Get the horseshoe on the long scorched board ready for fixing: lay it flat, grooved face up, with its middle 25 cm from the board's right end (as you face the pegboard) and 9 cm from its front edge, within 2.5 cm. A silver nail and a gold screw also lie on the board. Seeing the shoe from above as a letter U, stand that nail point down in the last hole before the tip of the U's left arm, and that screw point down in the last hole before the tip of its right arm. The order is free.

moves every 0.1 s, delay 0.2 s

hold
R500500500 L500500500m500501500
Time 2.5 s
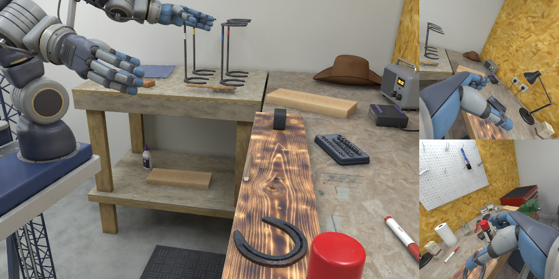C524 R474531393591537521523499403081t513490603i518589604m503590605r489590602e354481420 L497523505587525457457492410081t513510603i518411604m503411605r489410602e382481463

Li498500500m500516499r500509501
Li496500500m500537488r500536496
Li496500500m501547468r502553473
Li497500500m502535463r502543457
Lm501515474r502520463
hold
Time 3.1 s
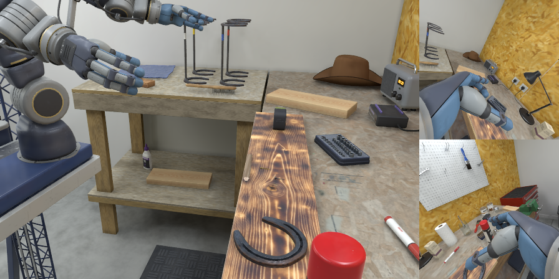C524 R474531393591537521523499403081t513490603i518589604m503590605r489590602e354481420 L497523505587524457457492410064t513510603i514411604m504456584r490458587e382481463

Lm500501495r500501494
Lt500499500i500501500m500500496r500499495
L502500499498500500500t500492501i500509500
L504501497495501500500t500488496i500514493
L508502494490501499500t500486490i500515487
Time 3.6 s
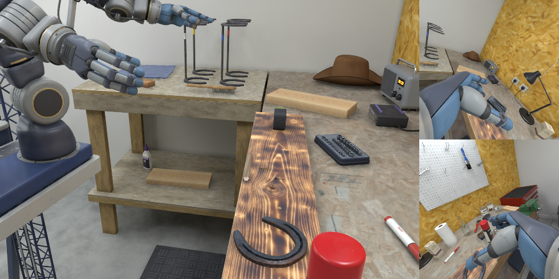C524 R474531393591537521523499403081t513490603i518589604m503590605r489590602e354481420 L498523505587524457457492410059t513509603i513413604m505464563r491467557e382481463

L512502491485502499500t500488487i500511488
L517504485479503499500t500489490i500503494
L522506480473503500500t500496495i500503498
L523509477469503501500t500497498i500503499
L522511476469503502500i501505499m500500499
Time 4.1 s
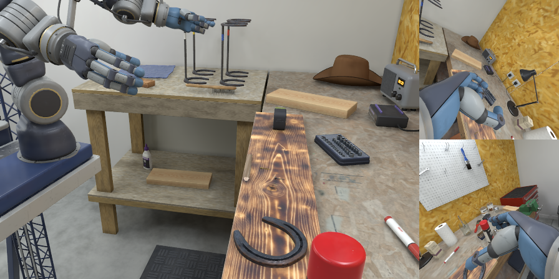C524 R474531393591537521523499403081t513490603i518589604m503590605r489590602e354481420 L504524499585509449454468417029t513489592i513431592m505463563r491466555e385480468

L521514473468502503500t500494499i501508498m500500498r500500498
L521518468467502505500t500498500i500501500m501500500r501500500
L519522465466502507500t500501500i499497501m500500501r500500501
L517524463467502508500t500502500m500500501
L515526461468502510500
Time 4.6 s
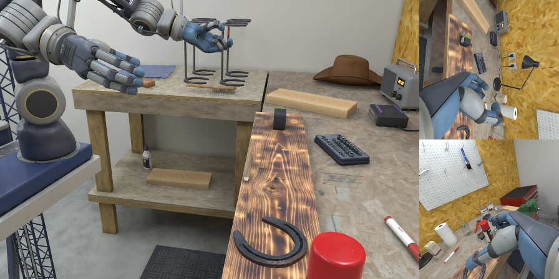C524 R474531393591537521523499403081t513490603i518589604m503590605r489590602e354481420 L516531483583482448454424454022t513485590i514437590m505463562r492466555e396479476

L513529459468502512500
L511531457469501514500
L509532455470501516500
L508531455472501517500
L508530457474501518500
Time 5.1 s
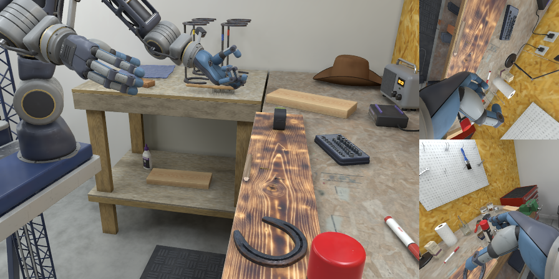C524 R474531393591537521523499403081t513490603i518589604m503590605r489590602e354481420 L524546461588472461473404509026t513487590i513434591m505463563r491466556e412481481

L508529457474500519500e534513509
L508530455475499521500e537516511
L508531454476499523500e538519510
L507531453477499525500
L504531453479499526500
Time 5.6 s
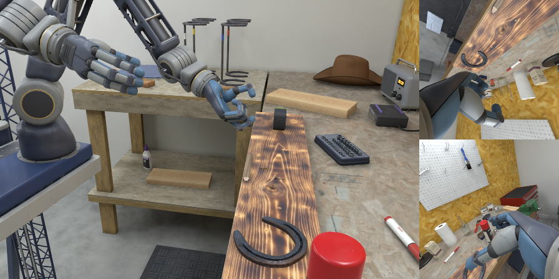C524 R474531393591537521523499403081t513490603i518589604m503590605r489590602e354480420 L529564437595489472507417556026t513487590i513434591m505463563r491466556e431488485

L502531454481499526500
L501532454483498526500
L499532454485498527500
L497531455486498527500
L496530456488497527500
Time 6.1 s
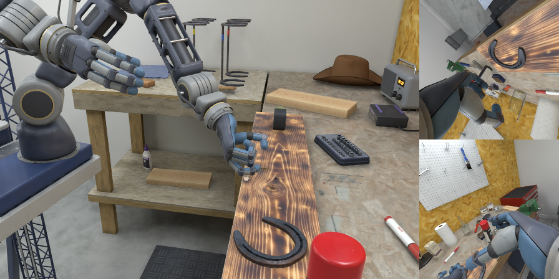C524 R474531393591537521523499403081t513490603i518589604m503590605r489590602e354481420 L531583411593526473536454581026t513487590i513434591m505463563r491466556e453503489

L494530459491497526500
L493529464492497524500
L494526471494498519500
L496523479496499514500
L497519486498499509500
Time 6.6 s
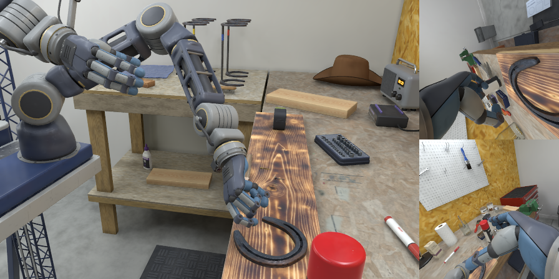C524 R474531393591537521523499403081t513490603i518589604m503590605r489590602e354481420 L528601389573561469544492589026t513487590i513434591m505463563r491466556e472527489

L498515492499499505500
L499510496499500502500
L499507499
L500503501
hold
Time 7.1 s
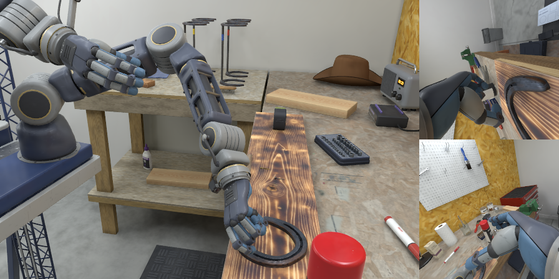C524 R474531393591537521523499403081t513490603i518589604m503590605r489590602e354481420 L527610383565569468544500590026t513487590i513434591m505463563r491466556e477539485

hold
L499500500
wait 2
L501502500
L502506499
L503511499
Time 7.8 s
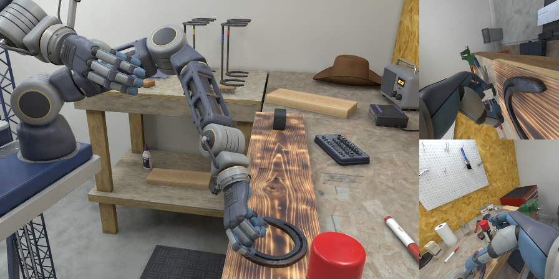C524 R474531393591537521523499403081t513490603i518589604m503590605r489590602e354481420 L527610383566568468544500590026t513487590i513434591m505463563r491466556e478540485

L504514499
L504513499
L502510499
L501508500
L500506500
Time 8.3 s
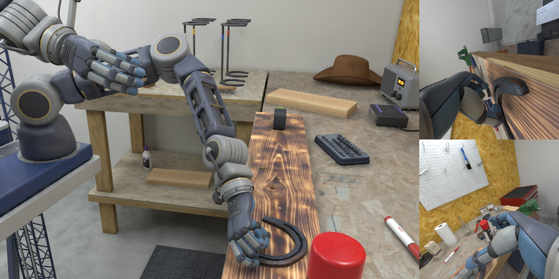C524 R474531393591537521523499403081t513490603i518589604m503590605r489590602e354481420 L529617382565568468544500590026t513487590i513434591m505463563r491466556e480545484

L500503500
L499501500
L499501500t501500500
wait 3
L500499500t502489500i501512500
L501499499
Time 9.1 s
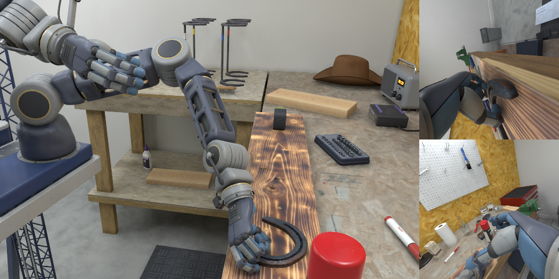C524 R474531393591537521523499403081t513490603i518589604m503590605r489590602e354481420 L529619382566568468544500590026t513487590i513434591m505463563r491466556e480547484

L501499499i501512500
Lt500500501i500505500
Lt500504499i501504498m500500499r500500499
Lt500498498i502507496m500500497r500500497
L500499502500499500500t500496498
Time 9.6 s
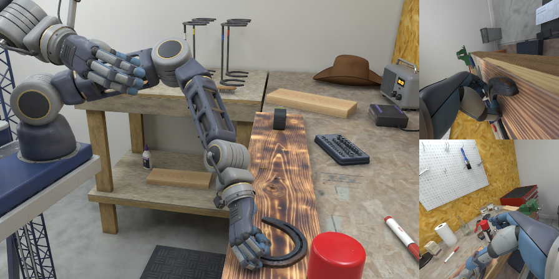C524 R474531393591537521523499403081t513490603i518589604m503590605r489590602e354481420 L530619382565568468544500590014t514480591i514444592m505463562r491466556e480547484

L501499504500498500500t500498499i500502499m500500497
L504499507500495500500t500496499i500506499m500500497r500500498
L507499512500492500500r500500498
L510499518500488500500i501507498m500500497r500500498
L513499523500485500500
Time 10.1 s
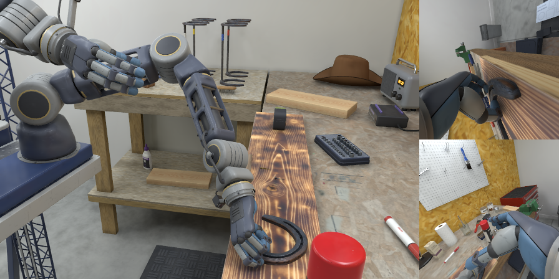C524 R474531393591537521523499403081t513490603i518589604m503590605r489590602e354481420 L531619384567568471539500592013t514480590i514445592m505463558r491466552e480545483

L515500525500483500500t500497498i501508496m500500498r500500498e486465474
L516500527500482500500i501508497m500500498e484466467
L516500527501481500500m500500498r500499498e484473466
L517500527501481500500m500499498r500499498e485480467
L516500526500482500500e486485468
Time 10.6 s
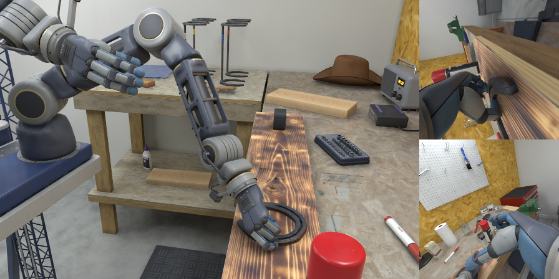C524 R474531393591537521523499403081t513490603i518589604m503590605r489590602e354480420 L539618398572568492510500599012t514479591i514445592m505463554r491466549e473528473

L515500524500484500500r500499499e488490470
L512500520501487500500r500499499e490494474
L509501515501490499500i502509496r500499499e492497479
L505501510500493499500i502508497e495500485
L502501505500496500500i502509496e497500490
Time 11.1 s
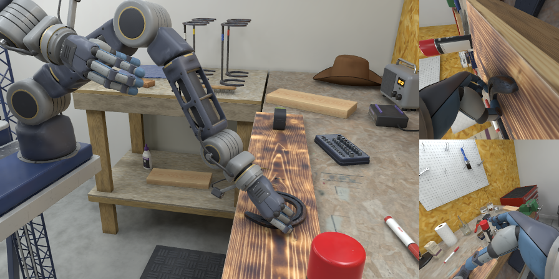C524 R474531393591537521523499403081t513490603i518589604m503590605r489590602e354480420 L547618411572568514481500598013t514479591i514445592m505462553r491464547e467521457

L501501503t499496498i501510496e499501495
Lt499494498i501511495
Lt500496498i502510496
Lt500494497i502511495
Lt500493497i502512494
Lt500492496i502513493
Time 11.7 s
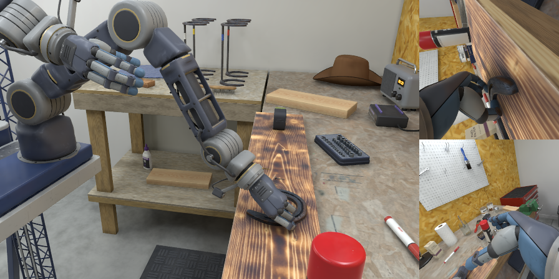C524 R474531393591537521523499403081t513490603i518589604m503590605r489590602e354481420 L548618413571568518476500597013t514479591i515445592m505462553r491464547e465521452

Lt501491496i503515493
Lt500493497i502511495
Lt500498499i501504499
Lt500501500i500499500
Lt499504500i499497500
Lt499506501i499495500
Lt499509500i499490499m500501504r500501504
Lt499509500i499489499m500502506
Lt500507499i499491499m500501506r500501504
Li500498499m500500505r500501504
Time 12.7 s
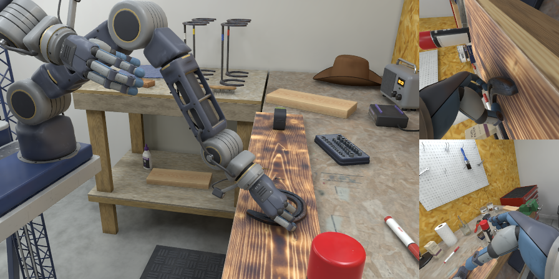C524 R474531393591537521523499403081t513490603i518589604m503590605r489590602e354481420 L548618413571568518476500597024t513486591i513437592m505463555r491465549e465521452

L500498500t502502499i500502500m500499504r500501504
L500495500t501501499i500503500r500501504e497496497
L499490502502503498500t501499499e494493496
L498486504505506497500t500496500i500505501e492490498
L498483507508511495500t501488500i501512501e493488505
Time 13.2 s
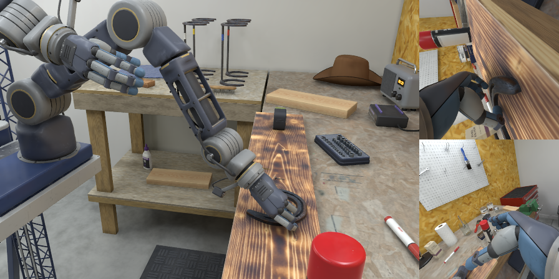C524 R474531393591537521523499403081t513490603i518589604m503590605r489590602e354481420 L548617413571568517476500597029t513491591i513434591m505463562r491466555e465520452

L498482511512516492500t501488500i501512500
L498483515516521489500t501490500i501506500
L497484516518524488500i501503500
L497485517519525488500t500496500
L497487517519525489500t499505499i500504499
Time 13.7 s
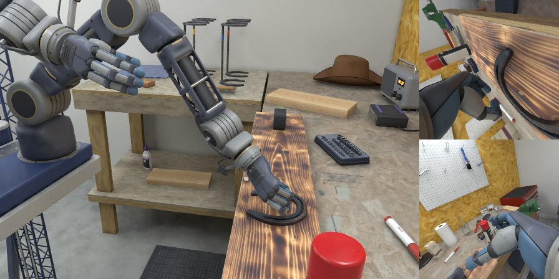C524 R474531393591537521523499403081t513490603i518589604m503590605r489590602e354480420 L547608419584554508504479598011t514477591i515445592m505463562r491466556e461514455

L497488518520526490500t500500498i501507497m500500498r500500498
L498489518520526490500t501499500i500500499m500501500r501500500e495493512
L499490518520526491500t501496499i501502499m500500499r500500499e495494505
L498492517521527492500t500498501i499497502m500500501r500500501e496495500
L498492518521527493500t500498499i500501500r500499500e496496497
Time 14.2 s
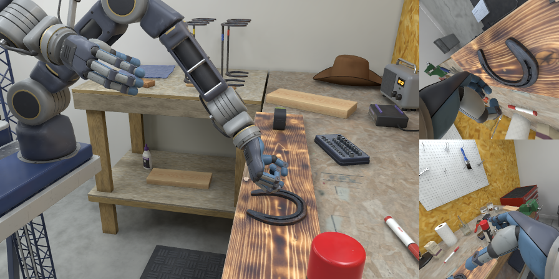C524 R474532393591537521523499403081t513490603i518589604m503590605r489590602e354481420 L546601427591537482538442572007t515476590i515450590m505464561r492466555e459509465

L499494517521526493500t500500501i499497501r500500501e497498494
L499495518522526494500
L499496517522526495500
L499498516521525496500
L499499515521524497500
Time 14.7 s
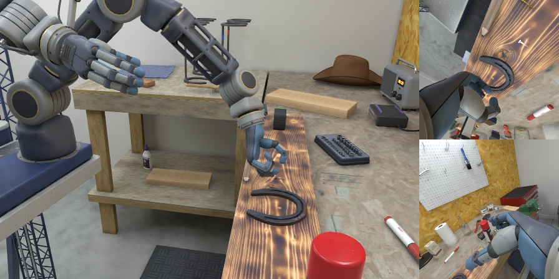C524 R474531393591537521523499403081t513490603i518589604m503590605r489590602e354480420 L545597436579540453553417518006t515474591i515447592m505463562r492466556e457507463

L500499515522524498500
L500500516523524498500
L500502515523524499500
L499503515524524500500
L499505515525523500500
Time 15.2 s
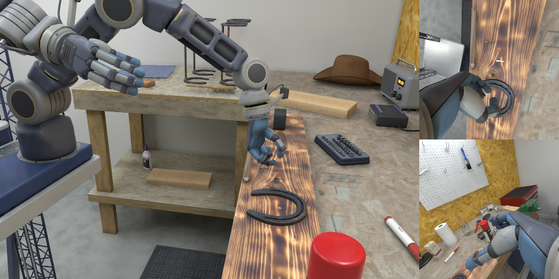C524 R474531393591537521523499403081t513490603i518589604m503590605r489590602e354480420 L544598444556559442544420460007t515474591i515447592m505463562r492466556e457509457

L500506514525523500500
L500508513526522502500
L499509513527521502500
L499511513527520502500
L499512513527519503500
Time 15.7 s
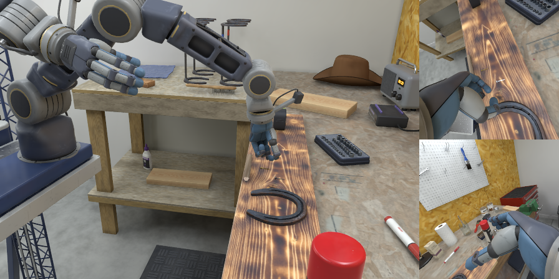C524 R474531393591537521523499403081t513490603i518589604m503590605r489590602e354480420 L543602453531586458517452414007t515474591i515447592m505463562r492466556e458514447

L499513511524516503500
L499514509520513502500
L499513506515510501500
L499511504509506501500
L499508502504502501500
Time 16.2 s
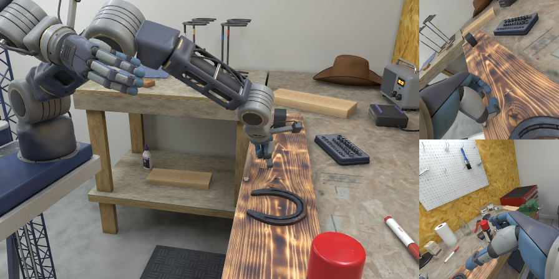C524 R474531393591537521523499403081t513490603i518589604m503590605r489590602e354480420 L543610460518598494487496401007t515474591i515447592m505463562r492466556e457525432

L499506501
hold
hold
hold
hold
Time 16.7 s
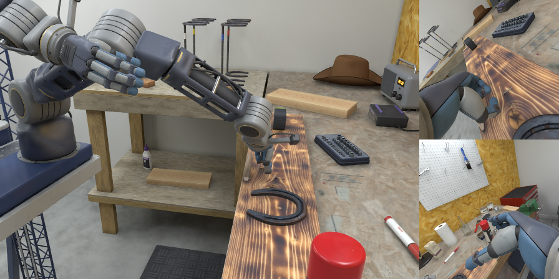C524 R474531393591537521523499403081t513490603i518589604m503590605r489590602e354480420 L543613460517599497485500401007t515474591i515447592m505463562r492466556e458527430

hold
L499499501
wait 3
L502501500500501500500
L504503500
L506506500500501500500
L508508500500502500500
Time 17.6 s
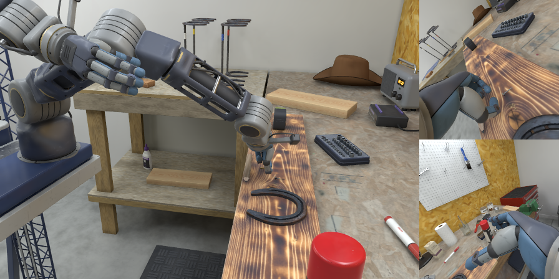C524 R474531393591537521523499403081t513490603i518589604m503590605r489590602e354480420 L543613460517599497484500401007t515474591i515447592m505463562r492466556e458527430

L510510499
L510510499500502499500
L507508500
L503507501500501500500
L501505500
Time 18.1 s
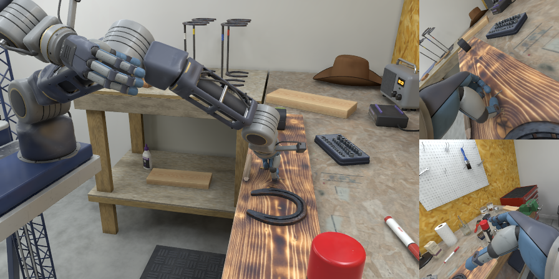C524 R474531393591537521523499403081t513490603i518589604m503590605r489590602e354480420 L548618460517598497481500402007t515474591i515447592m505463562r492466556e462532431

L500503500t500494500i501505500
L499503500t500495500
L499504500i500505500
Lt500498500i500505500
hold
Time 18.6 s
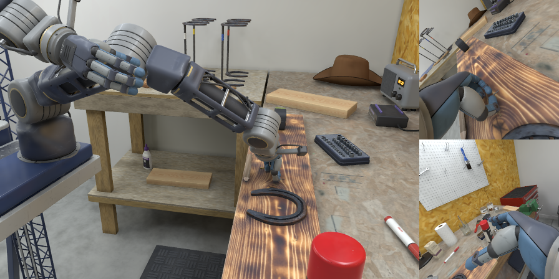C524 R474531393591537521523499403081t513490603i518589604m503590605r489590602e354480420 L549620460517598496481500402000t515470590i516451591m505463562r492466556e463534431

Lt500498500i501504500
L499503500t500498500i501504500
Lt500497501
Lt500501500i499500500
Lt500499499i500501499m500500499r500500499
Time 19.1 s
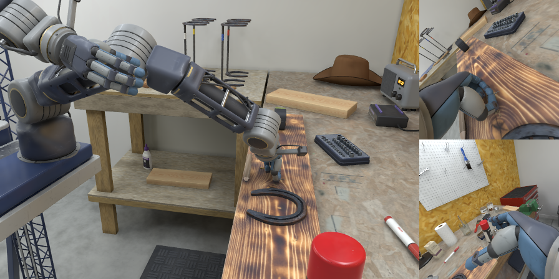C524 R474532393591537521523499403081t513490603i518589604m503590605r489590602e354480420 L549620460517598496481500402000t515468590i516456591m505463562r492466556e463534431

Lt500498499i500502499m500500497r500500498
Lr500500497
L499501500m500500497
L499500500i500502499m500500497r500500498
L499496500
L499491500
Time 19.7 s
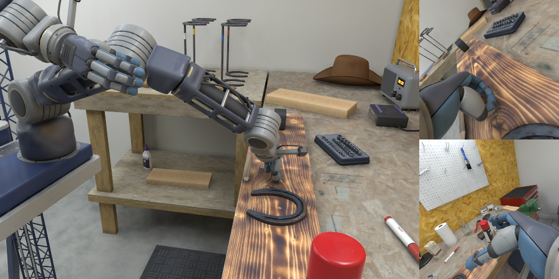C524 R474531393591537521523499403081t513490603i518589604m503590605r489590602e354480420 L549620460517598496481500402000t515468589i516457591m505463559r492466553e463534431

L499485500t501497499i501503499r500499498
L498481498m500500499
L494477492t500499500i500502500
L491476486500501500500r500499499
L487477479500502500500t500498499
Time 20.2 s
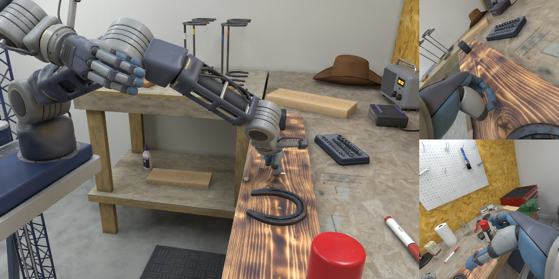C524 R474531393591537521523499403081t513490603i518589604m503590605r489590602e354480420 L548614460517598496481500402000t515467590i517457591m505463557r492466551e461531432

L484481474500503500500t500497499i500502499
L483484472500503500500
L485487475500502500500
L489490482e490491497
L493494490e495493501
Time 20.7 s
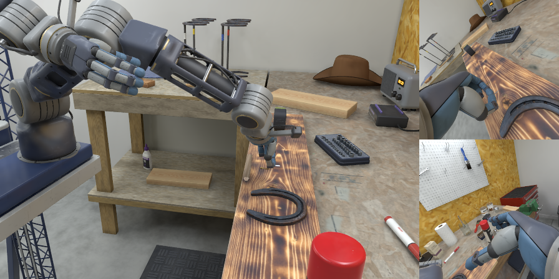C524 R474531393591537521523499403081t513490603i518589604m503590605r489590602e354480420 L541603448517598496477500403000t515467590i516457592m505463556r492465550e452522427

L497497496500501500500e498497501
hold
hold
hold
Le503498505
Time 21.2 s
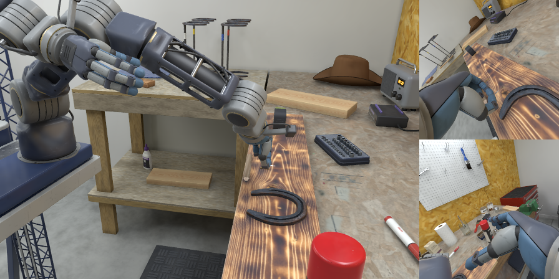C524 R474531393591537521523499403081t513490603i518589604m503590605r489590602e354481420 L538600442517598496475500403000t515467590i516457592m505463556r492465550e448519426

Le506494513
Le508491518
Le509491520
Le509493520
Le509494521
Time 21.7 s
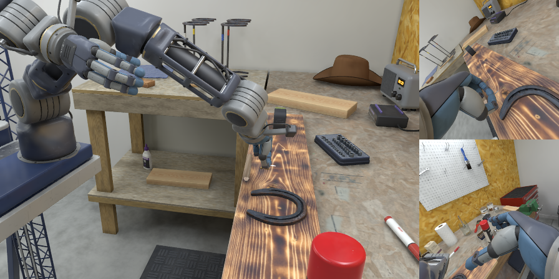C524 R474531393591537521523499403081t513490603i518589604m503590605r489590602e354480420 L538600442517598496475500403000t515467590i516457592m505463556r492465550e451516433

Le509495521
Le510496521
Le510498521
Le510499521
L499500500e510500522
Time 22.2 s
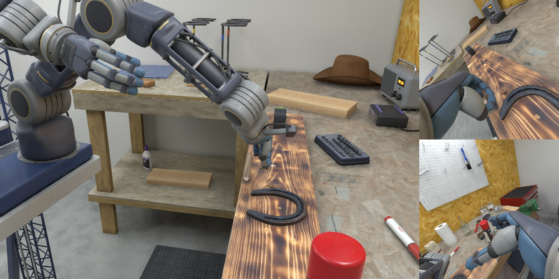C524 R474531393591537521523499403081t513490603i518589604m503590605r489590602e354480420 L538600442517598496475500403000t515467590i516457592m505463556r492465550e455514442

Le511501522
Le511503522
Le511504522
Le511506522
Le511507522
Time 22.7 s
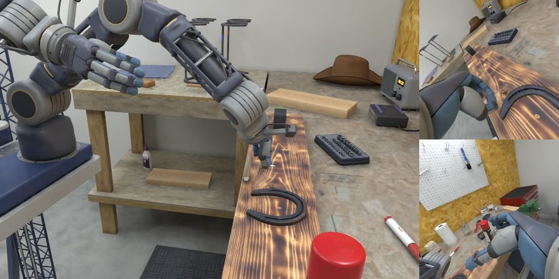C524 R474532393591537521523499403081t513490603i518589604m503590605r489590602e354481420 L538600442517598496475500403000t515467590i516457592m505463556r492465550e460514454

Le511509522
Le512510522
L500499500e512512522
Le512514521
Le512516521
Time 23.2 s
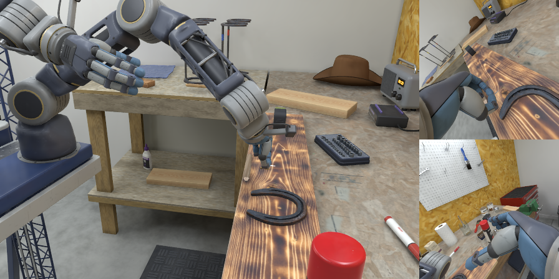C524 R474531393591537521523499403081t513490603i518589604m503590605r489590602e354480420 L538600442517598496475500403000t515467590i516457592m505463556r492465550e468519469

Le512518521
Le511520520
Le511522519
L500499500500501500500e510521516
L500499499501504501500e505511509
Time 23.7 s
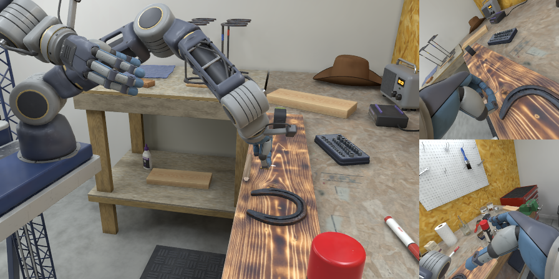C524 R474532393591537521523499403081t513490603i518589604m503590605r489590602e354480420 L538600442517598496475500403000t515467590i516457592m505463556r492465550e473527478

L500498497503509501500
L500496494505516501500
L500495492506522502500
L501495490507527503500e496494504
L502495489509529503500e496495505
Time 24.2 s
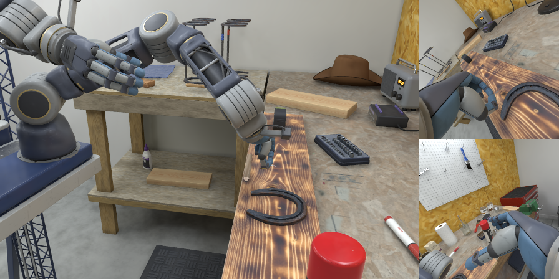C524 R474532393591537521523499403081t513490603i518589604m503590605r489590602e354480420 L538599440514599498458504409000t515467590i516457592m505463556r492465550e475531482

L501495489510531503500e496493505
L501496488510532503500e496492506
L501497488511532502500e496493506
L500497488511532502500e496493505
L500498488512532502500e496494506
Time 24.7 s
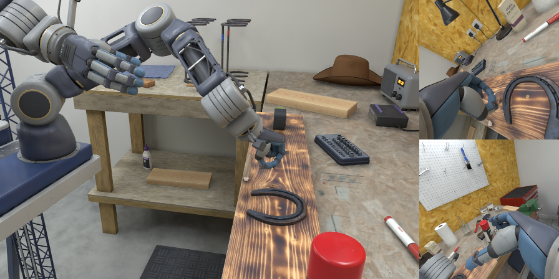C524 R474531393591537521523499403081t513490603i518589604m503590605r489590602e354480420 L539597434510599509415513449000t515467590i516457592m505463556r492465550e472527484

L500500488512532501500e497496507
L500501488512532500500e497496507
L500501488512532499500e497497507
L500501489511531499500e497498508
L500502490511530499500e498499508
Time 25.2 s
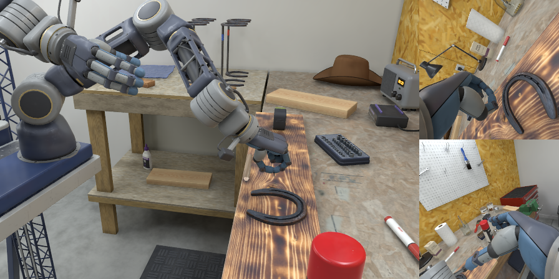C524 R474531393591537521523499403081t513490603i518589604m503590605r489590602e354480420 L540596428519595524402517510000t515467590i516457592m505463556r492465550e471524488

L500503489511530497500e499500508
L499504489511531496500e499500508
L499505490511532496500e499501508
L499506490511532495500i501503498
L499507490510532494500
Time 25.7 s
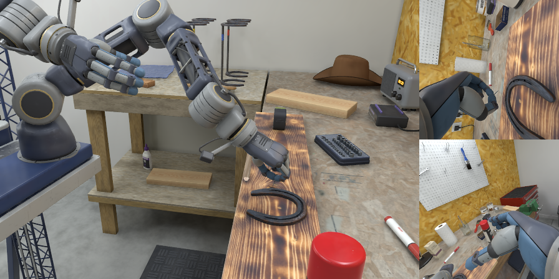C524 R474531393591537521523499403081t513490603i518589604m503590605r489590602e354480420 L541598421541587527430511571000t515467590i516457592m505463556r492465550e469524493

L500507490509533494500
L500509491508533493500
L500509491506531492500
L499509492505528492500m500499499
L500509493504523493500
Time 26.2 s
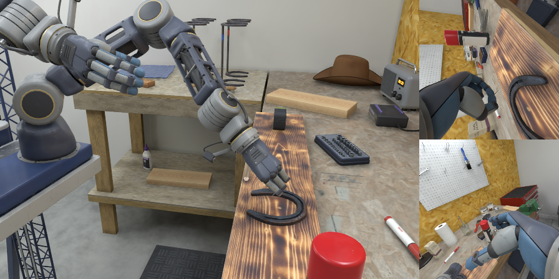C524 R474531393591537521523499403081t513490603i518589604m503590605r489590602e354481420 L541602416562578512479502598000t515467590i517457592m505463556r492465550e469524494

L500509495503517495500m500500501
L500507497502511497500
L499504499501506499500t501497499
L500502499
L500501500
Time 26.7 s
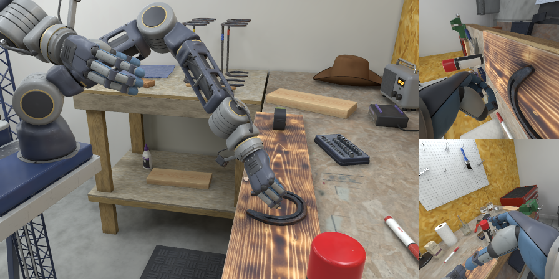C524 R474531393591537521523499403081t513490603i518589604m503590605r489590602e354481420 L542607412570571494513496599000t515467590i517457592m505463556r492465550e471527494

hold
hold
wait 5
L500500500
L500504500
L500508500500500499500
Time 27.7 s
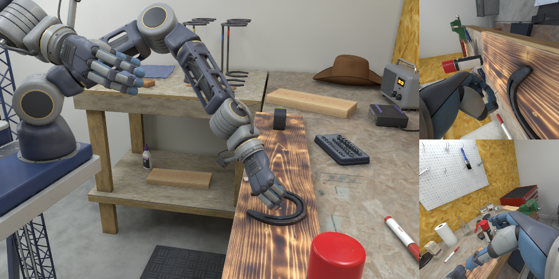C524 R474531393591537521523499403081t513490603i518589604m503590605r489590602e354481420 L542607412570571493514496599000t515467590i517457592m505463557r492465550e471528494

L500510500
L500510500500501499500
L500508500
L499505501500500499500
L499503500
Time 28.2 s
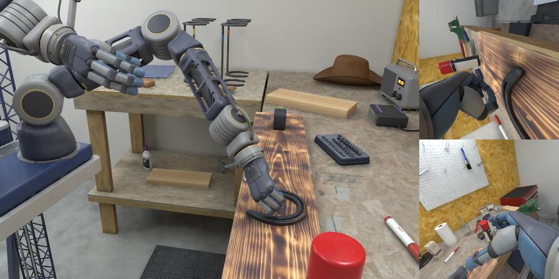C524 R474531393591537521523499403081t513490603i518589604m503590605r489590602e354481420 L542612412571571493514496599000t515467590i517457592m505463557r492465550e474534496

L500503500
L500502500
L500502500501499500500
L499502499504494500500
L499501499507489499500
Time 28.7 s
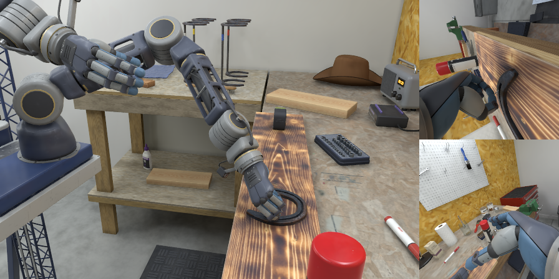C524 R474531393591537521523499403081t513490603i518589604m503590605r489590602e354481420 L542614412571570493514496599000t515467590i517457592m505463557r492465550e474536497

L500500499509487498500
L500501499510486498500e498484469
L500501499511485499500
L500500498510485498500e497489467
L501500499508487497500t501497498
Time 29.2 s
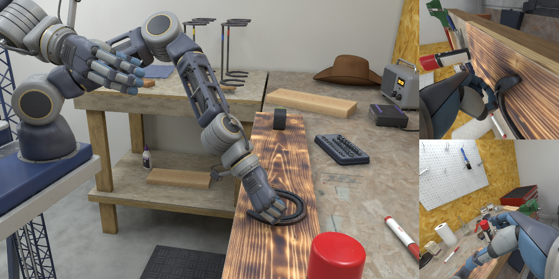C524 R474531393591537521523499403081t513490603i518589604m503590605r489590602e354480420 L542615413571567519492481598000t515467590i517457592m505463557r492465550e473529483

L500501500506490495500
L499500500503494490500
L498500500500497486500
L497500501498499484500
L497500501498500484500
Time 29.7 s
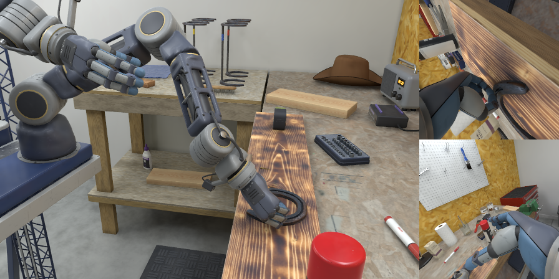C524 R474531393591537521523499403081t513490603i518589604m503590605r489590602e354481420 L543615413572558539472472592000t515467590i517457592m505463557r492465550e474530476

L496500500498499483500
L495502500498499483500
L495504500499500486500e500501479
L496504500500500490500e489480454
L495505500500499492500e479472434
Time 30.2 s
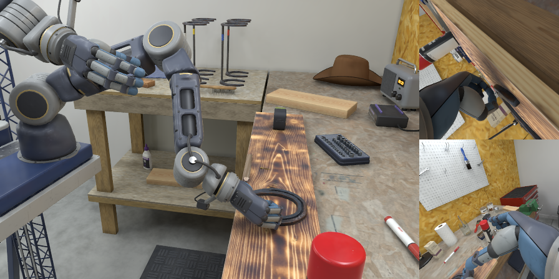C524 R474531393591537521523499403081t513490603i518589604m503590605r489590602e354481420 L541614413585535539464485592000t515467590i517457592m505463557r492465550e478538478

L498500501499499493500t501495498i500504498m500500499e476477436
L500497501499499496500i500504497m500500498r500500499e484487463
Lr500500498
L500499501t501497498i500503498r500500499
Lt501497499
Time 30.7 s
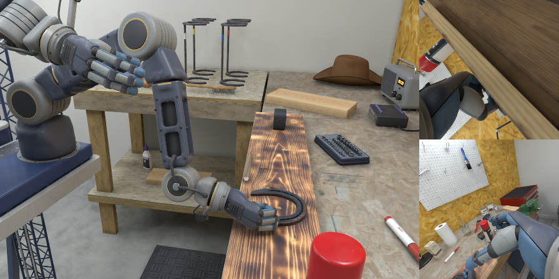C524 R474531393591537521523499403081t513490603i518589604m503590605r489590602e354480420 L540614413590522539462492592000t515467590i516457592m505463555r492465549e469528452

Lm500500501r500500501
hold
hold
hold
hold
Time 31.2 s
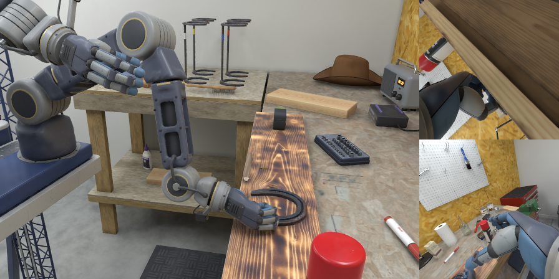C524 R474532393591537521523499403081t513490603i518589604m503590605r489590602e354480420 L540614413589522539462492592000t515467590i516457592m505463555r492465549e469528452

hold
hold
L500498501
L500496501
L500494500501500502500
L501493500502500505500
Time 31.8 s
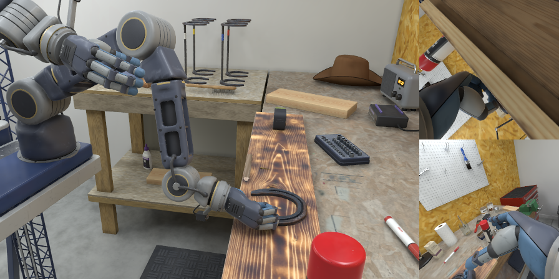C524 R474531393591537521523499403081t513490603i518589604m503590605r489590602e354480420 L540614413589522539462492592000t515467591i516457592m505463556r492465549e469527452

L501493500503499509500
L501495500504498513500
L502496499504499515500
L502497500505499516500
L502497500505499516500
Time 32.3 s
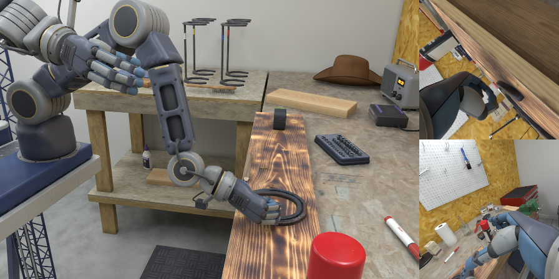C524 R474531393591537521523499403081t513490603i518589604m503590605r489590602e354480420 L541611413584534542462481591000t516467591i516457592m505463556r492465549e466521452

L502496498504500516500
L501497499502503515500
L501496499499507514500
L501496501497510513500
L500496501495512511500
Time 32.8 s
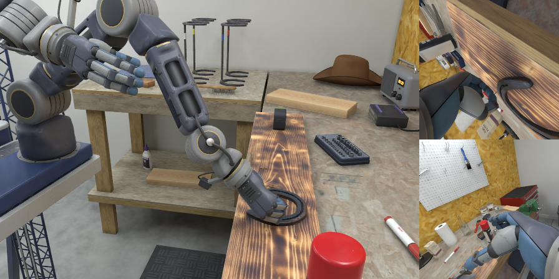C524 R474531393591537521523499403081t513490603i518589604m503590605r489590602e354480420 L542610413572556541475465590000t516467591i516457592m505463556r492465549e460514451

L500497501493512509500
L500497502492512507500t500497498i501503498
L499498502490511504500
L499498502488510501500
L499496503487510499500
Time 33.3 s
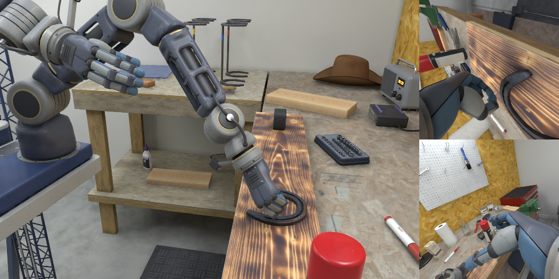C524 R474531393591537521523499403081t513490603i518589604m503590605r489590602e354480420 L542609412569570520499474596000t515467590i516457592m505463556r492465549e463514462

L500495502487509498500t499496498i500504498
L500496502490506499500m500500499
L500497501493504499500r500500499
Lt500497498i501503498
Lr500500501
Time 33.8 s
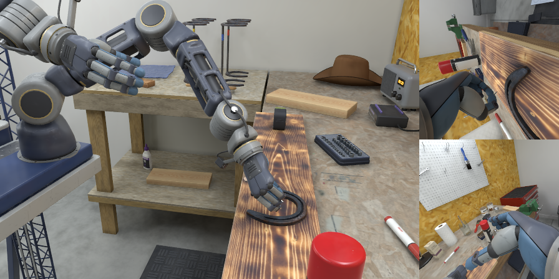C524 R474531393591537521523499403081t513490603i518589604m503590605r489590602e354480420 L542608412571570494514495599000t515467590i516457592m505463555r492465549e471527493

Lm500500501
hold
hold
hold
hold
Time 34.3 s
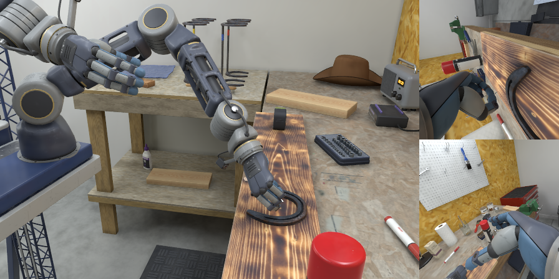C524 R474531393591537521523499403081t513490603i518589604m503590605r489590602e354480420 L542608412571570493514496599000t515467590i517457592m505463556r492465550e471528494

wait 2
L500500500498501502500
L500500500496501505500
L501500501493501509500
L501500502491501512500e502504501
L502500502489502513500
L502500501489502513500e503506498
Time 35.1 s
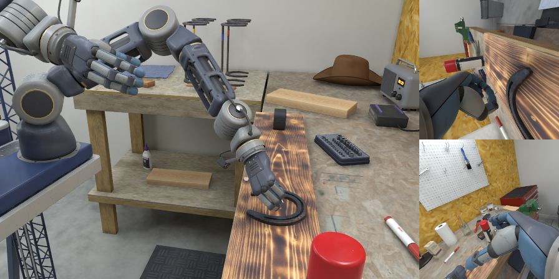C524 R474531393591537521523499403081t513490603i518589604m503590605r489590602e354480420 L542608412565575488515503599000t515467590i517457592m505463556r492465550e472529495

L502501502490502513500
L502500501490502513500
L501500501492501510500
L500500501495501506500
L500500501497501503500
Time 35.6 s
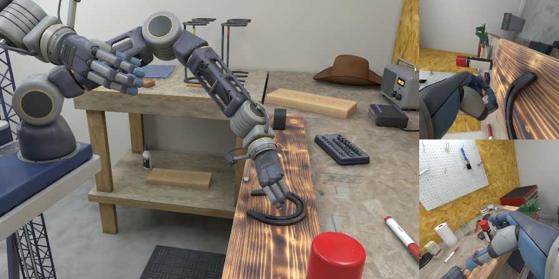C524 R474531393591537521523499403081t513490603i518589604m503590605r489590602e354480420 L542609412545584470515526595000t515467590i517457592m505463556r492465550e474533494

hold
L500500500
hold
hold
hold
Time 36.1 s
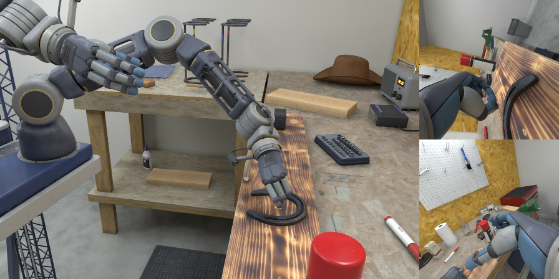C524 R474531393591537521523499403081t513490603i518589604m503590605r489590602e354480420 L542609412539585465514532594000t515467590i517457592m505463556r492465550e475535494

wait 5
L499500500501499498500
L498500500503499496500
L498500499505499493500
L498500499507499490500
L497501499508498488500
L497501499508498487500
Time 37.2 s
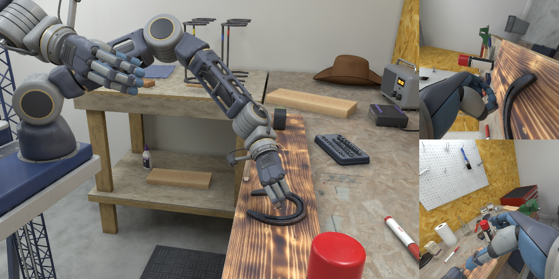C524 R474531393591537521523499403081t513490603i518589604m503590605r489590602e354480420 L542609412546584471515525596000t515467590i517457592m505463556r492465550e474533495

L497501499509498487500
L497502499509498487500
L497501499508498487500
L497501500507498489500
L498500499505498492500
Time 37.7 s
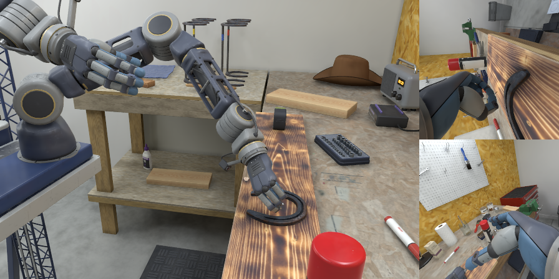C524 R474531393591537521523499403081t513490603i518589604m503590605r489590602e354480420 L542610412566573486515505599000t515467590i517457592m505463556r492465550e473535500

L499500499504499494500
L499500500
hold
hold
hold
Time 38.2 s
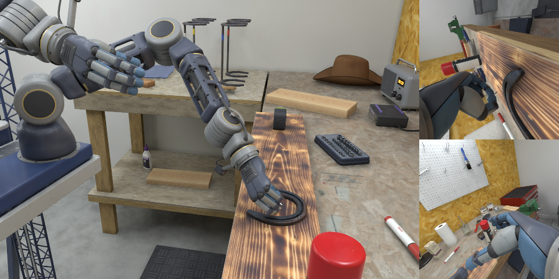C524 R474531393591537521523499403081t513490603i518589604m503590605r489590602e354480420 L541610412575566492513496599000t515467590i517457592m505463556r492465550e474537501

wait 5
L500502500
L500505500
L499506500
L499505500
L500504500
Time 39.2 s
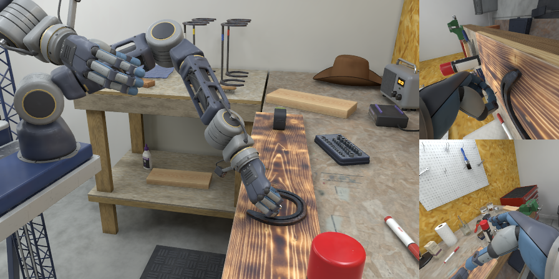C524 R474531393591537521523499403081t513490603i518589604m503590605r489590602e354480420 L541612412575566492513496599000t515467590i517457592m505463556r492465550e474539502

L500503500
L499503500
L499503500
L500502500
L500502500500499499500
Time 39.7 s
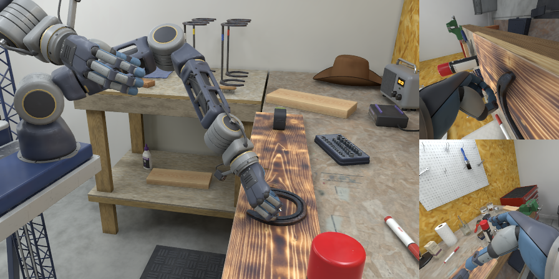C524 R474531393591537521523499403081t513490603i518589604m503590605r489590602e354480420 L541614412575566492513496599000t515467590i517457592m505463556r492465550e475541502

L500502499503494499500
L500502499507489499500
L499500498509487499500
L500500499510486499500
L500501499510486498500e502490472
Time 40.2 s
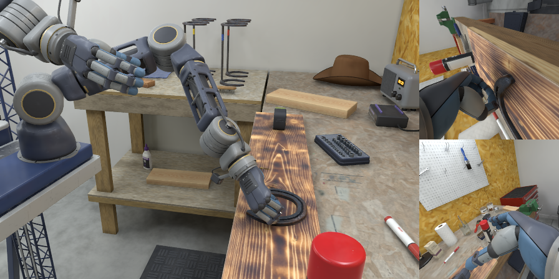C524 R474531393591537521523499403081t513490603i518589604m503590605r489590602e354480420 L541615412576565505502490599000t515467590i517457592m505463556r492465550e476541499

L500500498510486498500
L501501499510486499500
L501500499509486498500
L500500499508487497500
L500500499507489495500
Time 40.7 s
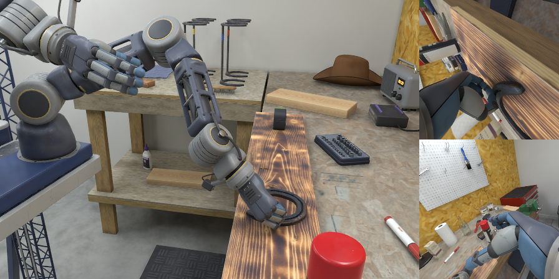C524 R474532393591537521523499403081t513490603i518589604m503590605r489590602e354480420 L542615413572559536476472593000t515467590i517457592m505463556r492465550e476535484

L499501499504492490500
L499501500501495486500
L498501501499497484500
L497500501498499483500t501496498e505514498
L496501501498500483500
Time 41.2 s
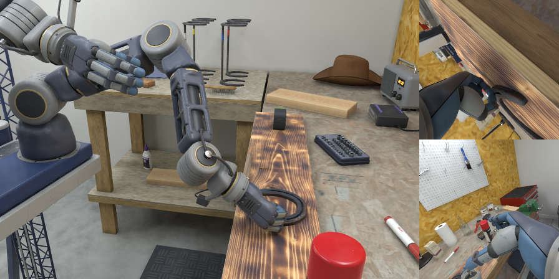C524 R474531393591537521523499403081t513490603i518589604m503590605r489590602e354480420 L542615413575541552455473585000t515467590i517457592m505463556r492465550e477537472

L496501501497500483500
L497501500497499484500
L497502500498498486500e502511487
L498501500499499492500
L499500500500500497500
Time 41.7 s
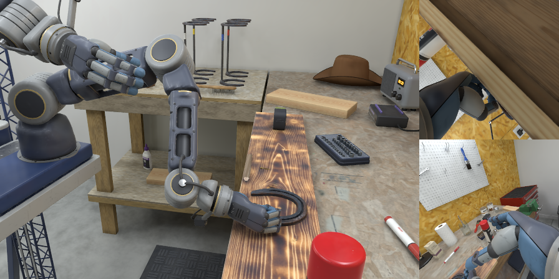C524 R474531393591537521523499403081t513490603i518589604m503590605r489590602e354480420 L540615413583519552449492585000t515467590i517457592m505463556r492465550e480545469

hold
hold
L499501501e499497497
Le498495494
L499501501e497493493
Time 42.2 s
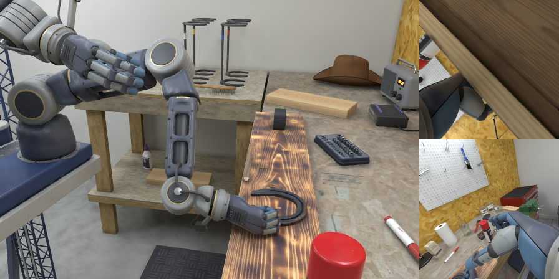C524 R474531393591537521523499403081t513490603i518589604m503590605r489590602e354480420 L540615413584517552448493585000t515467590i517457592m505463556r492465550e480545468

Lt501495498i500504498m500500499r500500499e498495494
Lr500500498
Lt502494497i501505497m500499498
L500501501
Lt502493496i501506496r500499499
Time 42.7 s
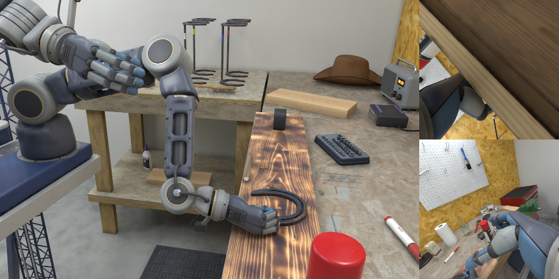C524 R474531393591537521523499403081t513490603i518589604m503590605r489590602e354480420 L540615413584517552448493585000t514467590i516457592m505463555r492465549e479543465

Lm500500499
hold
Lt501495497i501505497
Lt500498499i500502499
L500500500t500501500i500499500m500500501
L499499500t500503500i499497500
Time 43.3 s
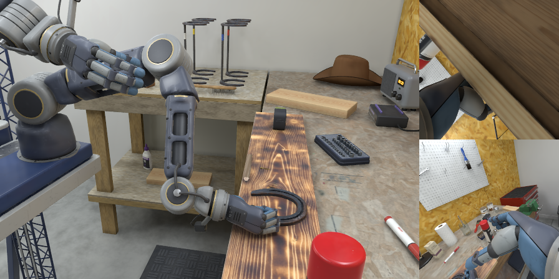C524 R474531393591537521523499403081t513490603i518589604m503590605r489590602e354480420 L540615413584517552448493585000t515467590i516457592m505462553r492464547e479543465

L497498499t500506500i499494500
L494495497t500506500i499489500m500500503r500502503
L492490496i499492500m500501505r500502505
L491485497499498502500i499496500m500501506r500502506
L491481499496495504500r500501505
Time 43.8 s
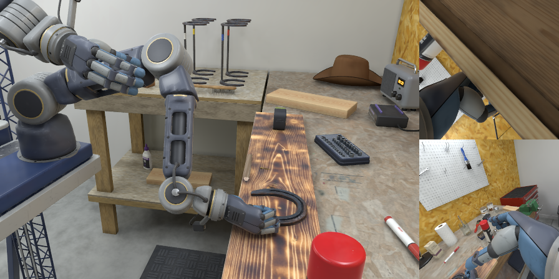C524 R474532393591537521523499403081t513490603i518589604m503590605r489590602e354480420 L539614412584517552449493585003t515472590i515451592m505462555r492464548e478542465

L494480506492490507500i500501500m500500503
L497482512489485510500m500500502
L499485519486481513500r500500501
L501487523483478515500
L503488526481476517500m500500501e498493524
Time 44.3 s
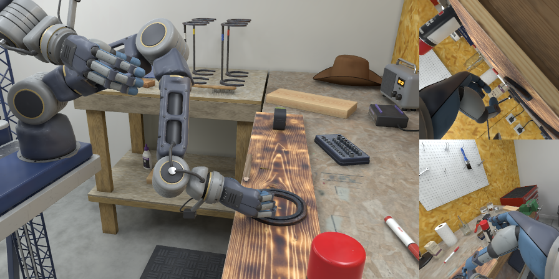C524 R474531393591537521523499403081t513490603i518589604m503590605r489590602e354480420 L535605415570535562435497576006t515474590i515447592m506463561r492466555e475532469

L503489526481475517500e499497526
L503489527481475517500
L503489528481476517500
L504490529482476517500
L503492528482476515500e500505525
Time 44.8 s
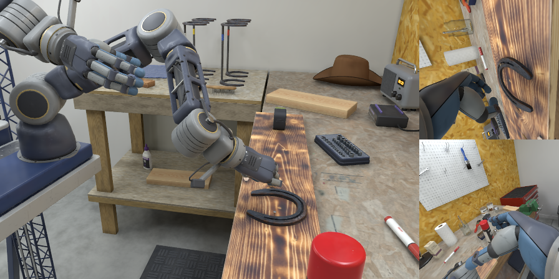C524 R474531393591537521523499403081t513490603i518589604m503590605r489590602e354480420 L535601428528570565410494544006t515474590i515447592m506464562r492466555e474530480

L502495528483475510500e500506524
L502498528485473505500e498504522
L501501527487471499500e497502518
L500504526490470493500e496499515
L499507525493469490500e496498512
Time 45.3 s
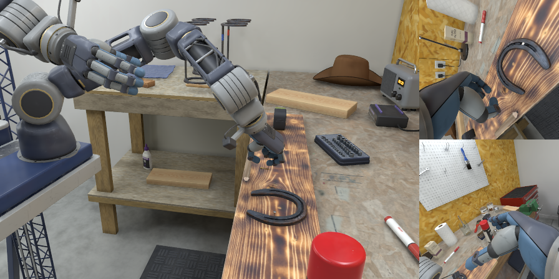C524 R474531393591537521523499403081t513490603i518589604m503590605r489590602e354480420 L535598443484590540402481503006t515474590i515447592m506464562r492466555e473531493

L499508525494468488500e497499510
L498508525494468487500e497500510
L499508525494468487500e498501509
L499509524494468488500e499503508
L498509524493468488500e499503508
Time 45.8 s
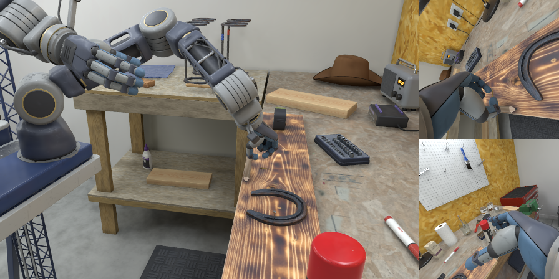C524 R474532393591537521523499403081t513490603i518589604m503590605r489590602e354480420 L535602457488598513418497443006t515474590i515447592m506464562r492466555e471531501

L498509524493468487500e499504509
L498508523494469488500e500506508
L498510521495472489500e500506507
L498511518496476491500e501507506
L498510512497483494500
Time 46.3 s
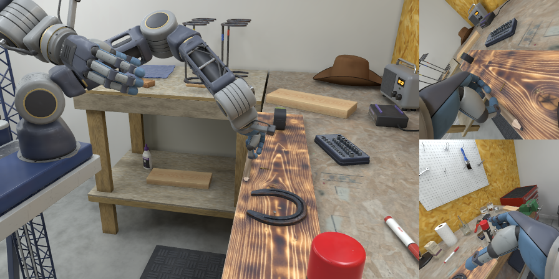C524 R474532393591537521523499403081t513490603i518589604m503590605r489590602e354480420 L535607469506600500459502409006t515474590i515447592m506464562r492466555e471533505

L499509507498490496500
L500507503499495498500
L500505501
hold
hold
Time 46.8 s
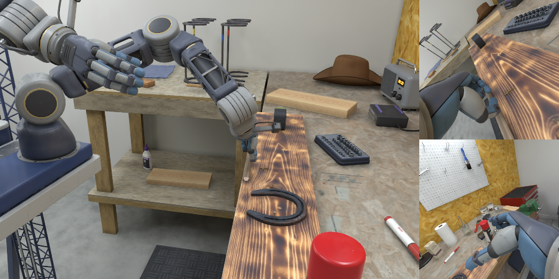C524 R474531393591537521523499403081t513490603i518589604m503590605r489590602e354480420 L535612475517598498486500401006t515474590i515447592m506464562r492466555e471536507

hold
L501502500
L503504499500501500500
L506506499
L509507499500501500500
L511509500
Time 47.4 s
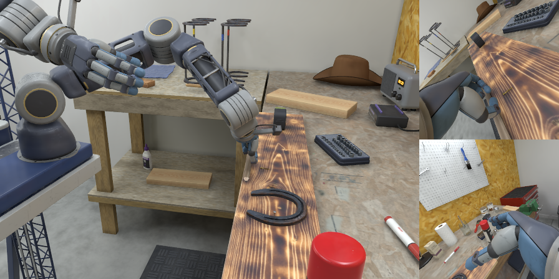C524 R474531393591537521523499403081t513490603i518589604m503590605r489590602e354480420 L535614474517599498486500401006t515474590i515447592m506464562r492466555e472537506

L510510500500501499500
L506509500
L503507499500501500500
L502505500e502507501
L500503500t500496500i501505500
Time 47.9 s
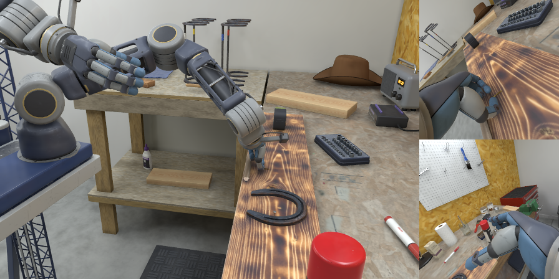C524 R474531393591537521523499403081t513490603i518589604m503590605r489590602e354480420 L540619474517598497484500401006t515474590i515447592m506464562r492466555e474541504

L499502500
L499502500i501505500
Lt500498500i500504500
L500502500t500498501i500504501
Lt500498501i500504501
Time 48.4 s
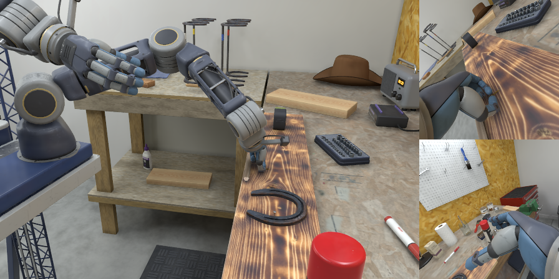C524 R474531393591537521523499403081t513490603i518589604m503590605r489590602e354480420 L541620474517598497484500401000t515471590i516452591m506464562r492466555e475543504

L499502500t500497501i500503500
Lt500496501
Lt500501500
Lt500499499i501503498m500500499r500500499
Lt500498499i501504498m500500497r500500498
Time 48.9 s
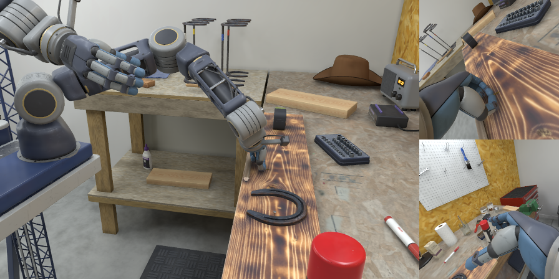C524 R474531393591537521523499403081t513490603i518589604m503590605r489590602e354480420 L541620474517598497483500401000t515468590i516456592m506463562r492466555e475543504

Lt500497499r500500497
L499501500m500500497
L499500500m500500497r500500498
L499496500
L499492500
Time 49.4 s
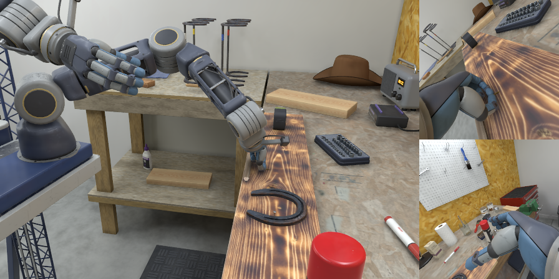C524 R474531393591537521523499403081t513490603i518589604m503590605r489590602e354480420 L541620474517598497484500401000t515468590i516457591m506463559r492466553e475543504

L500486500m500500499r500499498
L500481499t500496499i500504498m500499498
L502475498500502500500t500497499i500503499r500499498
L505472496500503500500t500498499e495488499
L506473494500504500500t501498499e497491498
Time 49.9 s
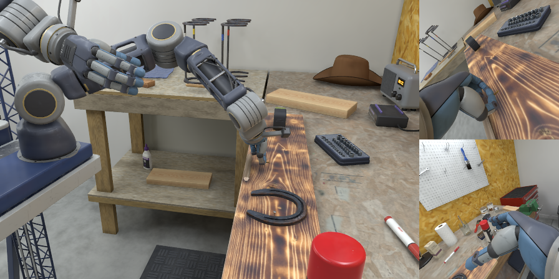C524 R474531393591537521523499403081t513490603i518589604m503590605r489590602e354480420 L541613474517598497483500401000t514468590i516457592m506463556r492465550e474539504

L506476493500504500500
L506482494500503500500m500501501
L504489496500502500500
L502495499
L500498500
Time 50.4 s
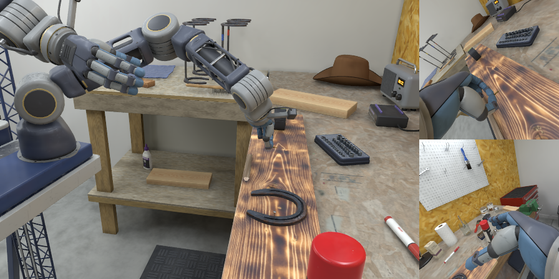C524 R474531393591537521523499403081t513490603i518589604m503590605r489590602e354480420 L544601471517599496477500403000t515468590i516458592m506463556r492465549e472534502

hold
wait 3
L500500499501504499500
L500499497502508498500
L500498495504513498500
L501497492507519498500e496495503
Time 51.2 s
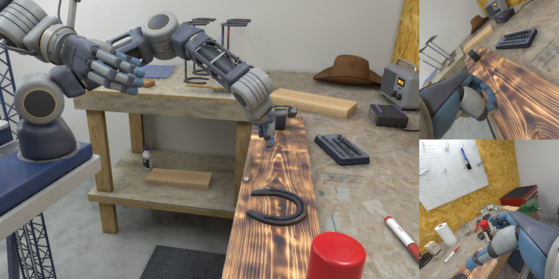C524 R474531393591537521523499403081t513490603i518589604m503590605r489590602e354480420 L545600470517598496474501403000t515468590i516458592m506463556r492465549e472533502

L501497489509525497500e494493505
L501497487510530496500e492490507
L500496487511533495500e491489509
L500496487512533495500e491490510
L501497487511533495500
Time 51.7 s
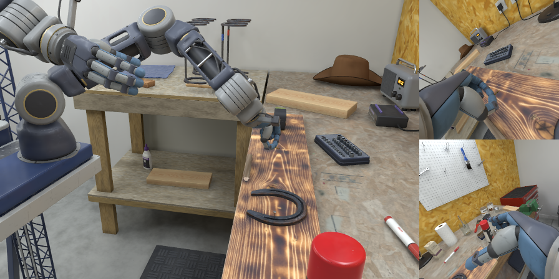C524 R474531393591537521523499403081t513490603i518589604m503590605r489590602e354480420 L545599466522598502439515422000t515468590i516458592m506463556r492465549e469529504

L501497487511533495500
L500497488511531496500
L501497488510530496500
L501499489510531497500
L501502489511533497500
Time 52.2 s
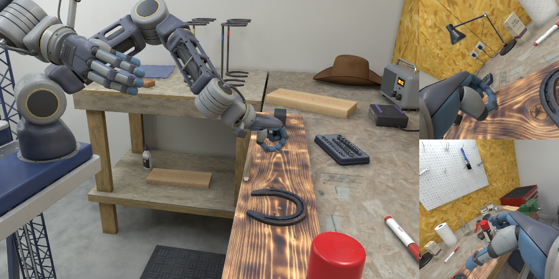C524 R474531393591537521523499403081t513490603i518589604m503590605r489590602e354480420 L546597459533594507409533477000t515468590i516458592m506463556r492465549e464524509

L501504489511533497500
L501505489510533498500
L501506490510533499500
L501507491511533499500e501506506
L501506490510532499500e503505500
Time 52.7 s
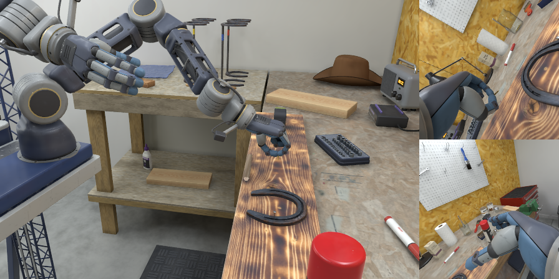C524 R474531393591537521523499403081t513490603i518589604m503590605r489590602e354480420 L547599452541591503416536541000t515468590i516458592m506463556r492465549e460524516

L501507490509531499500e505498488
L501506489510531499500e507489472
L501506489511532499500e510488462
L502505488510533499500e512492457
L501507490511533499500t500497498e514499457
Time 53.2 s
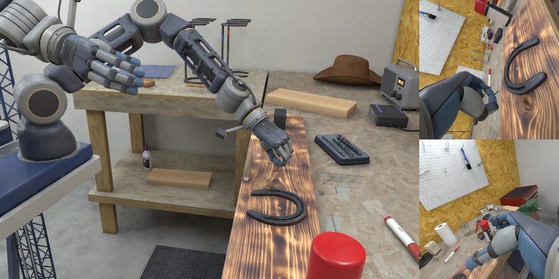C524 R474531393591537521523499403081t513490603i518589604m503590605r489590602e354480420 L548603447542591497456523587000t515468590i516458592m506463556r492465549e463523511

L501507490510530499500i500502498r500500501e514505461
L500507492508526499500e513509467
L500507494506519500500e510510475
L500506496504511500500e506507482
L499504498502505500500e503503488
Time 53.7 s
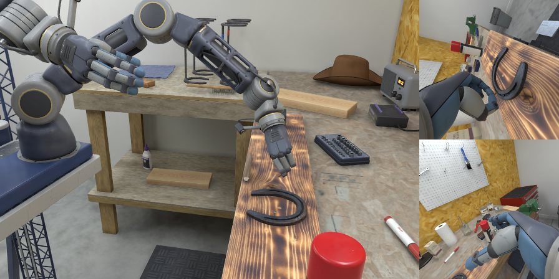C524 R474531393591537521523499403081t513490603i518589604m503590605r489590602e354480420 L549606441540591490512506599000t515468590i516457591m506463556r492465550e470523490

L499502499e501501493
L500501500500501500500
hold
hold
hold
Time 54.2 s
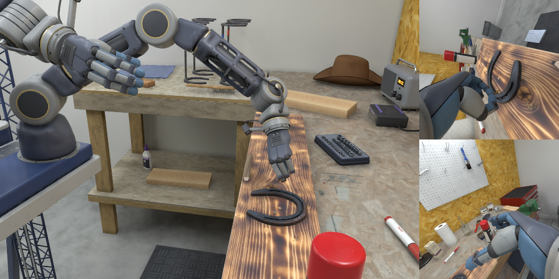C524 R474532393591537521523499403081t513490603i518589604m503590605r489590602e354480420 L550608440539592489524502597000t515468590i516457591m506463556r492465550e472525484

hold
hold
hold
L499499501
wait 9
L498501499500500499500
L495504497500501498500e499496494
L493506495500503496500e498494489
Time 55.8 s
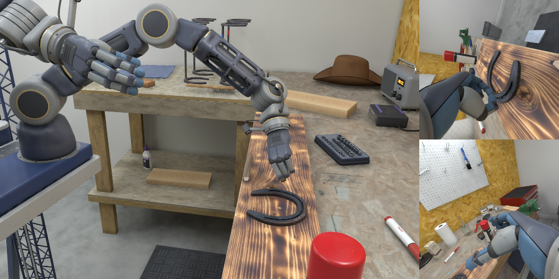C524 R474531393591537521523499403081t513490603i518589604m503590605r489590602e354480420 L549609440539592489524502597000t515468590i516457591m506463556r492465550e471525484

L491507493500504494500e497493486
L491507493499503492500e495492483
L492505494499503491500e495492480
L494504497500502491500e495492478
L497501500499501491500e495493477
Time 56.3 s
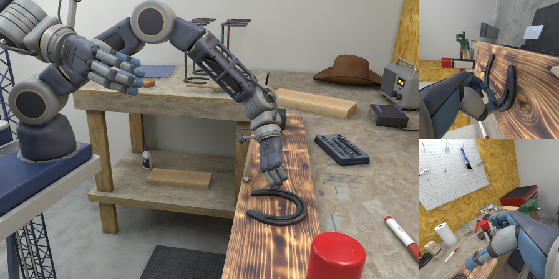C524 R474532393591537521523499403081t513490603i518589604m503590605r489590602e354480420 L546612437547587486529500596000t515468590i516457591m506463556r492465550e470522478

L500498503499500490500e495495476
L503494505499499490500e494496477
L505491506500499491500e495497480
L506490507500498493500e496498484
L505492507499498495500e497498489
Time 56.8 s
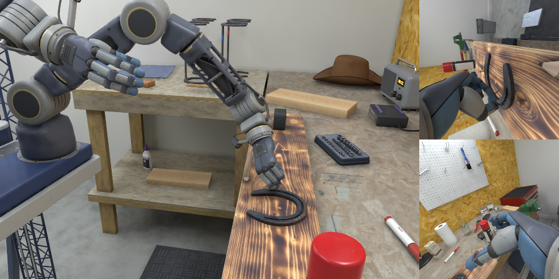C524 R474532393591537521523499403081t513490603i518589604m503590605r489590602e354480420 L546611438562577484529496596000t515468590i516457591m506463556r492465550e467519466

L503495505500499497500e498499494
hold
hold
hold
hold
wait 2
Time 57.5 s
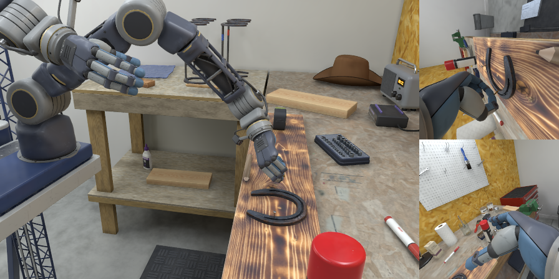C524 R474531393591537521523499403081t513490603i518589604m503590605r489590602e354480420 L548608441567573486527494596000t515468590i516457591m506463556r492465550e466518461

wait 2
L499503500
L499507500
L500509500499499499500
L500508500
L500506500500500500500
L500504500
L499503500
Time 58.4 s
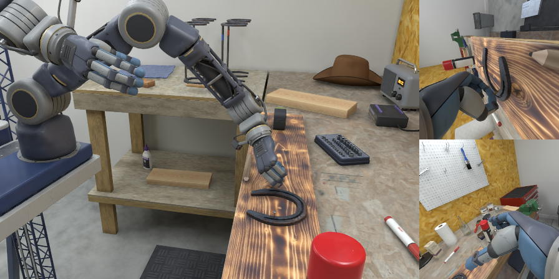C524 R474531393591537521523499403081t513490603i518589604m503590605r489590602e354480420 L548612440568572486526494596000t515468590i516457591m506463556r492465550e467520461

L499502500
L500502500
L500502500500499500500
L500502500503494499500
L500501499507490498500
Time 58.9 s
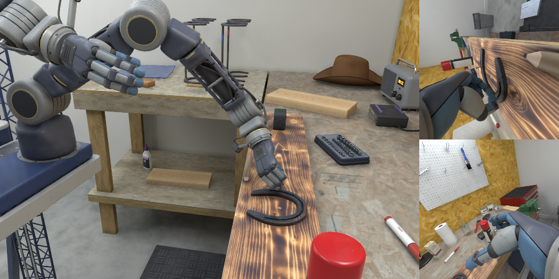C524 R474531393591537521523499403081t513490603i518589604m503590605r489590602e354480420 L548613440567572486526494596000t515468590i516457591m506463556r492465550e468521461

L500500498509488497500
L499500499509487497500
L499500499509486498500
L500501498509486498500
L501500498509487497500
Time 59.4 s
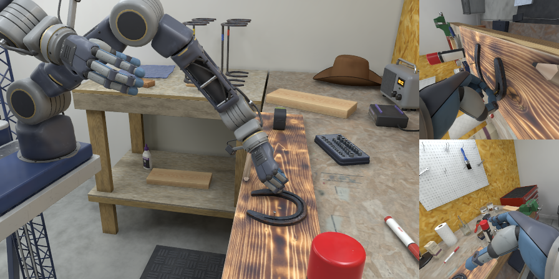C524 R474531393591537521523499403081t513490603i518589604m503590605r489590602e354480420 L549614441571570506509482598000t515468590i516457591m506463556r492465550e464517455

L500501499509487497500
L500501499507488496500
L500501499505490494500
L499501500502493490500
L498501500499495486500
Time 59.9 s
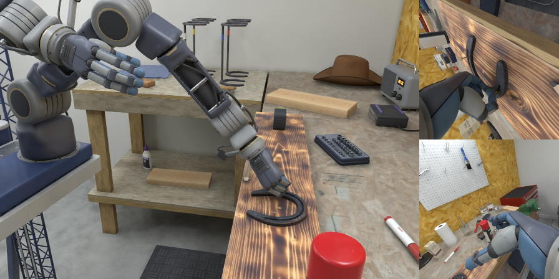C524 R474531393591537521523499403081t513490603i518589604m503590605r489590602e354480420 L549614441569562536481467592000t515468590i516457591m506463556r492465550e457517440

L497499501497497484500t501496498i501503498m500500499r500500499
L497499501496499484500i501504498
L497500501495500483500t501495498m500499498r500499498e499517484
L496500502495500482500t500497499i500503499e503516491
L495501503495500482500i500502499e505520491
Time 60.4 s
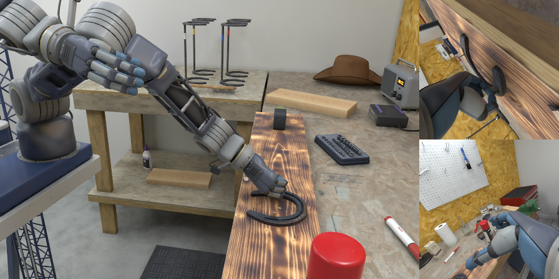C524 R474531393591537521523499403081t513490603i518589604m503590605r489590602e354480420 L548614441579546540469475592000t515468590i516457591m506463556r492465550e453525425

L495502502496500483500m500500501r500501501e504522489
L497501501498500489500t501497498
hold
L500500501
Lm500500501
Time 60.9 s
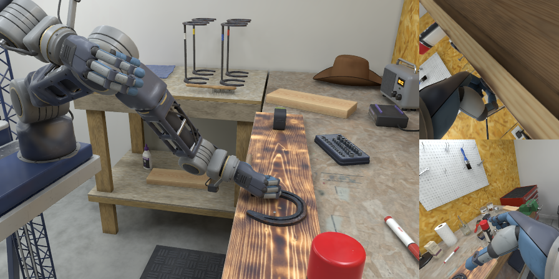C524 R474532393591537521523499403081t513490603i518589604m503590605r489590602e354480420 L547614441590524537464492593000t515468590i516457592m506463555r492465549e455534420

hold
hold
Lt500499499i500501499
Lt500500501i500501500
Lt500502500i500498500m500500499
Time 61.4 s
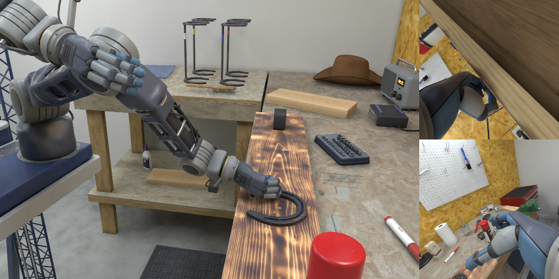C524 R474531393591537521523499403081t513490603i518589604m503590605r489590602e354480420 L547614441590524537464492593000t515468590i516457592m506463556r492465549e455535420

Lt500505500i500496500
Lt500507500i499490500m500500501r500500502
Lt500504500m500501504r500501504
Lm500500505r500501504
Lm500500505r500501504
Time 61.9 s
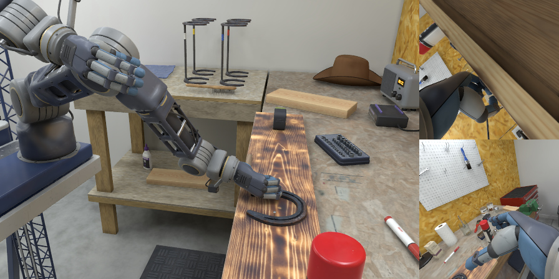C524 R474531393591537521523499403081t513490603i518589604m503590605r489590602e354480420 L547614441590524537464492593004t515473590i516451592m506463556r492465550e455535420

hold
Le504493509
Le507489515
Le507490515
L498499499
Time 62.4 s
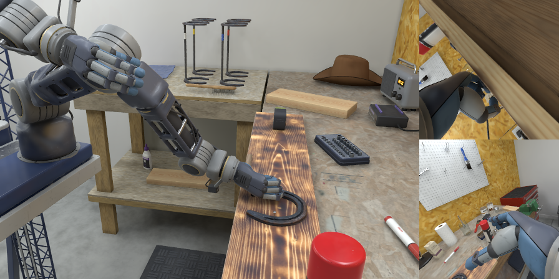C524 R474531393591537521523499403081t513490603i518589604m503590605r489590602e354480420 L547614441590524537464492593006t515474590i515447592m506463562r492467555e455533422

L497498499
L494495498
L492491498499500500500
L490486498498500501500
L487482500497500502500
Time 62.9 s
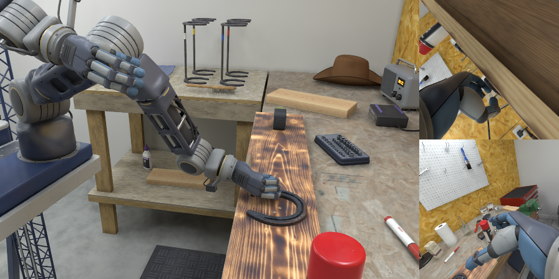C524 R474532393591537521523499403081t513490603i518589604m503590605r489590602e354480420 L545612441590524537464493593006t515474590i515447592m506463562r492467555e456530425

L484476504494500503500
L481472508490501505500
L476468514485501508500
L473466519481501510500
L473467520480501510500
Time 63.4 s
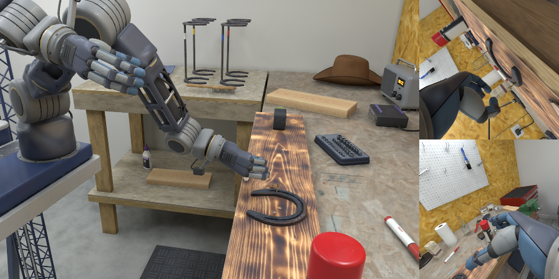C524 R474531393591537521523499403081t513490603i518589604m503590605r489590602e354480420 L536601443588534532465502594006t515474590i515447592m506463562r492467555e450516431

L474469521480502510500
L474470521480502510500
L475472519481501510500
L479476517484501509500
L484480514487501507500
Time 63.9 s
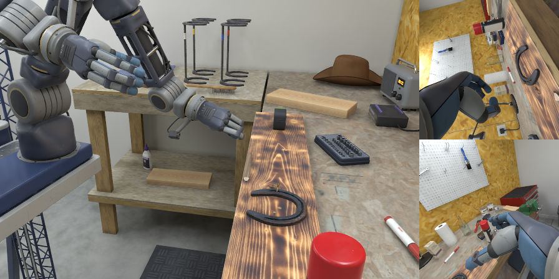C524 R474531393591537521523499403081t513490603i518589604m503590605r489590602e354480420 L521584453580559512464530588006t515474590i515447592m506463562r492467555e439495454

L489487509491501504500
L493492505495501502500
hold
L499499501499500501500
hold
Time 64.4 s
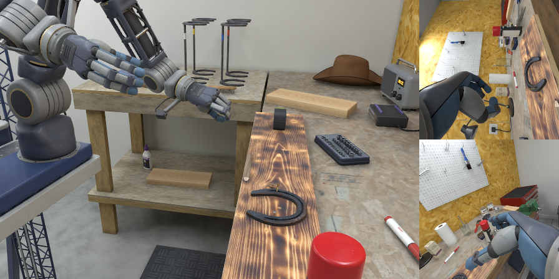C524 R474531393591537521523499403081t513490603i518589604m503590605r489590602e354480420 L514577458574567500462542582006t515474590i515447592m506463562r492467555e430487465

hold
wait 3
L501500500
hold
hold
hold
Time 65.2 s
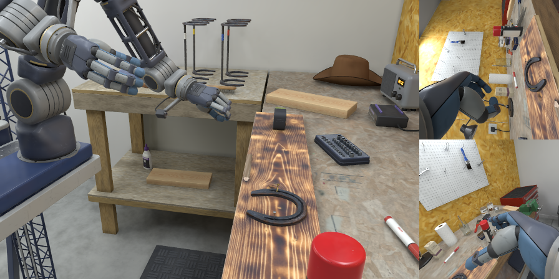C524 R474531393591537521523499403081t513490603i518589604m503590605r489590602e354480420 L514577458574567499462543582006t515474590i515447592m506463562r492467555e430487466

hold
hold
hold
hold
hold
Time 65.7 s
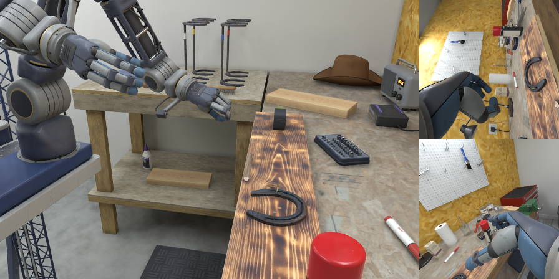C524 R474531393591537521523499403081t513490603i518589604m503590605r489590602e354480420 L514577458574567499462543582006t515474590i515447592m506463562r492467555e430487466

hold
hold
hold
hold
hold
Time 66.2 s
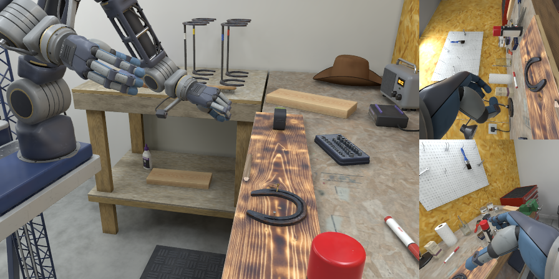C524 R474531393591537521523499403081t513490603i518589604m503590605r489590602e354480420 L514577458574567499462543582006t515474590i515447592m506463562r492467555e430487466

done
